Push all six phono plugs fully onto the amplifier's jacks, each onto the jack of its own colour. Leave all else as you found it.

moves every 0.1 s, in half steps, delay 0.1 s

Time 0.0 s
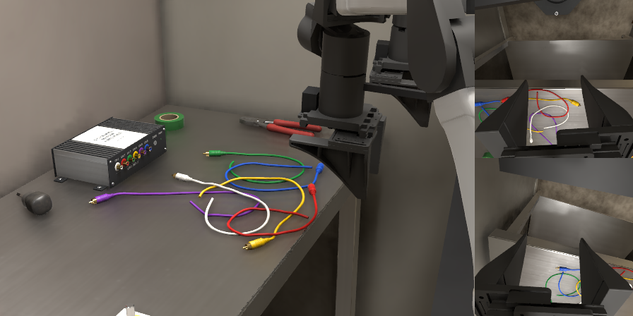C523 R575600521498600499467498405075 L538598455500600502464502407075

hold
R472488505500490512500 L469486490507516508500
R426468514501474528500 L421466473516542520500
R387446522504462543500 L381446455524562531500
R357428528507454554500 L351428438531572540500
R349422526508452557500 L347416434535576540500
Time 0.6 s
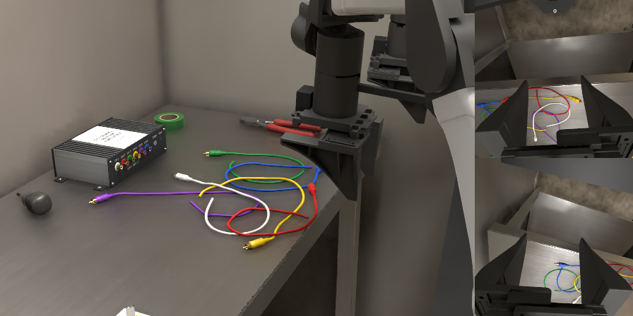C523 R571597522493600499473497404075 L533598453498600504455503411075

R357426524508452555500 L362418440536580538500
R365428521509456550500 L375428445533580535500
R374430522508460548500 L381436446532582534500
R395442517508468539500 L379432447529574534500
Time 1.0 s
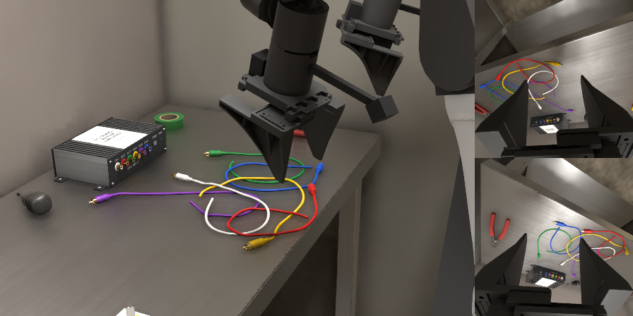C523 R553587526470595500492497400075 L513587442486597521431506428075

R421458511505476528500 L370420446532562538500
R450476504 L389420457529548534500
L424434476
L459446500518526521500
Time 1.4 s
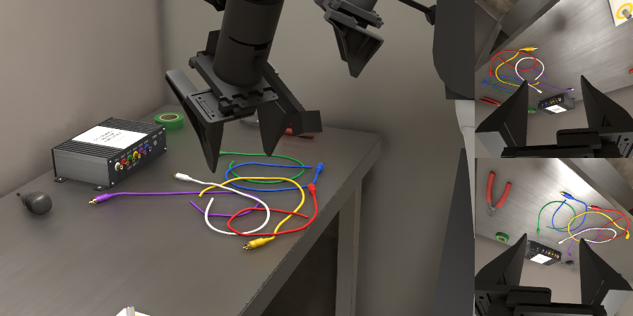C523 R543580529457590499503501400075 L493580431480591535415502448075

L483456514
R476492498500494509460
R459504500500504512460
R431522501503518515460 L497464514
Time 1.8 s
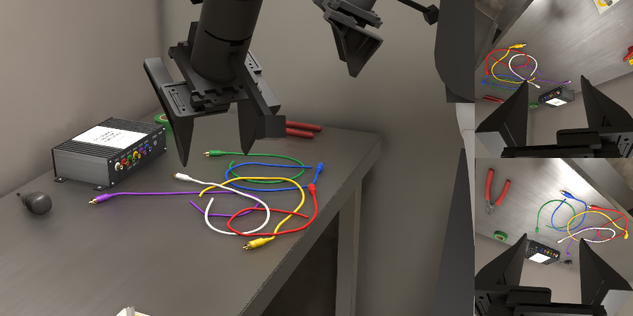C523 R543580529457590499504500400062 L490578430480590539411500454075

R396542498505534521472
R366564494506546522500
R347580491505554521500
R330582489504558525500
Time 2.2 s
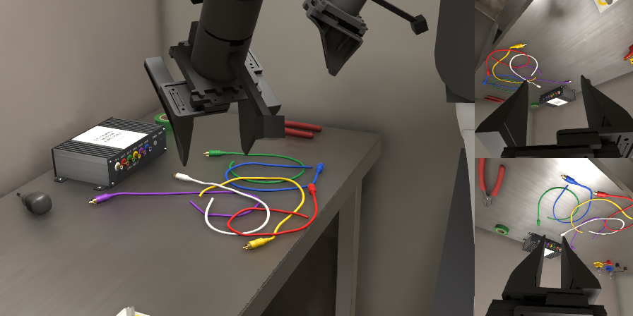C523 R531585526451587504495501400023 L490578430480590539411500455075

R322568486506556531500
R322554486507554536500
R330542486506552538500
R336532487506552540500
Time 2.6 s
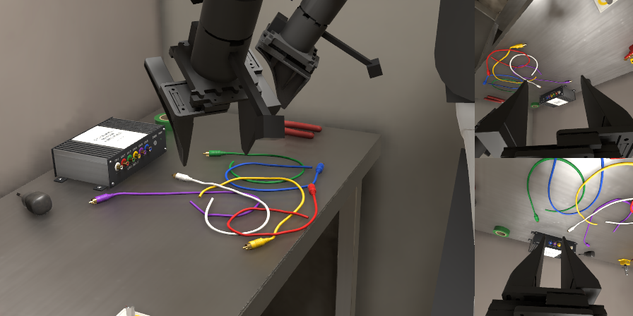C523 R511597522447584515475501403023 L490578430480590539411500455075

R339528486507550541500
R340534484506548540500
R344546480504542534500
R352552478504534530500
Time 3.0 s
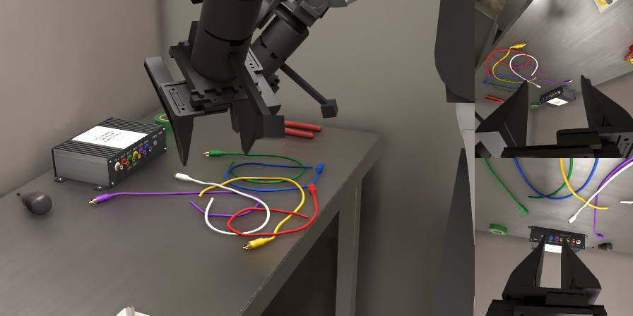C523 R494603518442577525460500408023 L490578430480590539411500455075

R373556489503528524500
R401558509504522518500
R427552524504518514500
R446544527
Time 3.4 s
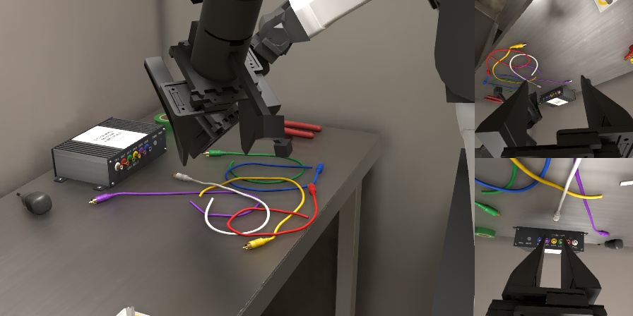C523 R477613515439573532450496414023 L490578430480590539411500455075

R458530522502510508500
hold
R471502519
hold
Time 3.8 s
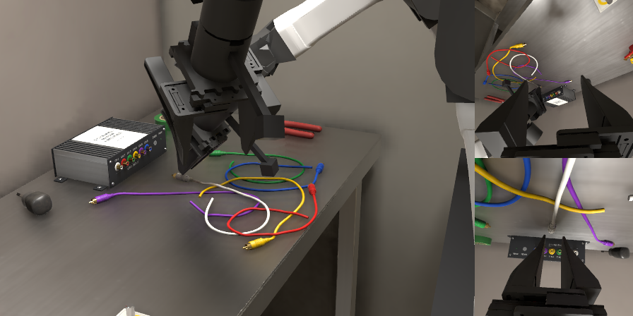C523 R473620516440572535447497415023 L490578430480590539411500455075

hold
R477508517502506508500
R471520519501506510500
R474536522501506507500
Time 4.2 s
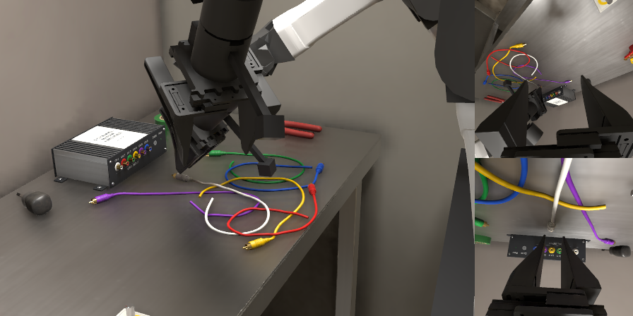C523 R472619517439572535447496415023 L490578430480590539411500455075

R481552526499506502500
R490554526499506497500
R493542521
R492526514
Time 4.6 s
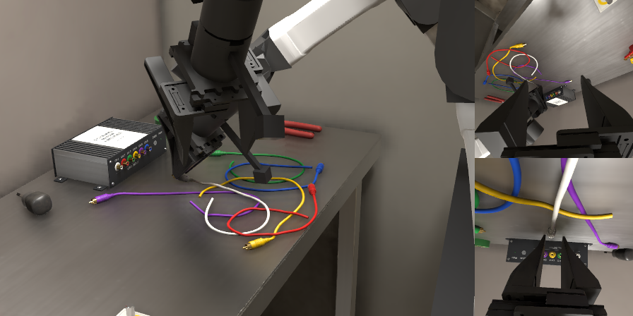C523 R471623518439571535446496416023 L490578430480590539411500455075

hold
R490516510501502503477
hold
hold
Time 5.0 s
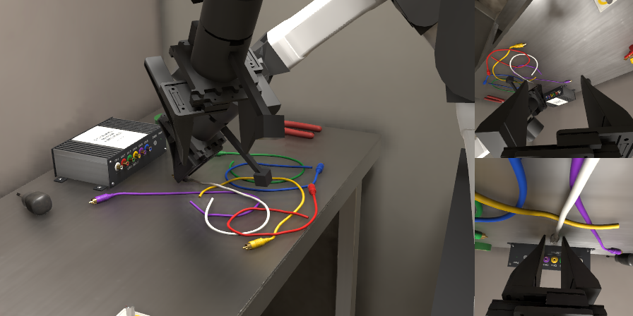C523 R471625519440572536446496416011 L490578430480590539411500455075

hold
R492518510499502502500
R485482494492498507500
R474426469478492515500
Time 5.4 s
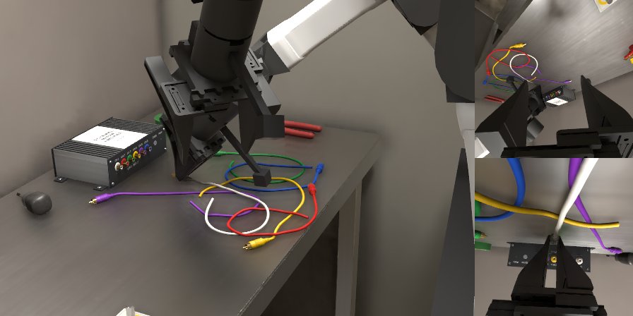C523 R471624519440571536446496416011 L490578430480590539411500455075

R456410444462486523500
R433422422451480527500
R422444430451480527500
R428478453459484516500
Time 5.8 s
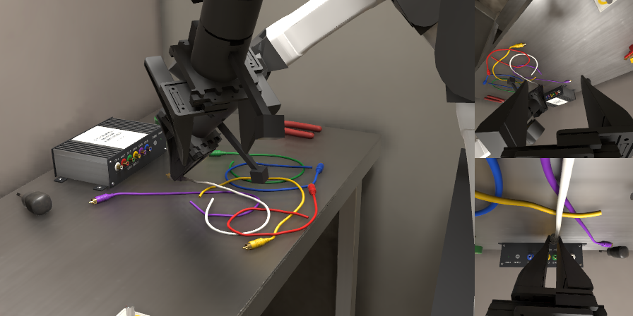C523 R468621514436572526449486415011 L490578430480590539411500455075

R438506480469490506500
R453530499
R476546507487496491500
R491544509493494487500
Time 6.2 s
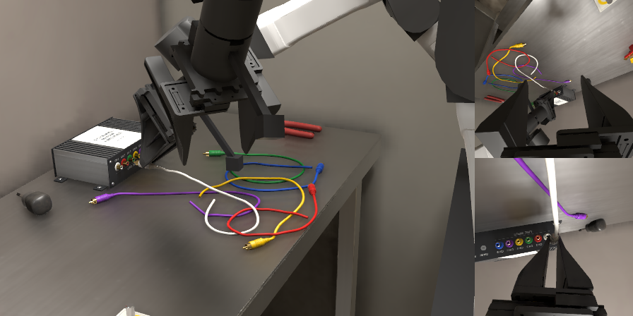C523 R456614509426567512458468415011 L490578430480590539411500455075

R494532506499494490500
hold
hold
R501518503498496495500
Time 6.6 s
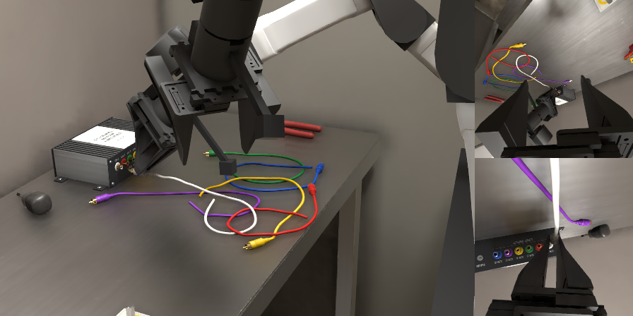C523 R454617510428569510458469415011 L490578430480590539411500455075

hold
hold
R498522512505500491500
R493524528515504485500
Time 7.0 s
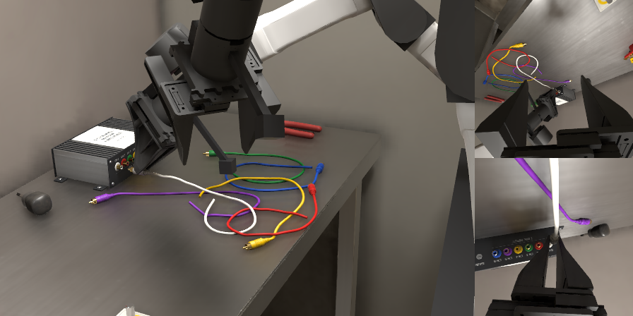C523 R454617510428569510458469415011 L490578431480590539411500455075

R491526536519506486500
R497528535518506485500
hold
R514534519
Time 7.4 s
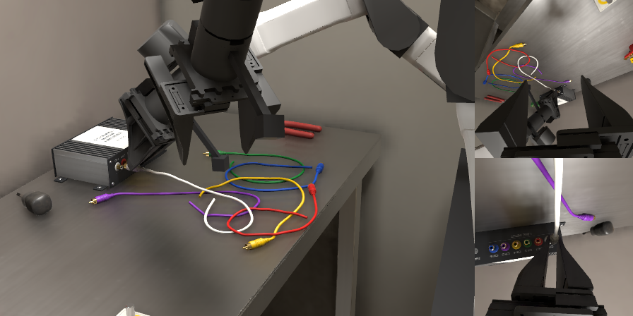C523 R451616513429569514457473414011 L490578431480590539411499455075

hold
hold
hold
hold
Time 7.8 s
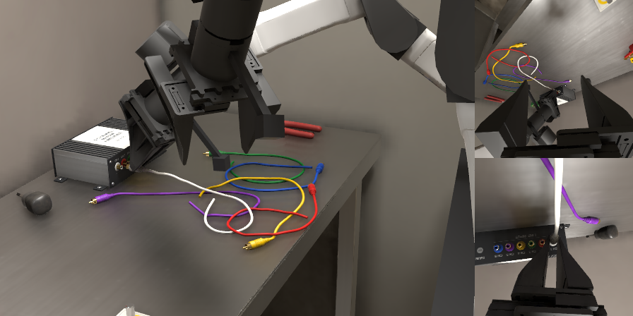C523 R452617513431571516456476414011 L490578431480590539411499455075

R503528511507498492500
R500530509508494490500
R495530509
R491528509507494492500
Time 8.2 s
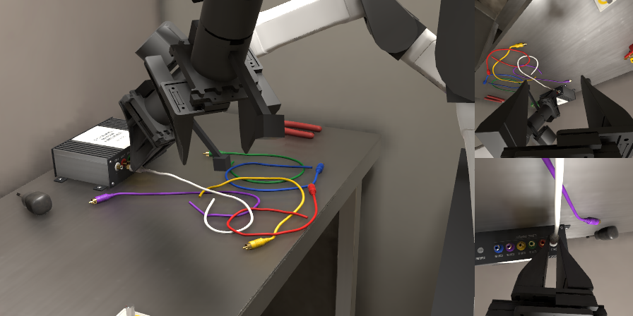C523 R452617514431571516456477413011 L490578431480590539411499455075

R493526508
hold
hold
hold
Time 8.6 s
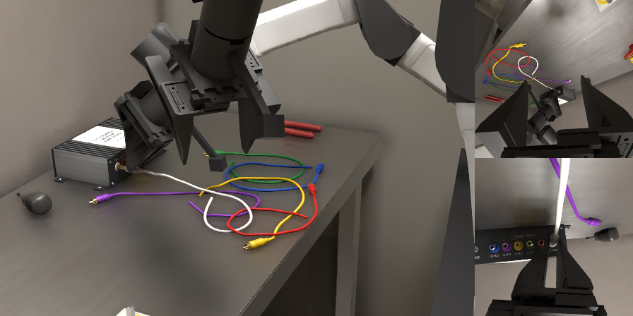C523 R450618514431571516458478412011 L490578431480590539411499455075

R498526508501506494500
R483516518501514498500
R441462557506522526500
R398396597514530558500
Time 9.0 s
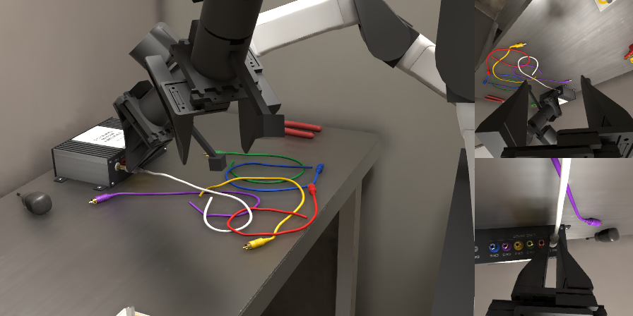C523 R449618514432571517457479412011 L490578431480590539411499455075

R376338630521536582500
R356286661527544604500
R351264674531548613500
R351248683532550620500
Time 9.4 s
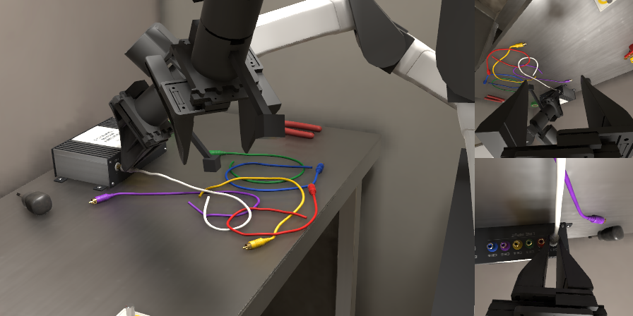C523 R448618516431571518455479413011 L490578431480590539411499455075

R354244682
R355246683
R357250684
R364260672530546615500
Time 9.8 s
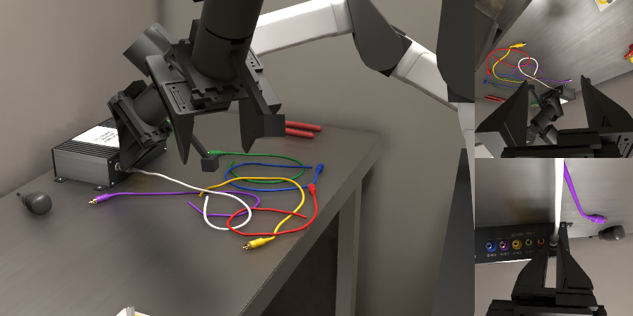C523 R446618517432570519454479414011 L490578431480590539411499455075

R403336613520530580500
R453424547509512537500
R496482503501502507500
R532524472495494481500
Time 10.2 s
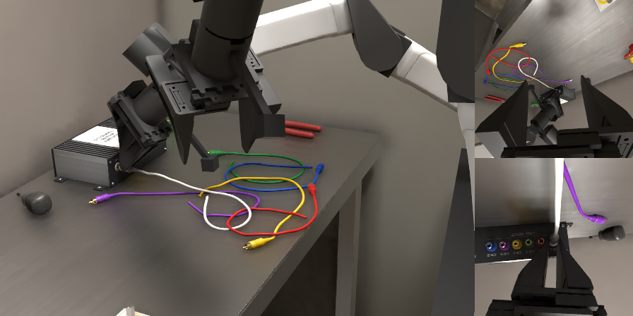C523 R445614516429567519456477413011 L490577431480590539411499455075

R539538467493492476500
R534530468
R526516473494494483500
R522510480
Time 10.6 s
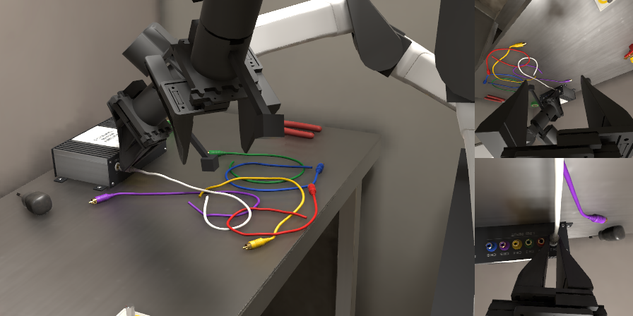C523 R448617514432571517456479413011 L490577431480590539411499455075

hold
R520508484495496488510
R509502489497498494503
R496490495499500502500
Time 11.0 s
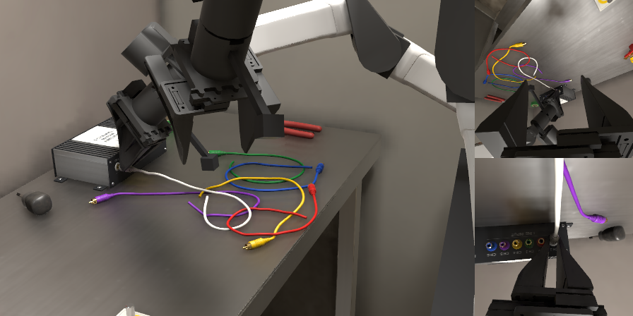C523 R449618514433573517456480413021 L490577431480590539411499455075

R488454498502502513500
R491422500505502519500
R507404492505500521500
R525394480505494519520
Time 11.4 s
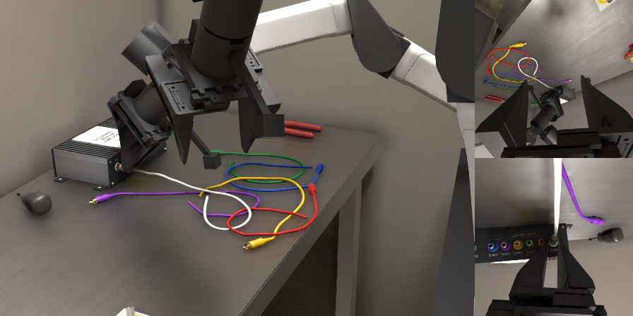C523 R448617514433572517456479413014 L490577431480590539411499455075

R538390460508476518500
R539404442514456517500
R515456431518436512500
R490514428523420508500
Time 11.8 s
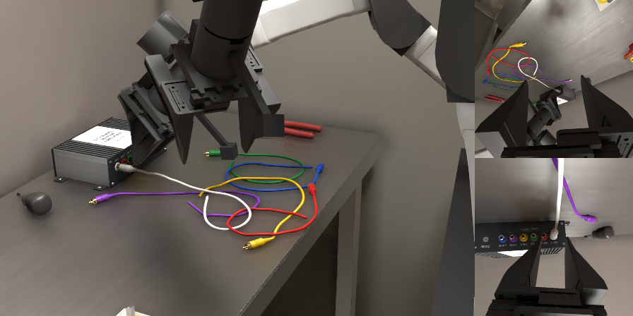C523 R456609510431571514463481409034 L490577431480590539411499455075

R462530433525414512500
R447526443526414515500
R446540452524420511500
R450548459521430507500
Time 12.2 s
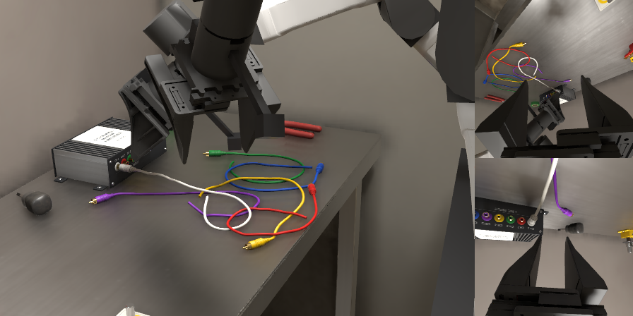C523 R454608504426568499491489401034 L490577431480590539411499455075

R456558464516444504500
R462566470511458501500
R471572475
R480572478
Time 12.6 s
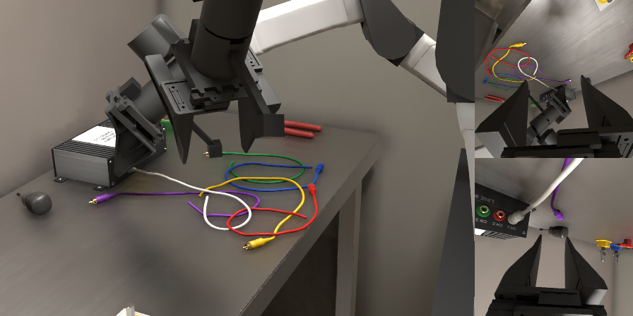C523 R447613500425565486517498401034 L490577431480590539411499455075

R493560480501486494500
hold
hold
hold
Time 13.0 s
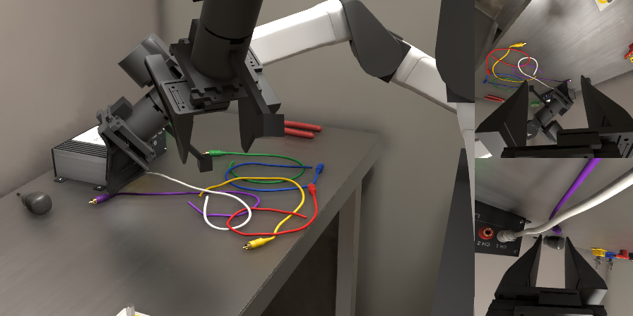C523 R444620500426565483522500402034 L490577431480590539411499455075

R491522484497492501495
R482530483495492502500
R479544484
R484556487495494497500
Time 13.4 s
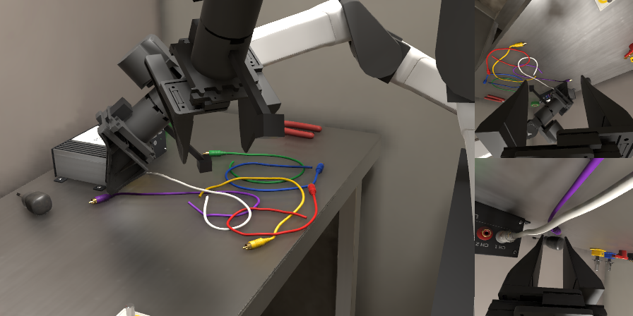C523 R443620499426565483523500403029 L490577431480590539411499455075

R495558488
hold
hold
R499528490
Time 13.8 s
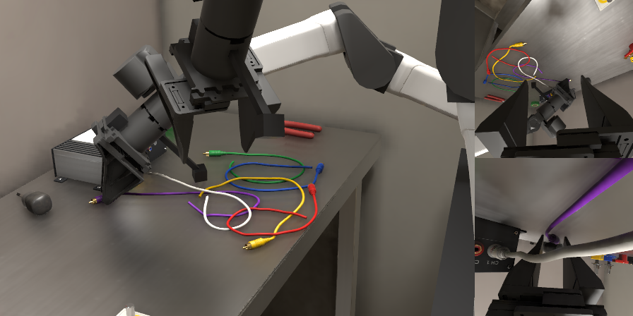C523 R441624499426565481524499403029 L490577431480590539411499455075

hold
hold
R499528490496496498485
hold
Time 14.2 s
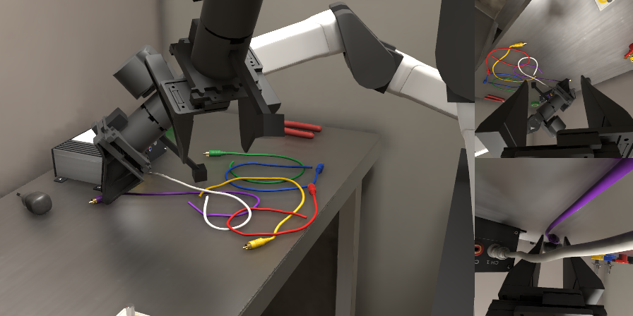C523 R441624499426565481524499403029 L490577431480590539411499455075

hold
hold
R499528490497496496493
R499528490497496496493
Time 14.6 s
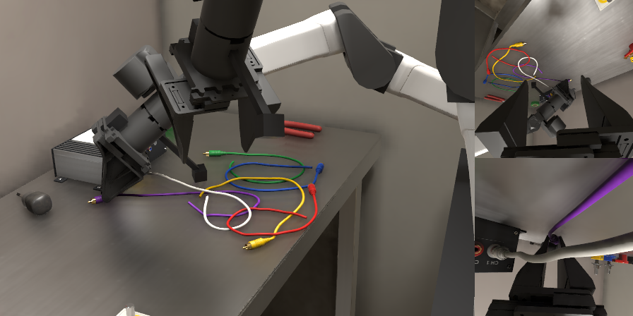C523 R441624499426565481524499403014 L490577431480590539411499455075

R500516491498496499495
R509464489498502504495
R516406488500510509495
R532376495499522511500
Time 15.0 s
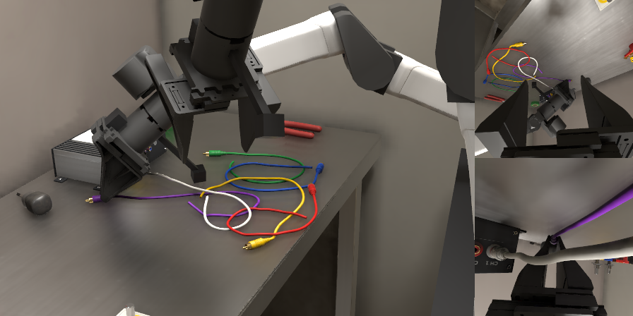C523 R440622499425563481524499403011 L490577431480590539411499455075

R549356506498534512500
R561366538495552513500
R570394575495568513500
R580430604494580511500
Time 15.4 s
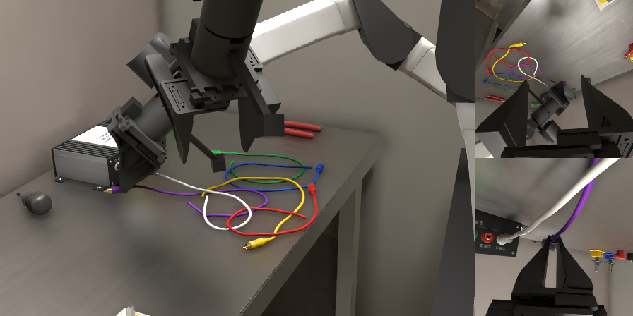C523 R448613499425565487515498401011 L490577431480590539411499455075

R586460614493586508500
R591480621494586506500
R583488619495580504500
R557514604498566504500
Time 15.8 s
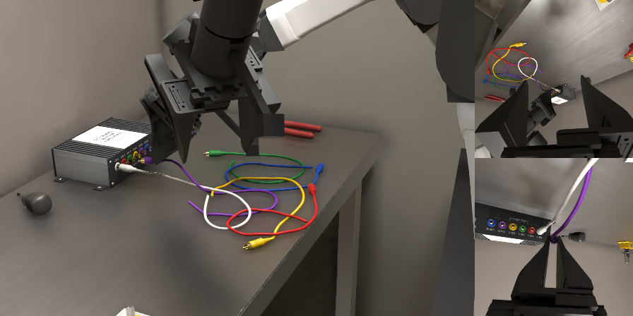C523 R462609510426566510483496402011 L490577431480590539411499455075

R516538587499550502500
R472538562496532507500
R448536544495516509500
R451544530497506501500
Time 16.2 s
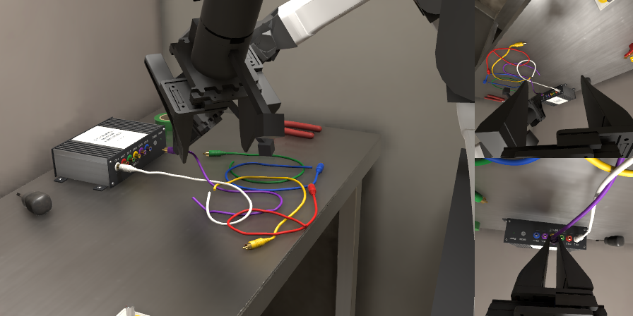C523 R470613522432568527459495409011 L490577431480590539411499455075

R465536522500500496500
R475518516500498496500
R482508513
R487510511
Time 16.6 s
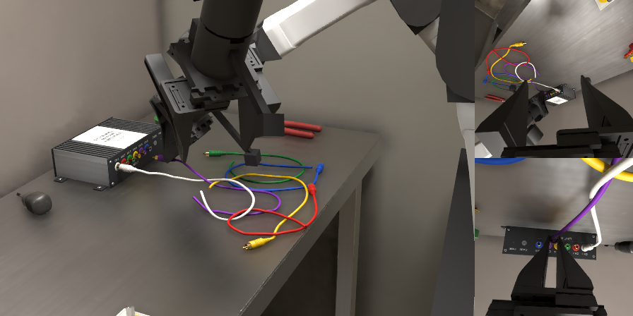C523 R464618525433568528457495410011 L490577431479590539411499455075

hold
hold
R505528507
hold
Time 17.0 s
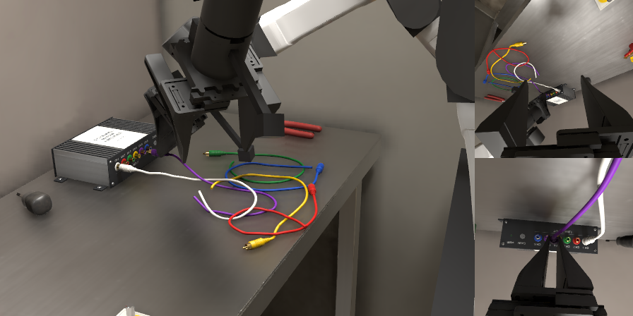C523 R462616526432567529457494410011 L490577431479590539411499455075

hold
R501522519501512494500
R500524530503524495500
R499526531505526496500
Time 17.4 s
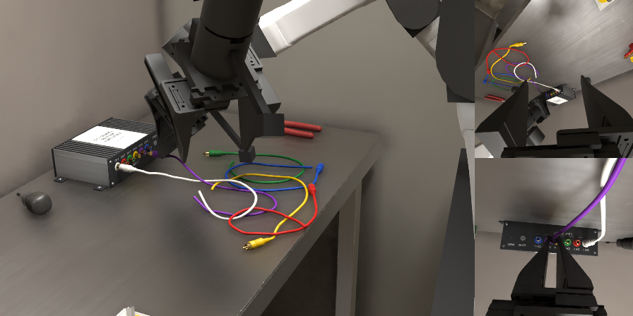C523 R462617526432568529457495410011 L490577431479590539411499455075

hold
R506524522503518495500
hold
hold
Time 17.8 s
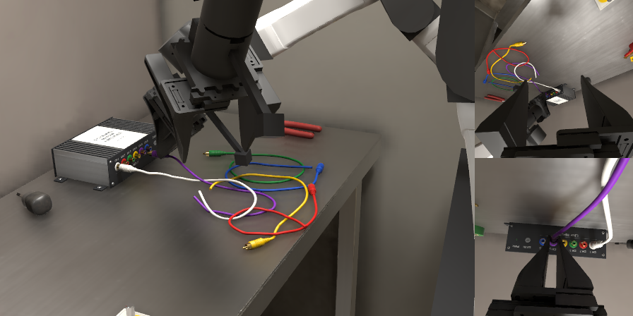C523 R462618528435567534450496413011 L490577431479590539411499455075

R500516512507500492500
R499516511509492491500
R491514511512490491500
R488516514511490492500
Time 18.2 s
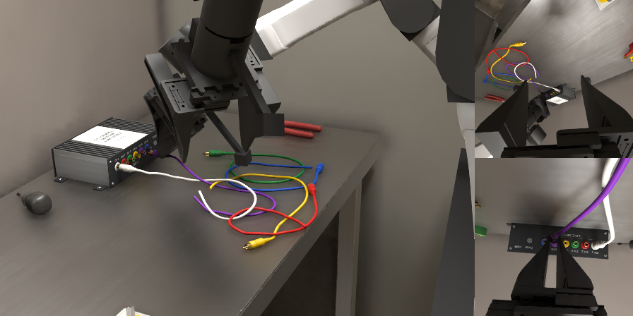C523 R462618529435567535449496414011 L490577431479590539411499455075

R487518511
hold
hold
hold
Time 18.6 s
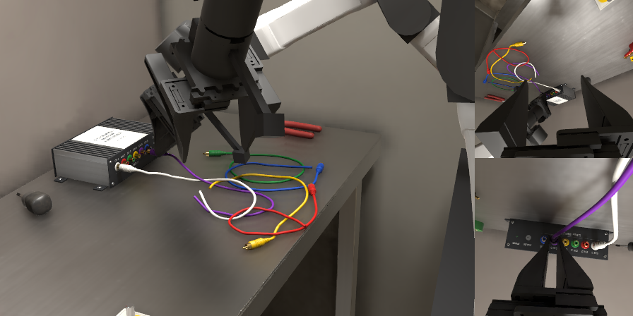C523 R461618529435567535452500412011 L490577431479590539411499455075

hold
R494516506499504497500
R493518505496506498500
R494518503494506499500
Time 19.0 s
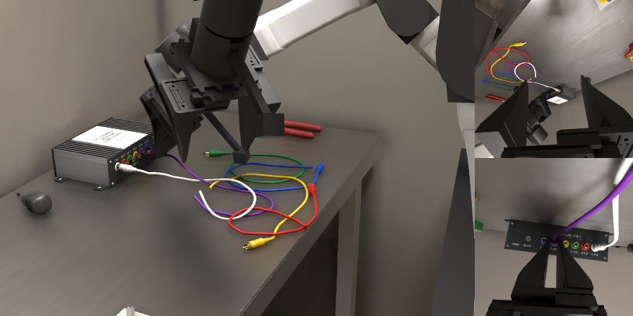C523 R461618530435567535453501412011 L490577431479590539411499455075

hold
hold
hold
R494516506499502497500
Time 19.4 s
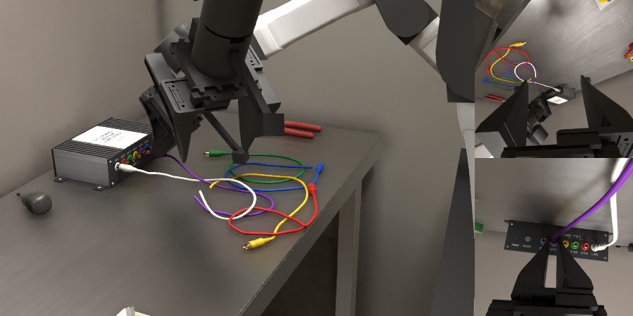C523 R461618529435568535452499413011 L490577431479590540411499455075

R494516506500502496500
hold
hold
R497516505
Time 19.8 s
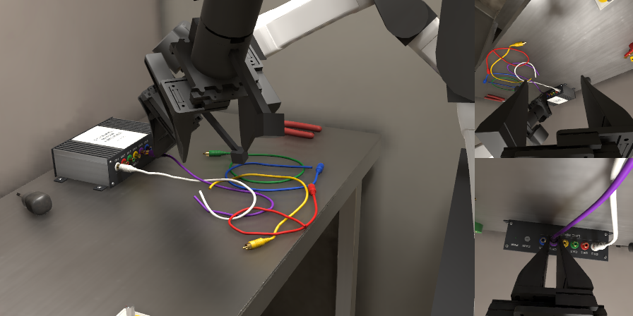C523 R460618529435568535452499413011 L490577431479590540411499455075

hold
hold
R494518511501508498500
R481508522503512504500
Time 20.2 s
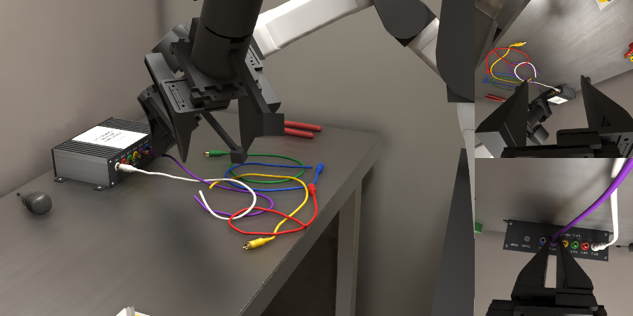C523 R460618529436568535452500413011 L490577431479590540411499455075

R441460545508516532500
R400400573514520562500
R375340598518524588500
R354286620524528609500
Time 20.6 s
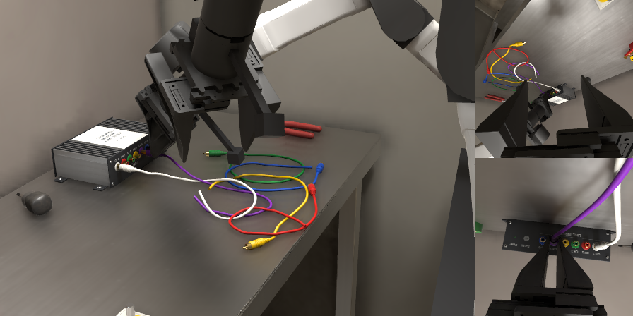C523 R459618530435567536450499413011 L490577431479589540411499455075

R349260629524530618500
R350246632526530622500
R354242632526530619500
R354244632
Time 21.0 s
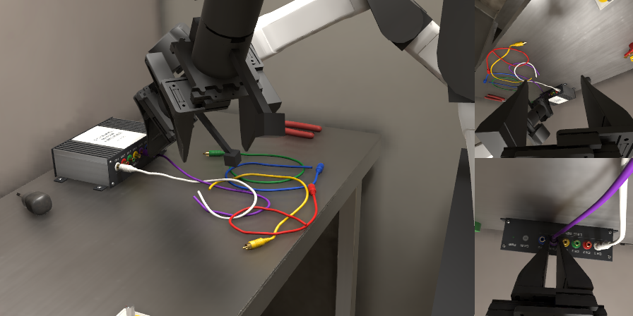C523 R456617531434565537449498414011 L490577431479589540411499455075

hold
R362260622525528612500
R402338583518518579500
R448424540510508540500
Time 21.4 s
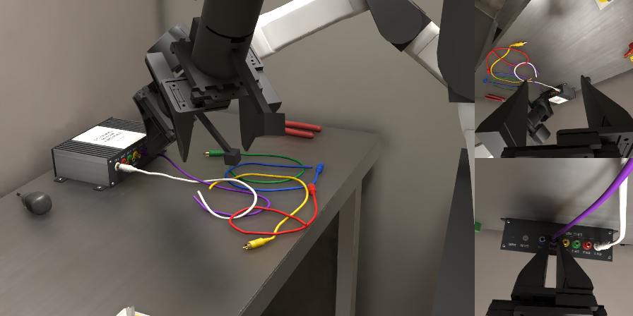C523 R456617531434565537449498414011 L490577431479589540411499455075

R491476509503502511500
R525514488499496490500
R529522484497496485500
R528522486
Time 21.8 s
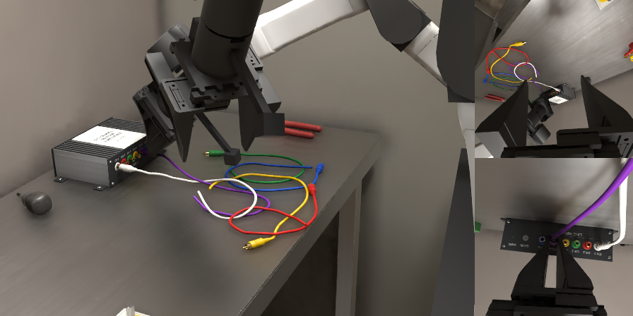C523 R457618531435566537450499413011 L490577431479589540411499455075

hold
hold
R514512499499500493510
R507502504500500500503
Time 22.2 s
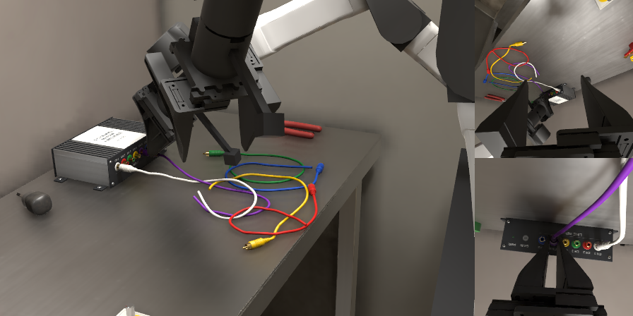C523 R458618530435567536451499413011 L490577431479589540411499455075

R516476500502504501500
R527450492503506504500
R535418487501510510500
R545390481502516517512
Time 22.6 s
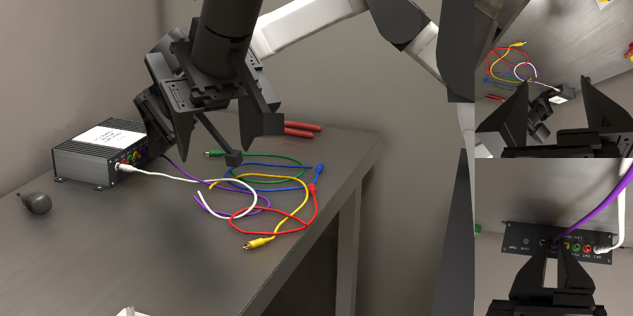C523 R459619530436567536450499413014 L490577431479589540411499455075

R570386472502528517500
R600402459501538514500
R637442446500552504500
R669482438497564494500
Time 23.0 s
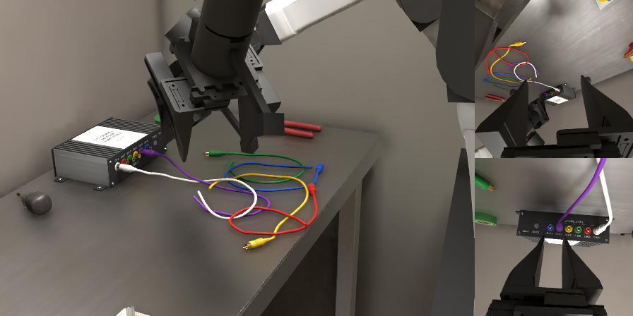C523 R467608526436565541444497417026 L490577431479589540411499455075

R685508442495574488500
R693518449496580486500
R696512460499584490500
R694502463501586494500
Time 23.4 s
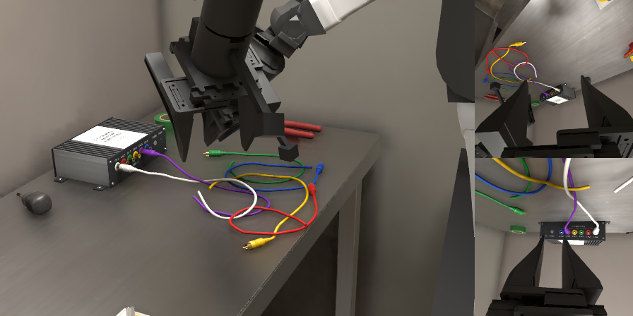C523 R488608515449568553426497433026 L490577431479589540411499455075

R690492466503588499500
R683490462504586502500
R668496453499580502500
R649508445497570501500
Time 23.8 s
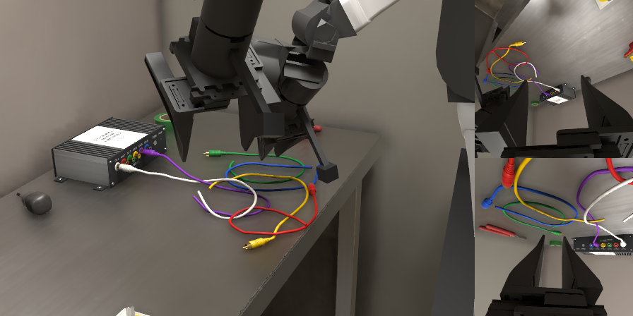C523 R514610506475571565406499465026 L490577431479589540411499455075

R607536459498556499500
R567562478499544497500
R538574501499530493500
R525578514501520487500
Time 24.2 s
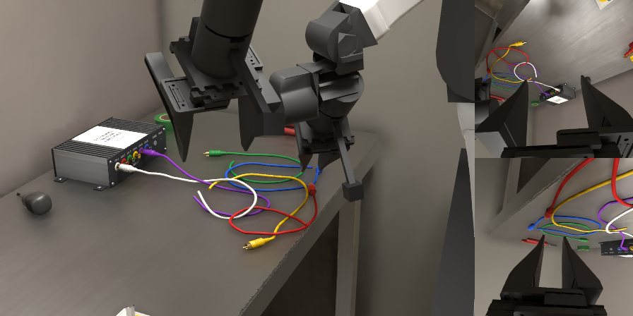C523 R526612499488572569401497486026 L490577431479589540411499455075

R520562513
R510540510498508492500
hold
hold
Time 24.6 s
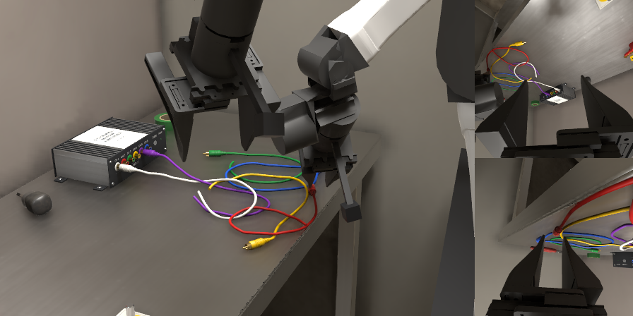C523 R529619501497571571400503493026 L490577431479589540411499455075

R493528487498502504487
R486536476498502508500
R487544470
R490550469498500504500
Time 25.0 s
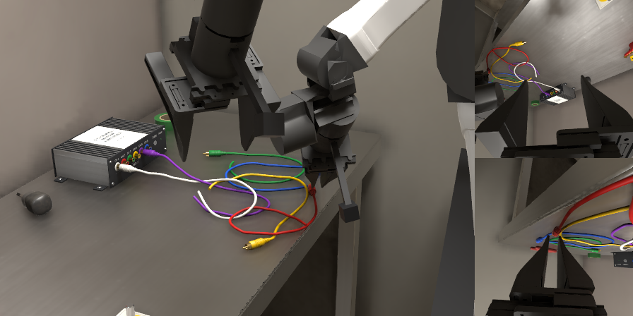C523 R528620501496571570400502493013 L490577431479589540411499455075

R494542474
hold
hold
hold
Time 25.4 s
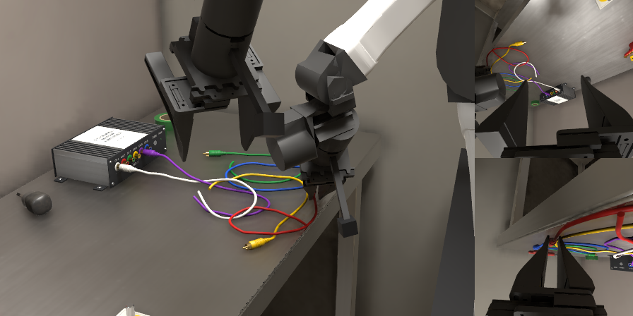C523 R528624498495571571400501492013 L490577431479589540411499455075

R499522490497502501517
hold
hold
R512524491
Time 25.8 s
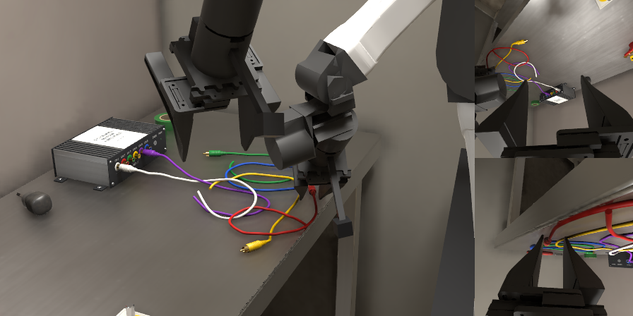C523 R526624498493570571400498492030 L490577431479589540411499455075

R512520500495502493500
R510516519494504490500
R508512534495504488494
R508512543495506488500
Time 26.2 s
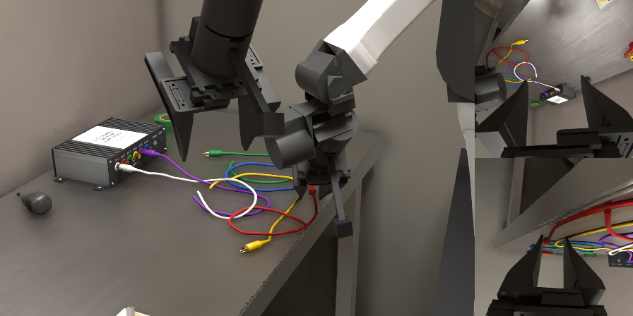C523 R526624498493570571400498492030 L490577431479589540411499455075

R506510547497508489500
R506510547
R506510542502508492500
hold
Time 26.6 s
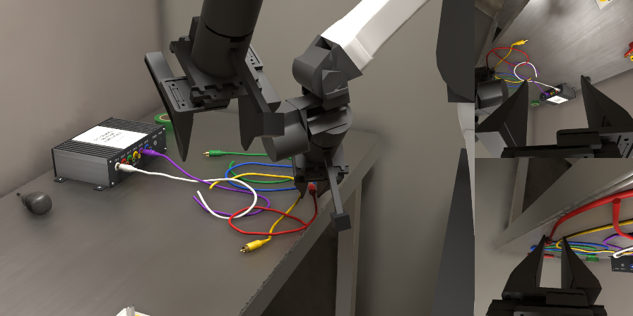C523 R526624502497573569400500495024 L490577431479589540411499455075

hold
hold
hold
R506510506503498495476
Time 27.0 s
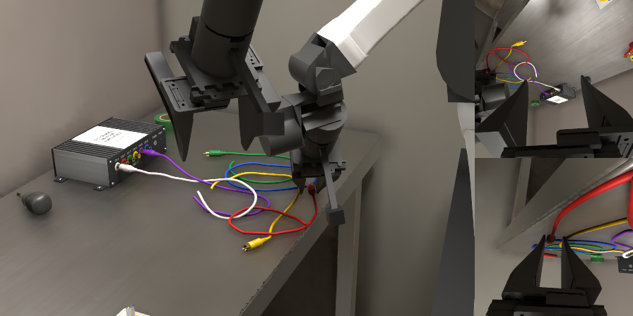C523 R526624504499573569400501497024 L490577431479589540411499455075

hold
hold
hold
R494482503501492498500
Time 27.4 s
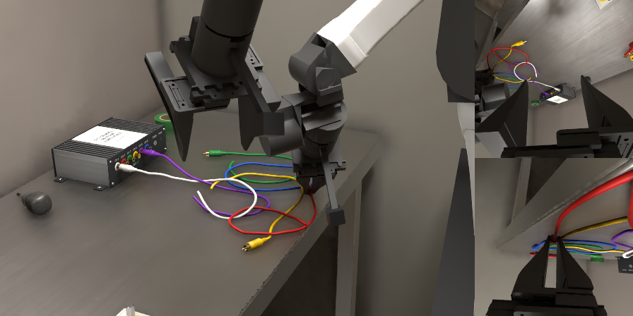C523 R526624504499573569400501497011 L490577431479589540411499455075

R472432501497482501500
R435398494492466510500
R382382485485448524500
R345386487482434533500
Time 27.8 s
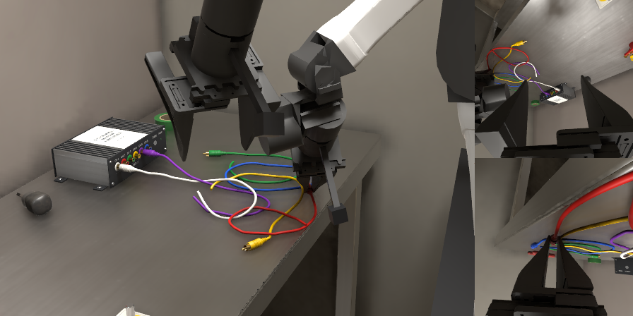C523 R523620503495574567401503490011 L490577431479589540411499455075

R329414499482420536500
R325456506486412529500
R323494510488406521500
R323508510489402519500
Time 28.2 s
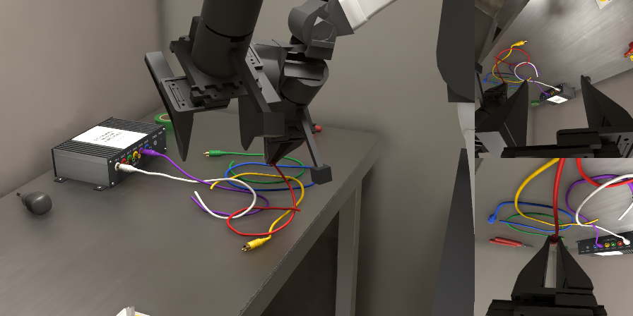C523 R507611504472576558406491466011 L490577431479589540411499455075

R326516509490402518500
R329520508492404518500
R332508510491410520500
R343500516492420523500
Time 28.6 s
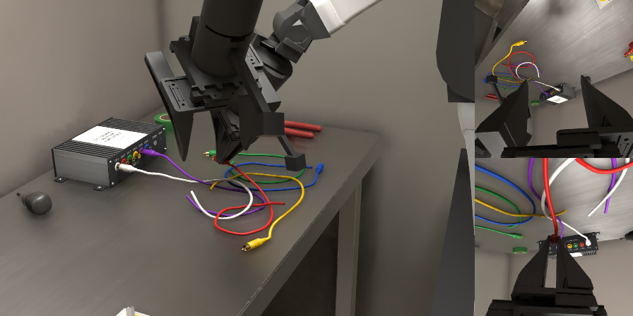C523 R487613508449577539426484435011 L490577431479589540411499455075

R354500524494436524500
R379516529495452518500
R415542526495466504500
R444552519497478496500
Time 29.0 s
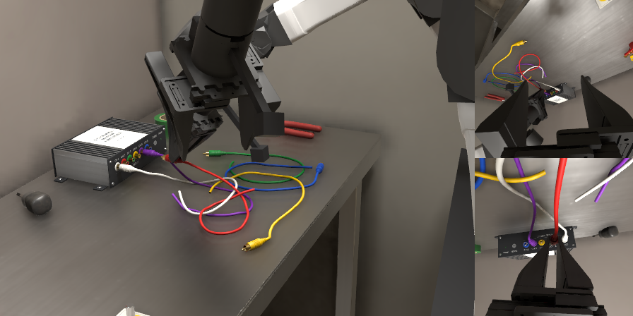C523 R467613512434573520449476417011 L490577431479589540411499455075

R465548510
R479536505
R485522503
R484514505497494496500
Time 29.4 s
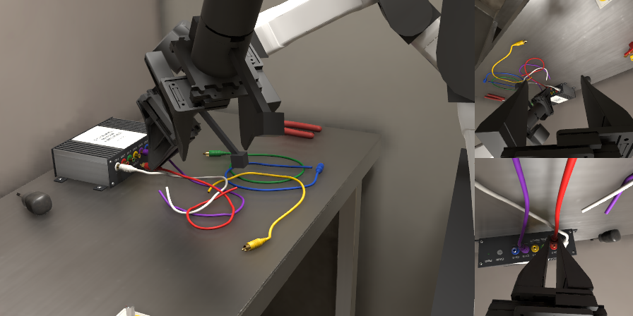C523 R460618515433573515455476414011 L490577431479589540411499455075

hold
hold
hold
hold
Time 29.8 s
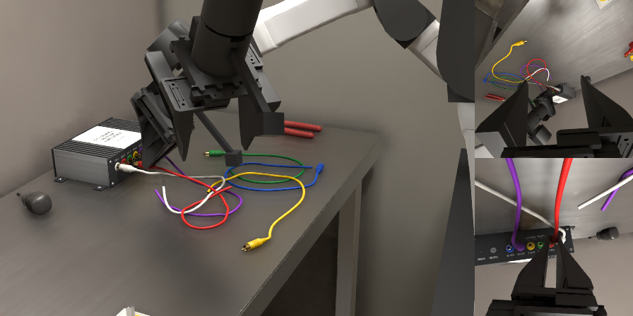C523 R457617515432572514456475414011 L490577431479589540411499455075

R499528518506502489500
R494530527511506488500
R493528528512506486500
R502528526
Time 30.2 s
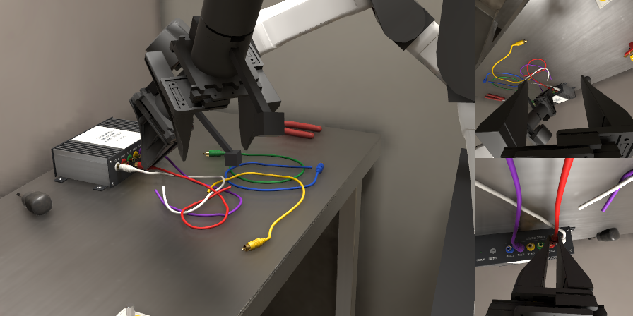C523 R456617515432572514456476413011 L490577431479589540411499455075

hold
hold
hold
hold
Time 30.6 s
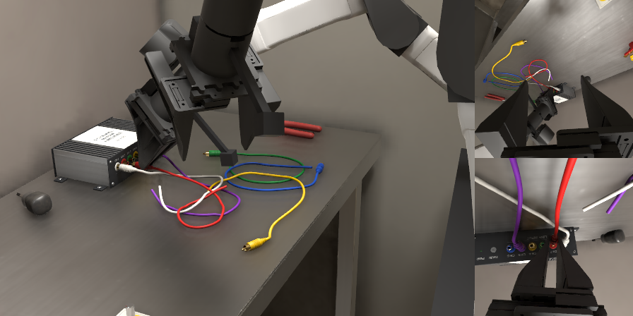C523 R456618517434574517454479413011 L490577431479589540411499455075

R503522511506500494500
R500522509506496494500
R492522510
R485522510
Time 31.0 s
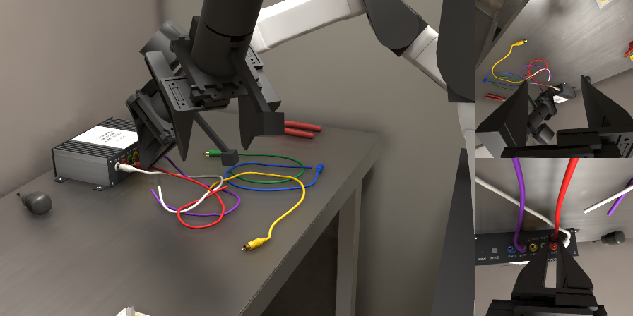C523 R456618517435574517455480413011 L490577431479589540411499455075

hold
R495524509
hold
hold
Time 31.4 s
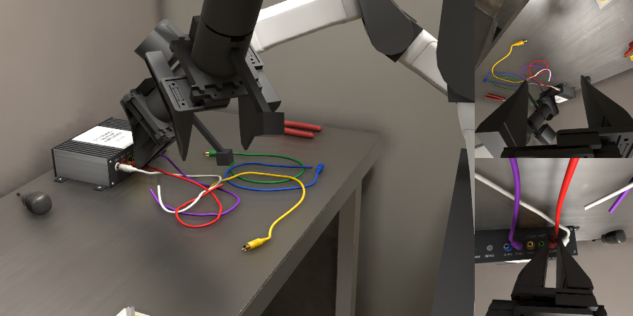C523 R454618517434573517456481412011 L490577431479589540411499455075

R498526512501504494500
R484516521501512498500
R439468557509518525500
R394408597515526559500
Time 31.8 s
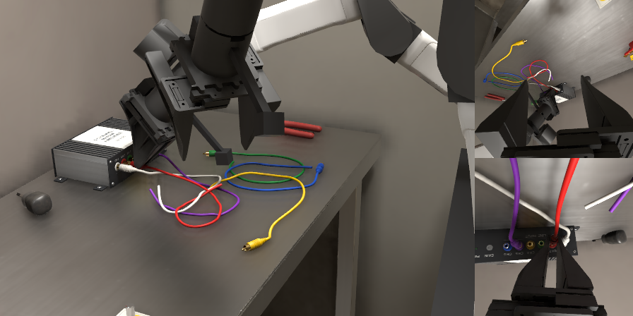C523 R453618518434573517455481413011 L490577431479589540411499455075

R368348635523534586500
R348294667530542608500
R343270681532544616500
R345254686533546621500
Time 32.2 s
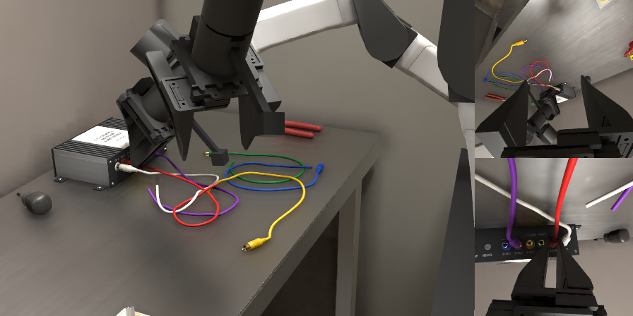C523 R451617519434572519454480413011 L490577431479589540411499455075

R350250684
R353252684
hold
R360268671531542613500
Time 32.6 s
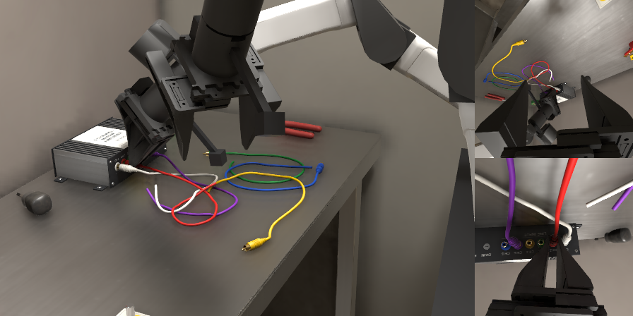C523 R449617520433572520454480414011 L490577431479589540411499455075

R388342616521528578500
R429424554511512538500
R470472509501502510500
R508506477495494488500
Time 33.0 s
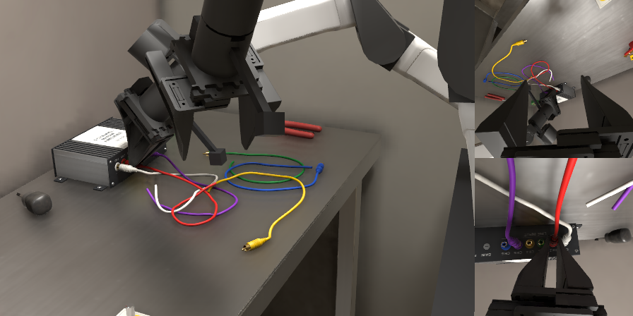C523 R450617520434572519454481413011 L490577431479589540411499455075

R515514472493494487500
hold
R511512476
hold
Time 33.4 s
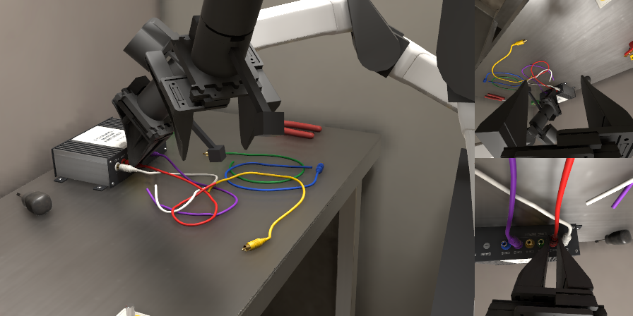C523 R451617518437575517455482413011 L490577431479589540411499455075

hold
R498504492497498496510
R490492497500500500503
R488456498501502510500
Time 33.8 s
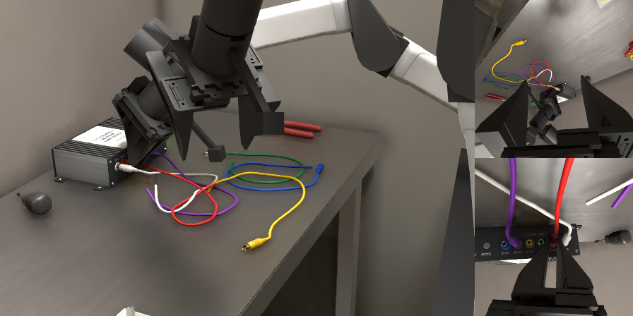C523 R451618517437576517455482413015 L490577431479589540411499455075

R489422494504502518500
R515420485503502515500
R531408474503500515509
R540384460504486523500
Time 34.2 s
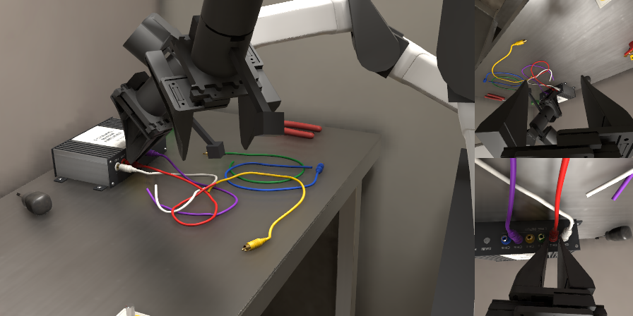C523 R451616518437575518454482413014 L490577431479589540411499455075

R554384461505472523500
R568406497509464525500
R580442537512456520500
R587476573515454518500
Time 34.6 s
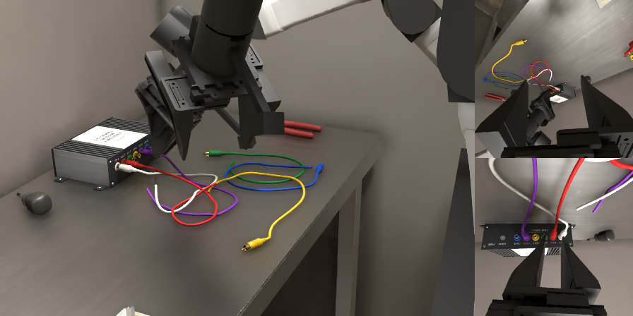C523 R463604514432572514463482409023 L490577431479589540411499455075

R591498600517452514500
R591498612520450518500
R586486605520448522500
R573474595519452527500
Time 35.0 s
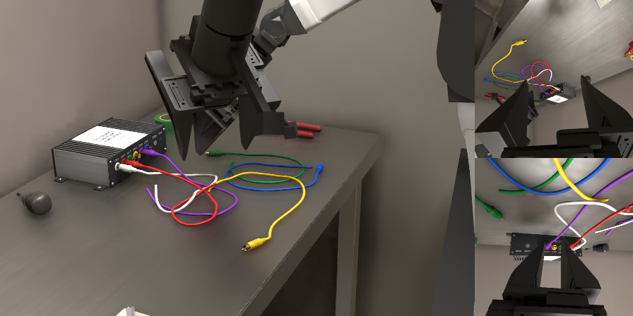C523 R479610526433574507475487404023 L490576431479589540411499455075

R559478587518458526500
R529514567513468518500
R503550540508474511500
R478552515
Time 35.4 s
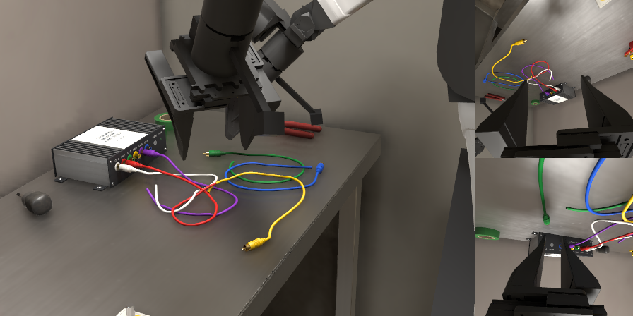C523 R492613541429571501490491401023 L490576431479589540411499455075

R465550501502484505500
R472546496499488502500
hold
R473498499
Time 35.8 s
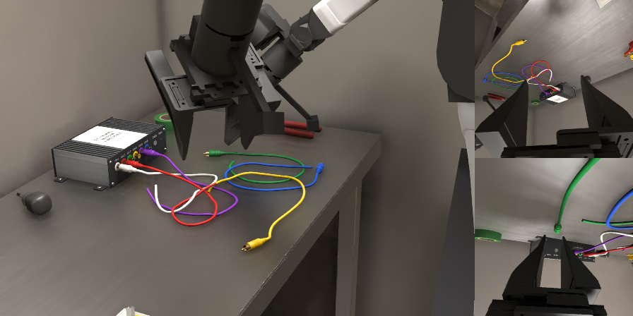C523 R491620544429570498496493400023 L490576431479589540411499455075

hold
R470490500503494511500
R456496501503494511500
R443504500505494512500
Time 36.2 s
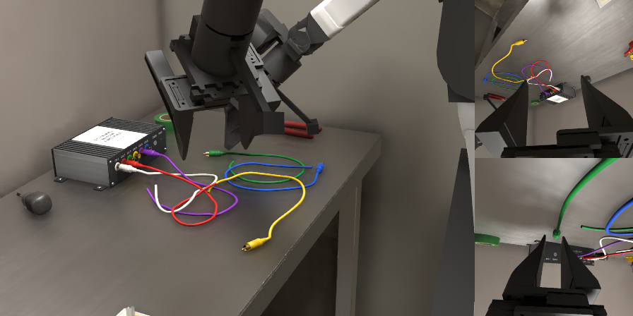C523 R490620544429570497496493400023 L490576431479589540411499455075

R437520497504492509500
R443532491502492505500
R459532491
hold
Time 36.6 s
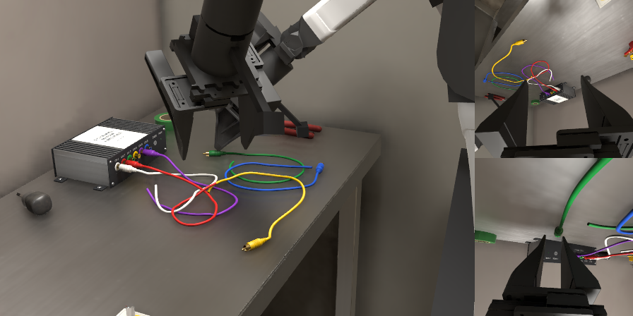C523 R485622544427569497498494400023 L490576431479589540411499455075

R477510496
hold
R479504497502496505477
hold
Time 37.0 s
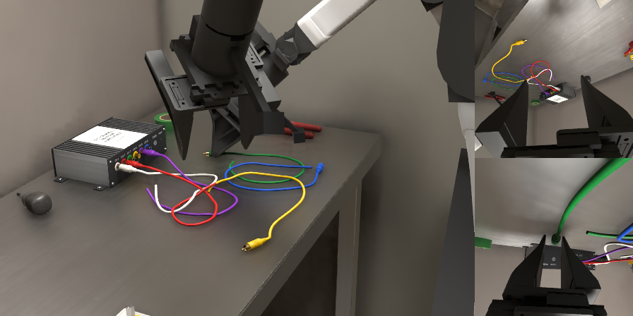C523 R484624543428569496498493400023 L490576431479589540411499455075

hold
hold
R480496498502498505500
R490460501501508503500
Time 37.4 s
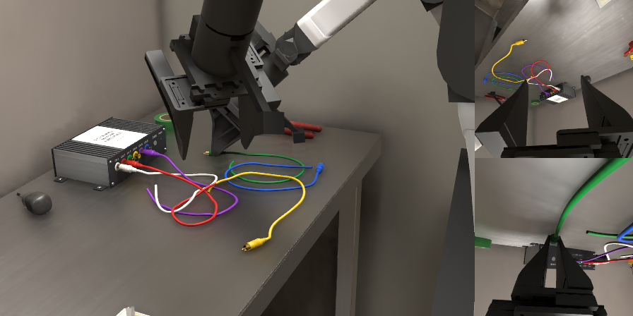C523 R484624543428569496499493400011 L490576431479589540411499455075

R495420502499520502500
R482394483494534503500
R464380457491548504500
R444406428489556503500
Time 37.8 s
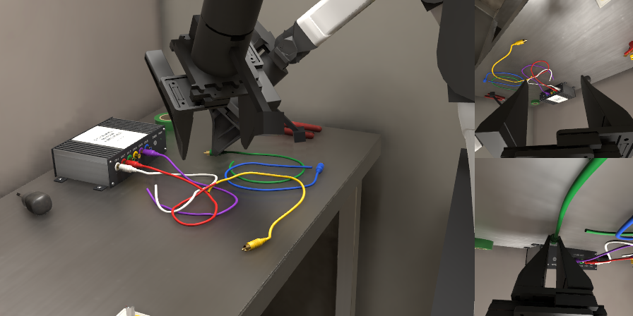C523 R484621543429571499492491401011 L490576431479589540411499455075

R435452402485560498500
R438492386482558495500
R445520389482558492500
R442542411484550491500
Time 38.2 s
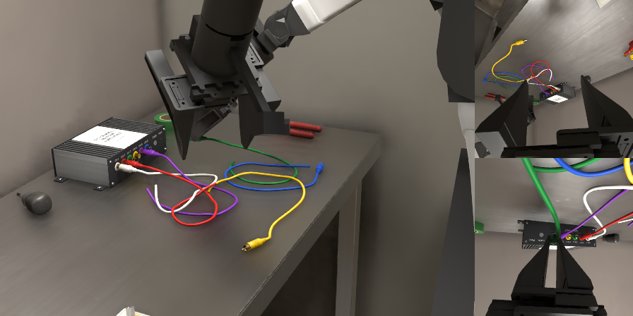C523 R475611530427568508476486404011 L490576431479589540411499455075

R442556440487542491500
R447562484491534491500
R456558521495528493500
R467548539
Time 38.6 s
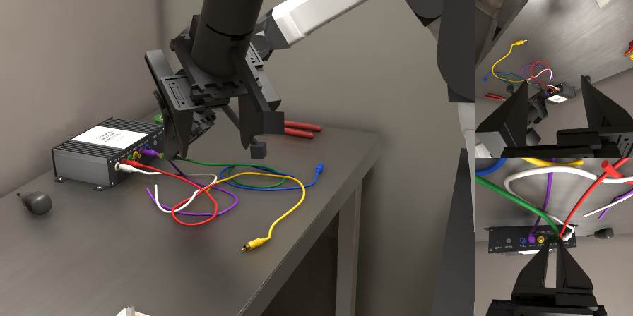C523 R465615516430570515461479410011 L490576431479589540411499455075

R479536539
R484524525496508495500
R486516513495502497500
R489514503
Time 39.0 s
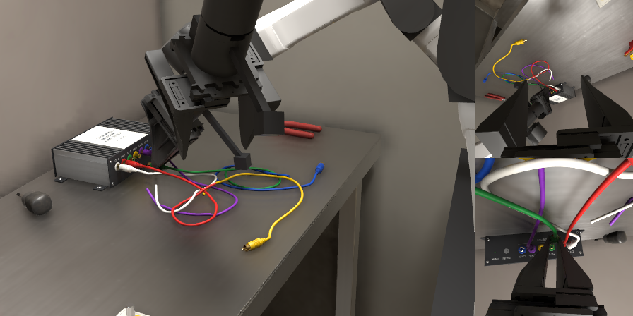C523 R460619519431571518455478413011 L490576431479589540411499455075

hold
R498520499494500494500
R501522498494500494500
hold
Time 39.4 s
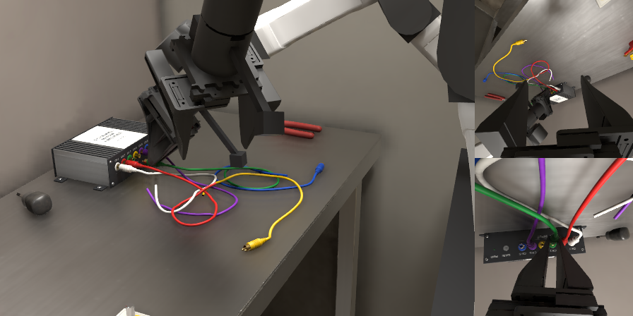C523 R459618520431570518455478413011 L490576431479589540411499455075

hold
R493520512503502495500
R487520523509504491500
R486520525511504492500
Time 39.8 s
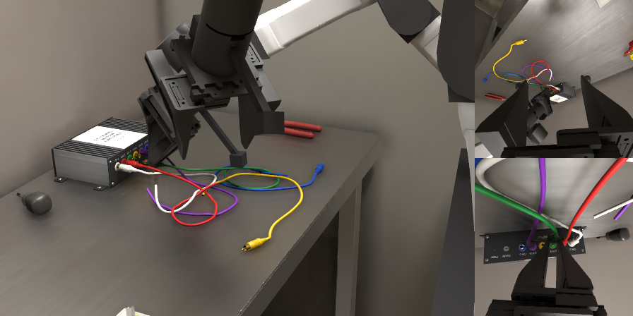C523 R459618520431570518455478413011 L490576431479589540411499455075

hold
hold
hold
R504524514
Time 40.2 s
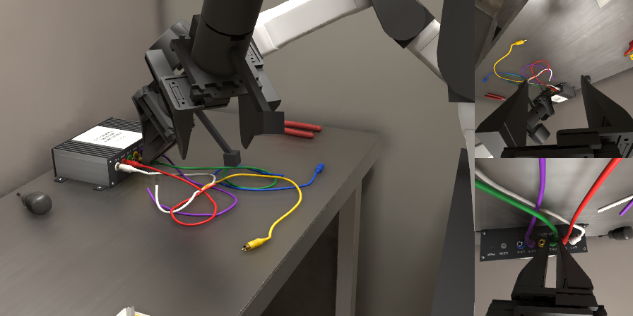C523 R457617521431569520455480413011 L490576431479589540411499455075

hold
hold
R500522512507498492500
R496522511508494493500
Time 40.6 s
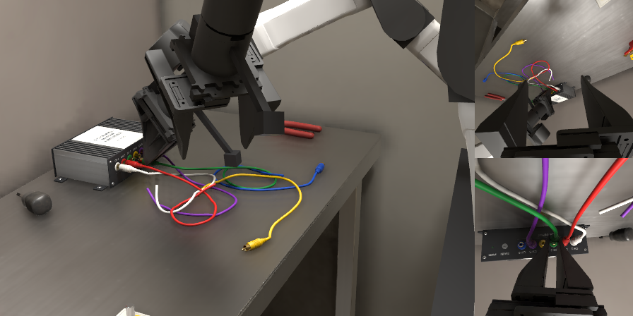C523 R457618521431570521454481413011 L490576431479589540411499455075

R490522510508492493500
R485522510507494495500
R488524509
R493524508
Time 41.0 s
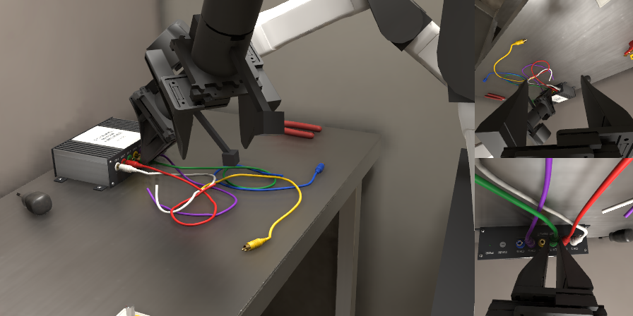C523 R455618522431569520457483412011 L490576431479589540411499455075

hold
hold
hold
R497524510499506493500
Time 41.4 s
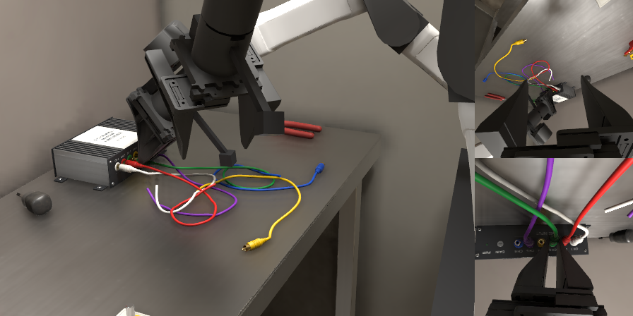C523 R454618522431569521457484411011 L490576431479589540411499455075

R485514519498514499500
R449462554506520526500
R416400595515526556500
R391340627523532583500
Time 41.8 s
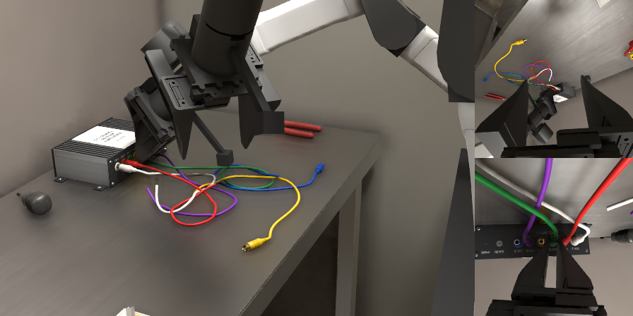C523 R453618523431569522456483412011 L490576431479589540411499455075

R370288657530538603500
R363264664532542611500
R361250668532542616500
R363248669532542616500
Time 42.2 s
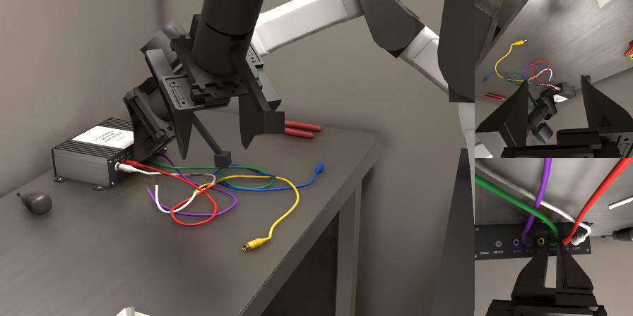C523 R451617524429567523455482413011 L490576431479589540411499455075

R364248667533542614500
hold
R373262656531540606500
R407338606522526572500
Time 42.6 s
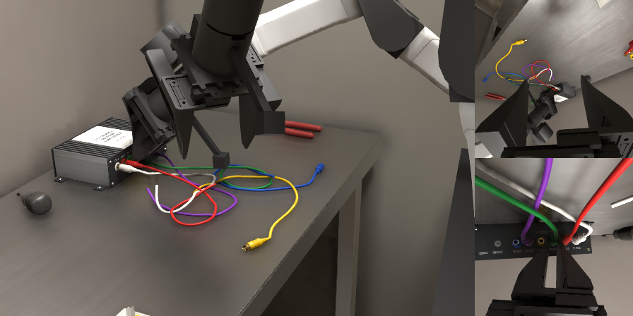C523 R450617524429566523455482413011 L490576431479589540411499455075

R451420551511512534500
R491474511503502504500
R526512482497496485500
R530520478495496479500
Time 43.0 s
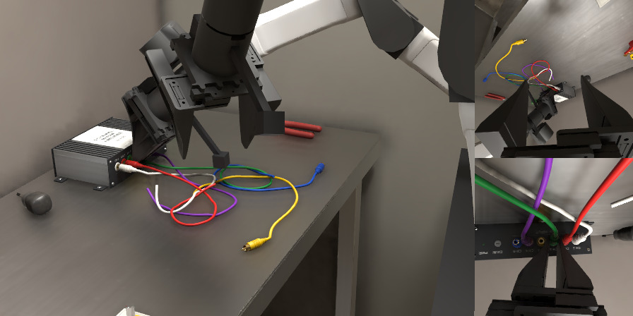C523 R451617524430567522455482412011 L490576431479589540411499455075

R529520480
hold
hold
R515510497498498492510
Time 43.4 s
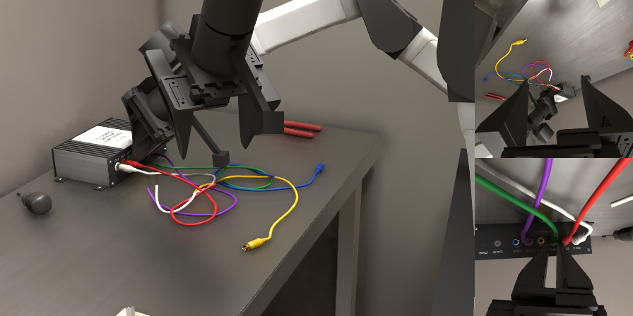C523 R452618522430568521456483412011 L490576431479589540411499455075

R508498502499500497503
R515474502502502501500
R524446497503504504500
R533420491504504509500
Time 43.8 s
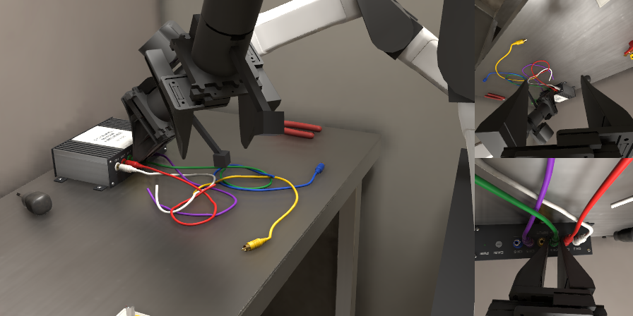C523 R452618523431569521456483412014 L490576431479589540411499455075

R539398483503502515509
R550386464504488518500
R556390440505472521500
R563414411505454519500
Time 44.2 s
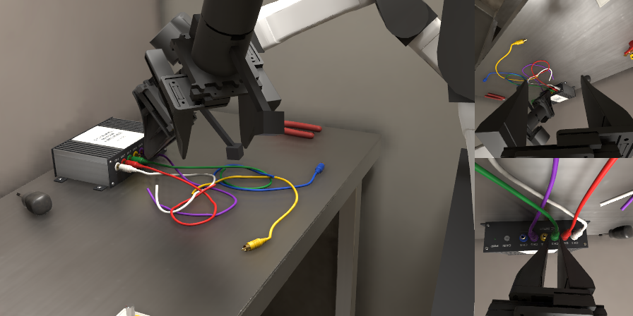C523 R459613521431569521456483412014 L490576431479589540411499455075

R572444387507438516500
R580472373509428512500
R587490368509422509500
R588492366509420509500
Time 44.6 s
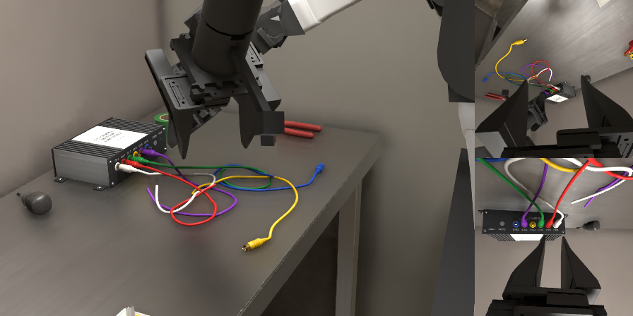C523 R471606509426567509474484405023 L490576431479589540411499455075

R587486368509420512500
R582476367508420514500
R585472367507420516500
R589476364507420516500
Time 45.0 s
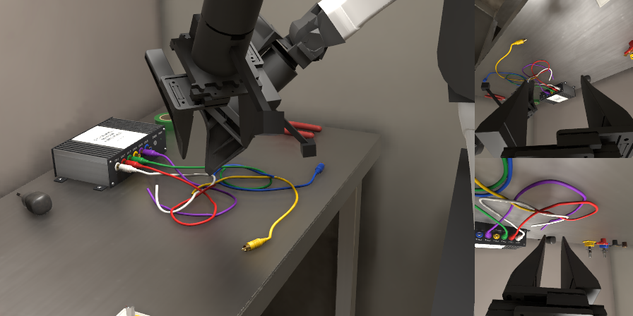C523 R486610492429569486507488401023 L490576431479589540411499455075

R592482366506422515500
R585488371505426516500
R569496380503434515500
R543528405502450508500
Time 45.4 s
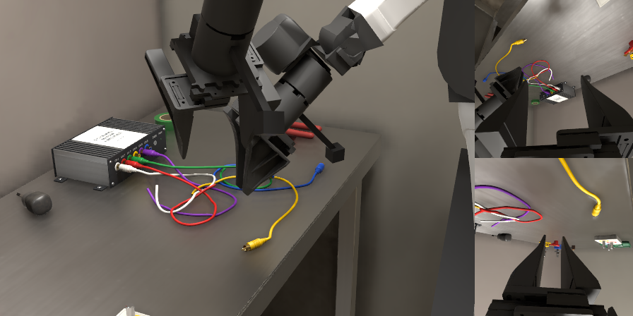C523 R500611474436569465540491409023 L490576431479589540411499455075

R518556430501464503500
R492556452
R476556469499486502500
R478542478
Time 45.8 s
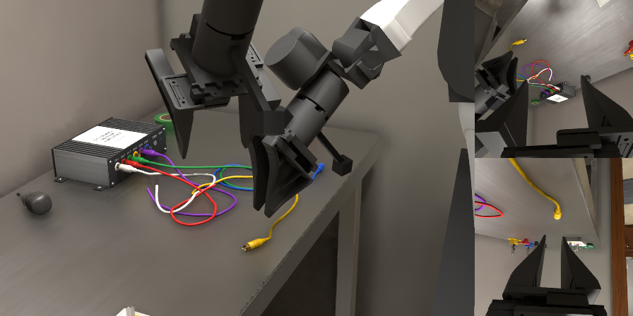C523 R505614462442568454557493418023 L490576431479589540411499455075

hold
hold
hold
R471492475494490511500
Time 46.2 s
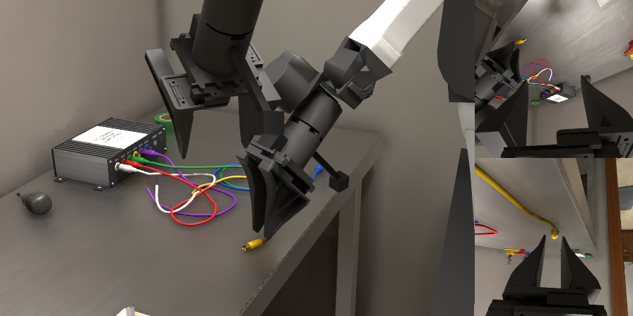C523 R505621462445570454558492419023 L490576431479589540411499455075

R469500469491486511500
R469512469493484508500
R476522473494486503500
R482520479
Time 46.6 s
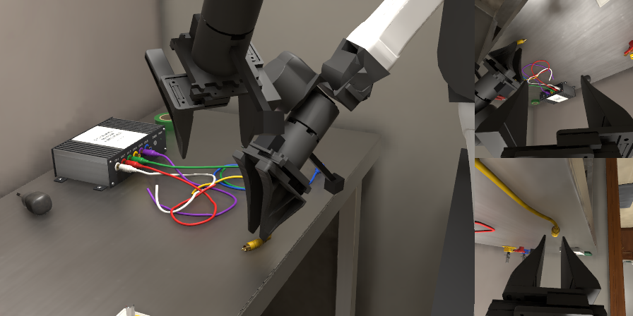C523 R503621460445569452560492420023 L490576431479589540411499455075

hold
hold
R484498484497494505500
hold
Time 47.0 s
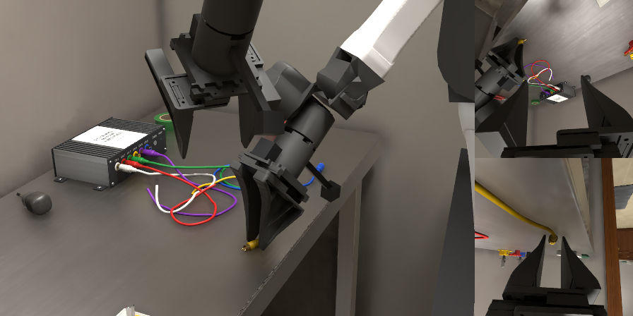C523 R503624459447569450562491422023 L490576431479589540411499455075

hold
R484498487497494505477
hold
hold
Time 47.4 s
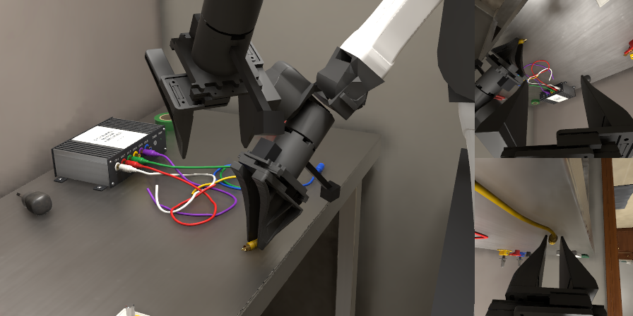C523 R503624459447569450562491422011 L490576431479589540411499455075

hold
R485492490498496504500
R490450506499508502500
R490408526502522501500
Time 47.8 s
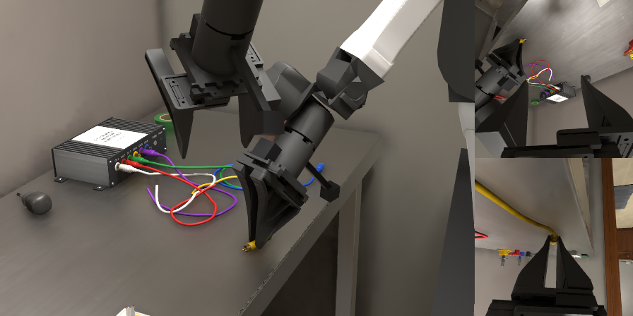C523 R503624459447569450562491422011 L490576431479589540411499455075

R473392561502542501500
R450390594503560504500
R426426626504576500500
R422480653508588493500
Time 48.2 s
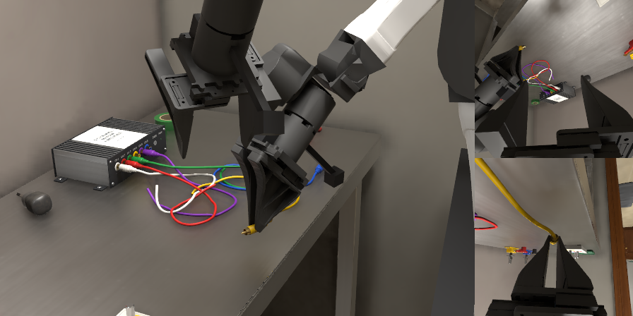C523 R499613465441569458551491414011 L490576431479589540411499455075

R430514667508592486500
R436530670508594482500
R439538668508594482500
R439532668507592483500
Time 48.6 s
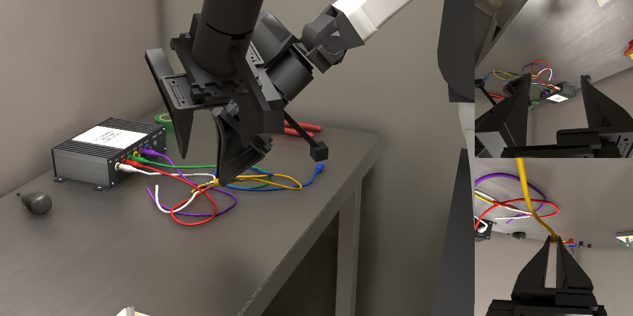C523 R488610483430569481519492402011 L490576431479589540411499455075

R436520666507590488500
R435516663508586490500
R431520649506576494500
R433530630506564494500
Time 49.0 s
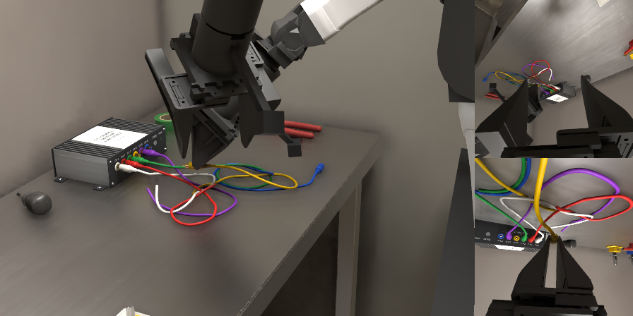C523 R477612505431572510480494402011 L490576431479589540411499455075

R441548602504548493500
R452562574
R468564542497516489500
R479556518494506490500
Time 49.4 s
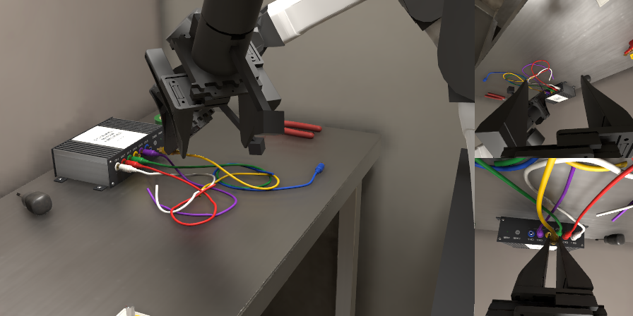C523 R465613521434570527457495410011 L490576431479589540411499455075

R484540507493502492500
R484524505
hold
R493516505495502497500
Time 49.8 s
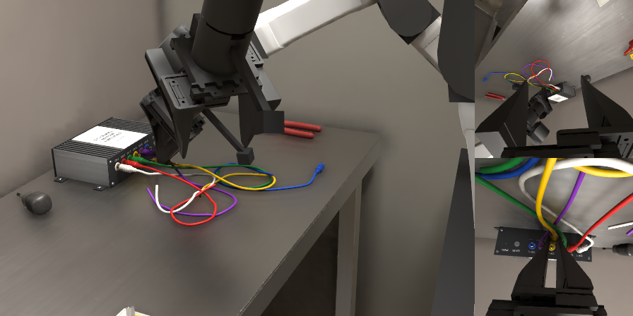C523 R462619523437572528455495411011 L490576431479589540411499455075

hold
hold
R500524516505504491500
R496526528512506486500
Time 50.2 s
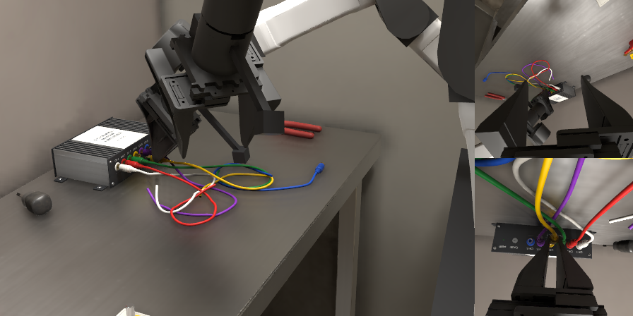C523 R461618523436571528455495411011 L490576431479589540411499455075

R495524529514506487500
R501524528
hold
hold
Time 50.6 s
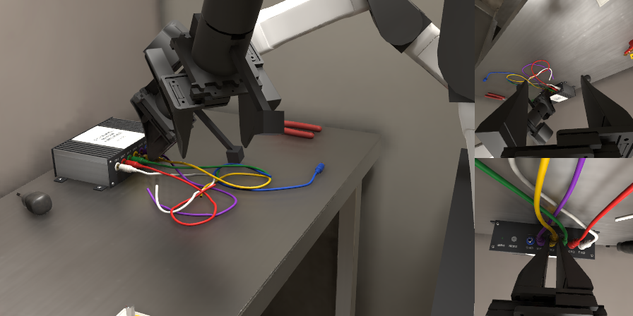C523 R458618525437571531454498411011 L490576431479589540411499455075

hold
R505522512508496490500
R500522512510490490500
R494522511
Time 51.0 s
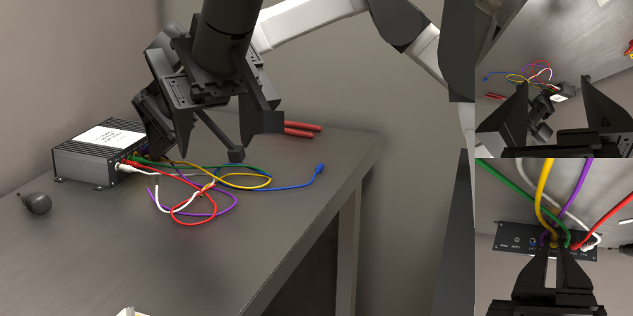C523 R459618525438572532454500411011 L490576431479589541411499455075

R490520510
R491522509
R498522508504498493500
hold
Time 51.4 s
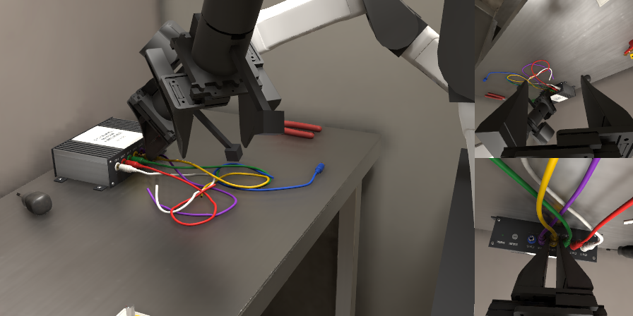C523 R457618526437571532457503410011 L490576431479589541411499455075

hold
R501522507505498491500
R501522507506496489500
hold
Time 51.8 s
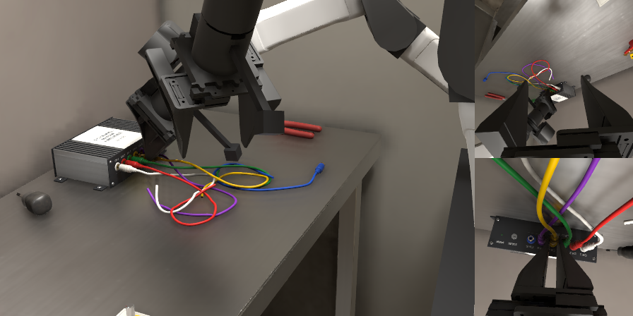C523 R457618526438571532457503410011 L490576431479589541411499455075

hold
R505522507503498490500
hold
hold
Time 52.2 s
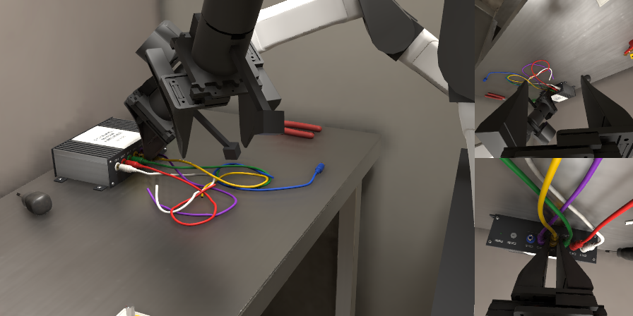C523 R457618526438572532458504409011 L490576431479589541411499455075

R501524510501506494500
R491514516500514500500
R449468543505518528500
R407410572513522560500
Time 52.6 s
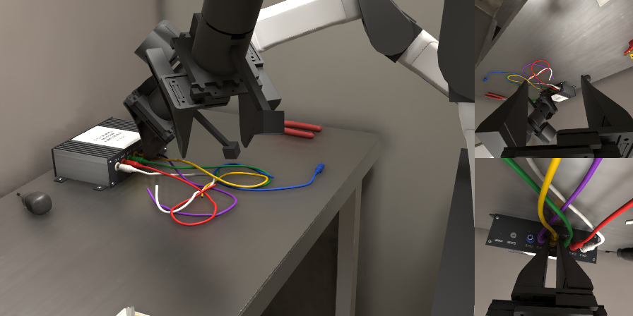C523 R456618526439572532458504410011 L490576431479589541411499455075

R381354596519526586500
R358304620525530608500
R352280631527532616500
R348268638527534620500
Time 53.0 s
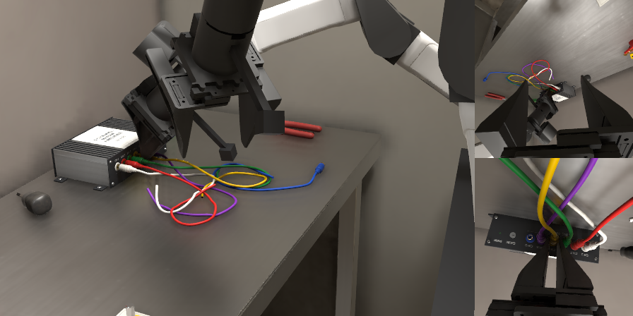C523 R455617527437570533456503410011 L490576431479589541411499455075

R349264641
R353264638527532616500
R353264638
R359278630525530608500
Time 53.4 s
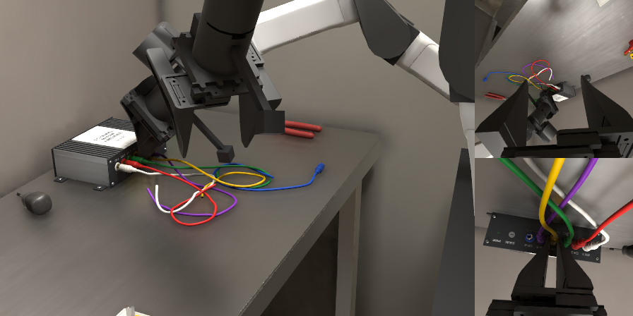C523 R453617528436569534455502411011 L490576431479589541411499455075

R392354584518520574500
R435434535508508534500
R479484500503502506500
R516516475497496485500
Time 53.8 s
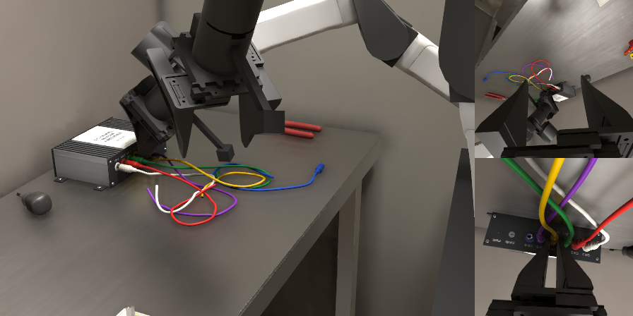C523 R453617528437570534455503411011 L490576431479589541411499455075

R523524471496496482500
R522524473
hold
hold
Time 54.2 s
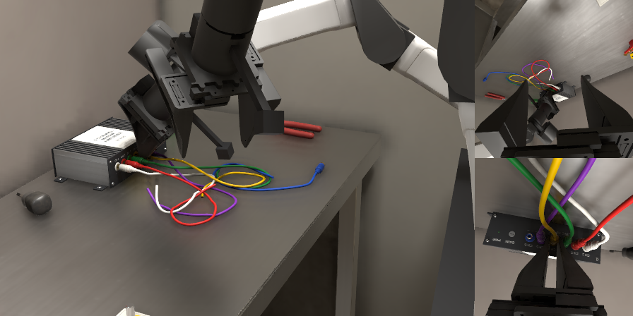C523 R454618526439572533456504410011 L490576431479589541411499455075

R509514489499500493510
R500500496500500500503
R507474492501502503500
R516444488502506505500
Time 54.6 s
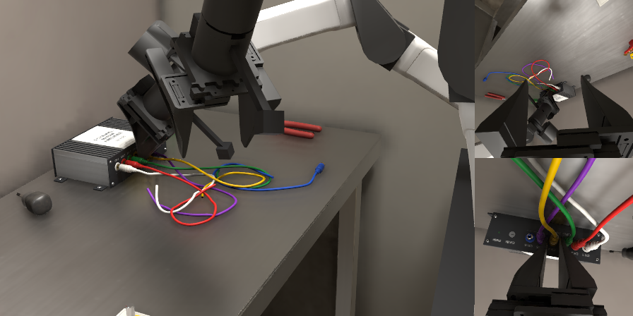C523 R454618526439572533456504410014 L490576431479589541411499455075

R524418481503510511500
R537396475502514517512
R559382471503526520500
R582388477502538522500
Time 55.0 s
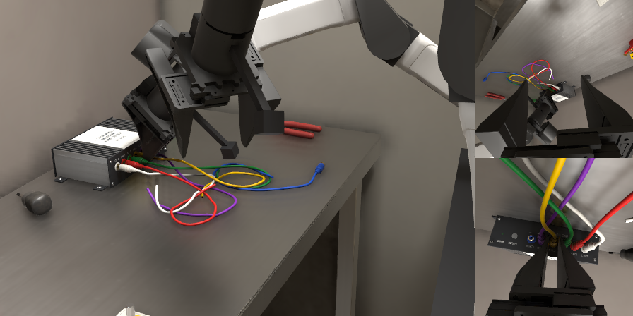C523 R459615524441573534454505411025 L490576431479589541411499455075

R604410486502558522500
R630446496500574516500
R655480505502586508500
R677504511502594501500
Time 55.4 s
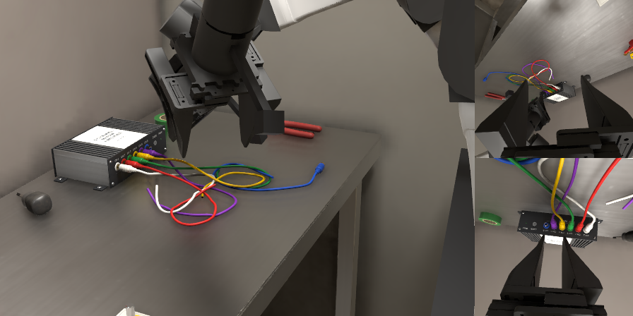C523 R472605521444571543440502420026 L490576431479589541411499455075

R688510510504598497500
R692506508503600499500
R687494505505600503500
R682486505507598508500
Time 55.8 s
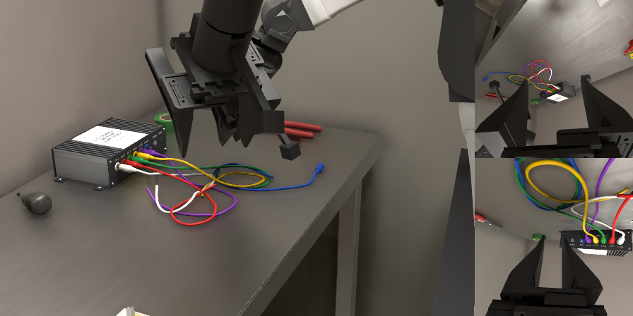C523 R498610520470572562412504453026 L490576431479589541411499455075

R676482504509598509500
R670484503509596509500
R657492498504590509500
R636506493501580507500
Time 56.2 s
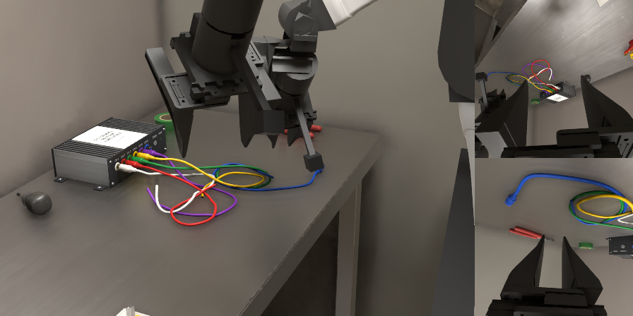C523 R517610520493572569401502488026 L490576431479589541411499455075

R601536503500564504500
R559564512498548504500
R531568522500530500500
R514562528505516496500
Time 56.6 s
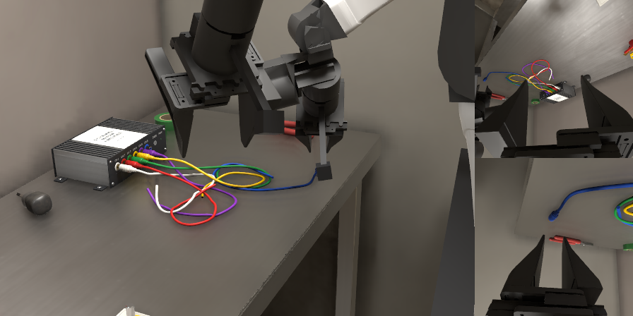C523 R532613521514570570402501519026 L490576431479589541411499455075

R505552523505508496500
hold
R499522511
hold
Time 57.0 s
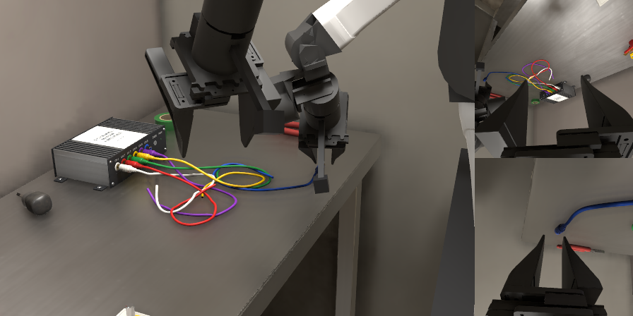C523 R534619523520570569403503525026 L490576431479589541411499455075

R499516511
R495524513503500499500
R489534517501500498500
R491542520499502497500
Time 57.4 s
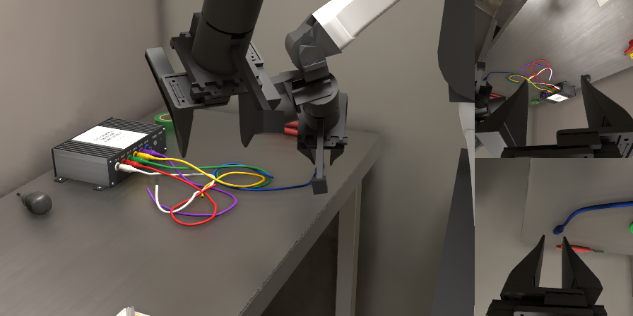C523 R534620523519570569403502525026 L490576431479589541411499455075

R496546520498502495500
R498538517
hold
R501522507499500497500
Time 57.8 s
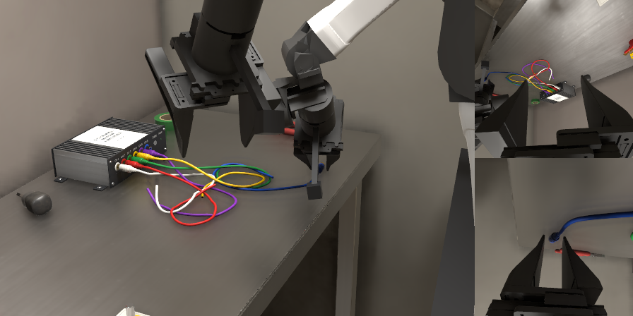C523 R533624526521570568404503526026 L490576431479589541411499455075

hold
R503520504499500497474
hold
hold
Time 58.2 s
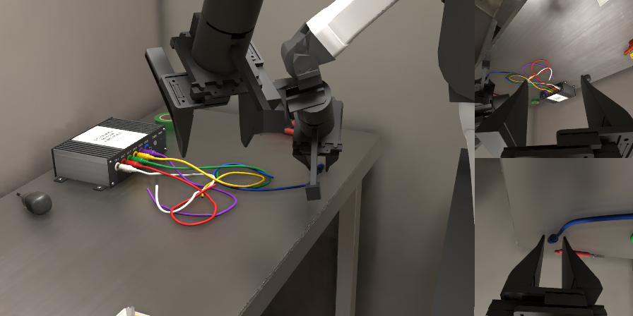C523 R532624526520570568404503526017 L490576431479589541411499455075

hold
R502510505499498497500
R490462510501488498500
R471412516501476503500
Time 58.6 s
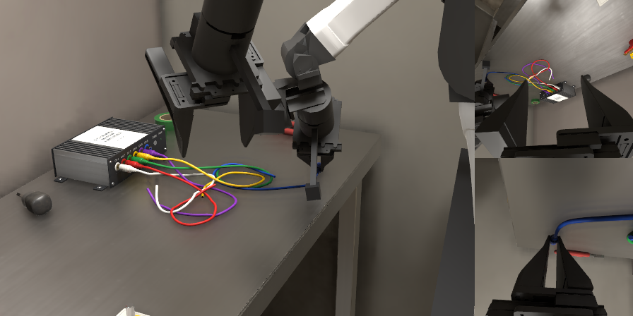C523 R532624526520570568404502526011 L490576431479589541411499455075

R422390516499456513500
R376380514499438527500
R358408504494424531500
R363452495491412525500
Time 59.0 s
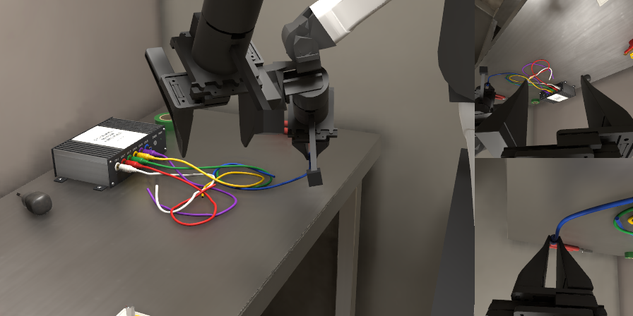C523 R527616526511572568401502514011 L490576431479589541411499455075

R364480494492406518500
R361492494492402518500
R353498494492400518500
R342498493493400521500
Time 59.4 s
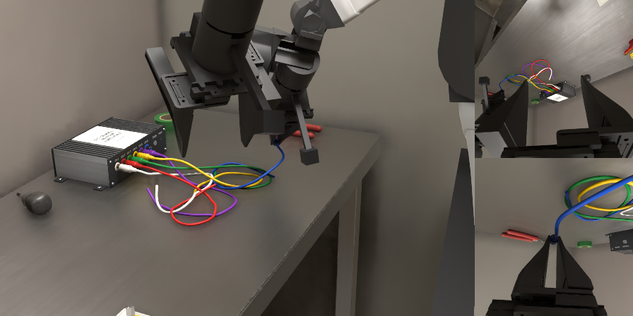C523 R511612525480575563403493478011 L490576431478589541411499455075

R341498494495400522500
R348506494496400520500
R354508499496402520500
R358500504495408522500
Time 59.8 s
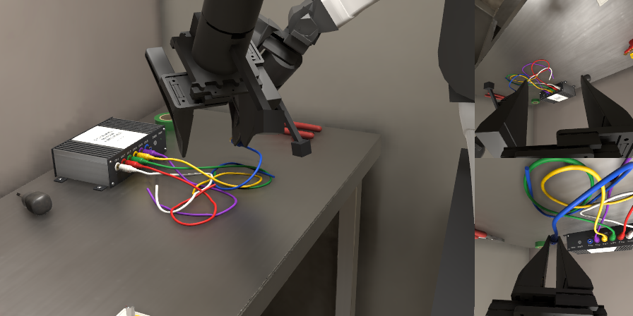C523 R491613526451575544423486438011 L490576431478589541411499455075

R363496511496422523500
R369502517497436521500
R396524515498454512500
R426546514496468503500
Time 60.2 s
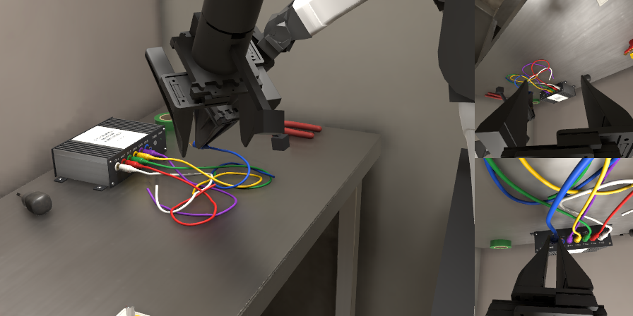C523 R475614529434571524447479418011 L490576431478589541411499455075

R453550511496480495500
R467542509
R475526509
R479514509
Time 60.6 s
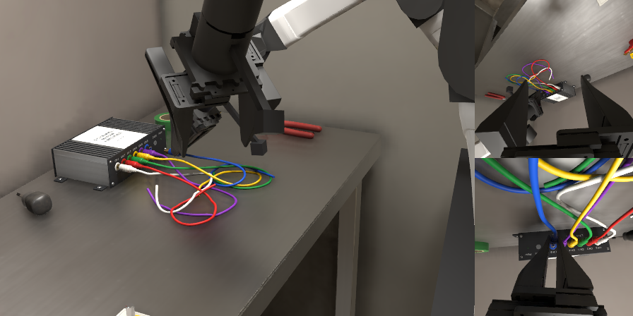C523 R467618531432571518454478414011 L490576431478589541411499455075

hold
R493512505497496496500
hold
R504522502
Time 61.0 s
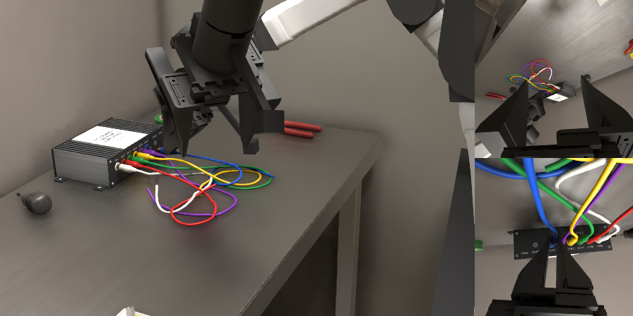C523 R464617531431570517456478413011 L490576431478589541411499455075

R503522504
R499524513505498491500
R496524523509500487500
R496524523511502488500
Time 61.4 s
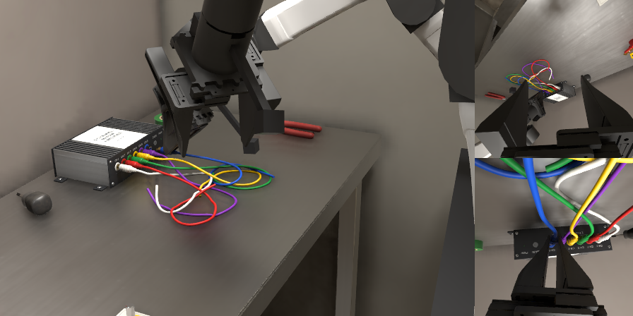C523 R464617531431571517456478413011 L490576431478589541411499455075

R499522522
hold
hold
hold
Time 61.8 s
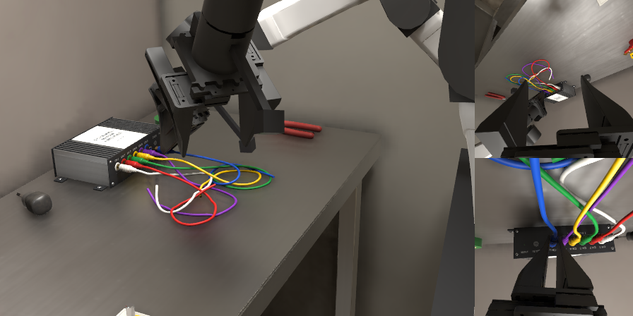C523 R463618533432571519456482412011 L490576431478589541411499455075

R501524510505498491500
R497524510505494491500
R491524511
R487524511
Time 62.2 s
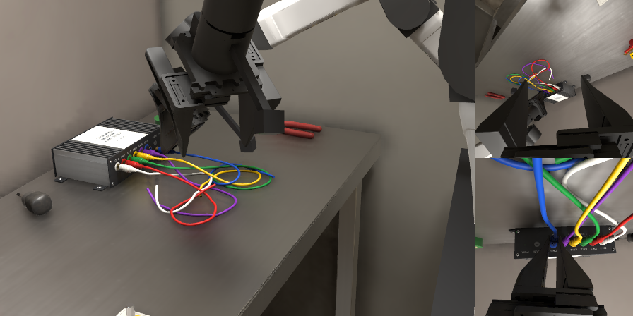C523 R463618533433572519456483412011 L490576431478589541411499455075

hold
hold
hold
hold
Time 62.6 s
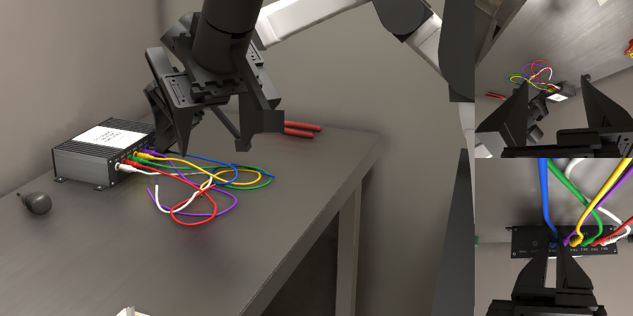C523 R461618534433572519457484411011 L490576431478589541411499455075

R499524511498506495500
R486516517499512502500
R445460545510518528500
R402394578520522559500
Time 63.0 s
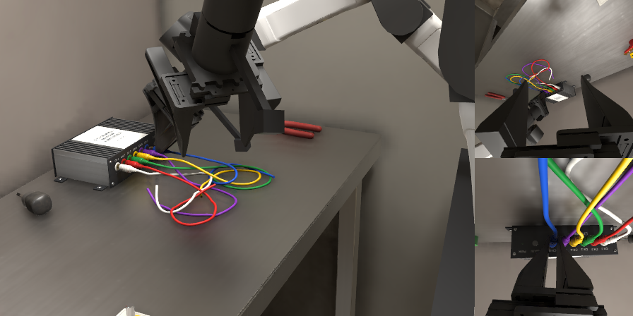C523 R460618534433571519457484411011 L490576431478589541411499455075

R373328610530526585500
R351272637539530608500
R345246648541534616500
R344232654543534620500
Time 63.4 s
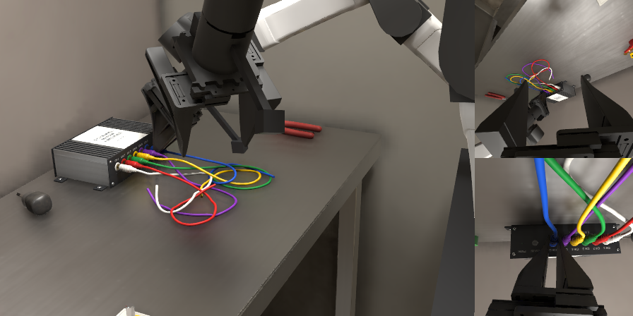C523 R459617535431569521456483412011 L490576431478589541411499455075

R347230653542534619500
R350230652
hold
R357246643540532614500
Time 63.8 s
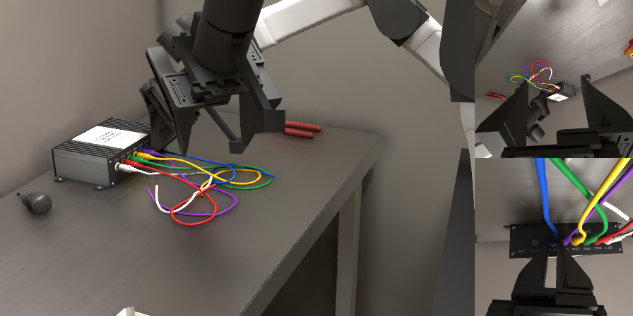C523 R457617536431569522455483412011 L490576431478589541410499455075

R396328602528520577500
R441418557515510538500
R486474522504502509500
R522512494496496486500
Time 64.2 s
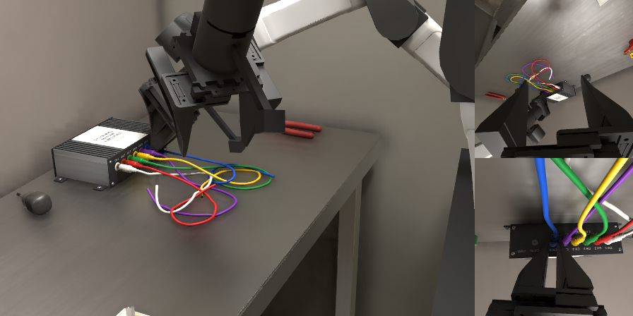C523 R458617536432570522455483412011 L490576431478589541411499455075

R528520490494496483500
R528520490
hold
hold
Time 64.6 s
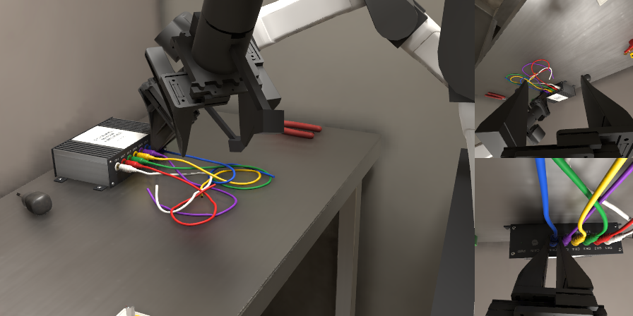C523 R459618535433571520456484412011 L490576431478589541410499455075

R512512502498498492510
R502500508498500499503
R511476501500500500500
R518448487498498504500
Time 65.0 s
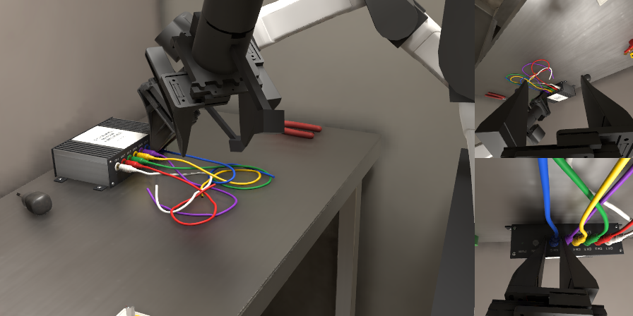C523 R459618535433572521455484412019 L490576431478589541410499455075

R532426483502500505500
R547406478504500509540
R580396471504490505540
R607400468503478499540
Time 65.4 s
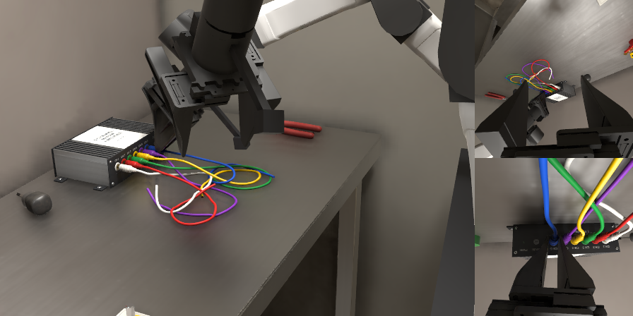C523 R462616533433572519456483412022 L490576431478589541410499455075

R632420472501466489531
R651444483500458479500
R668462497499454470500
R680470517499454465500
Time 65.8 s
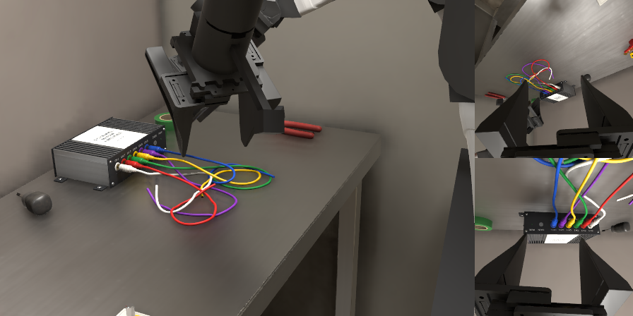C523 R477603530433572514464485408075 L490576431478589541410499455075

R674464532499458470500
R655456533497464476500
R614460517497470485500
hold
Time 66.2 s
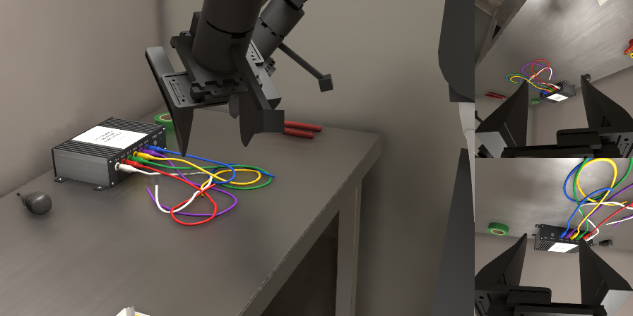C523 R501598537442581505478490403075 L490576431478589541410499455075

hold
R531502481
hold
hold
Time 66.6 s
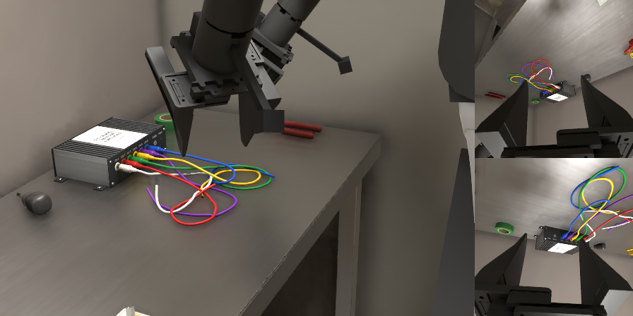C523 R506596538443582502483491402075 L490576431478589541410499455075

hold
hold
hold
hold
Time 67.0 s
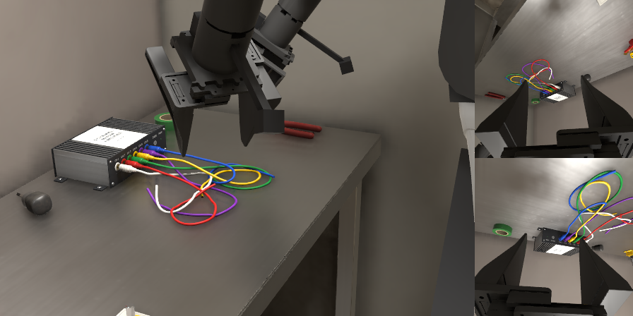C523 R506596538444583501484491402075 L490576431478589541410499455075

hold
hold
hold
hold
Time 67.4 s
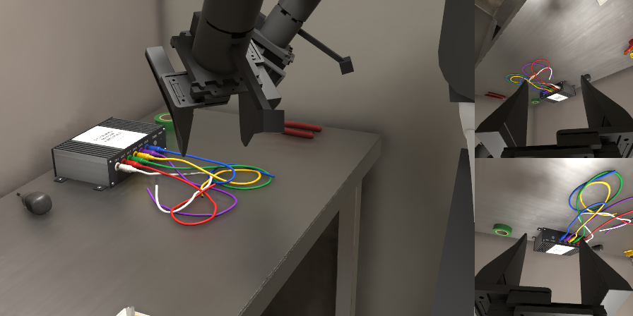C523 R506596538444583501484491402075 L490576431478589541410499455075

hold
hold
hold
hold
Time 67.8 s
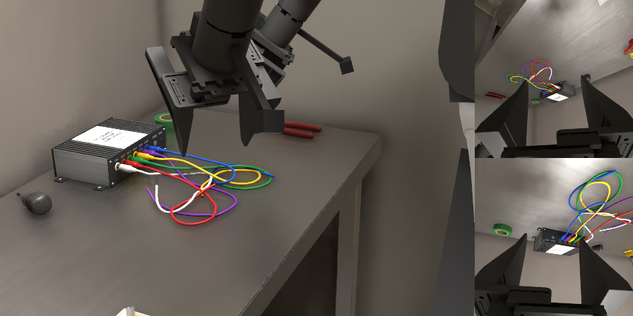C523 R506596538444583501484491402075 L490576431478589541410499455075

done
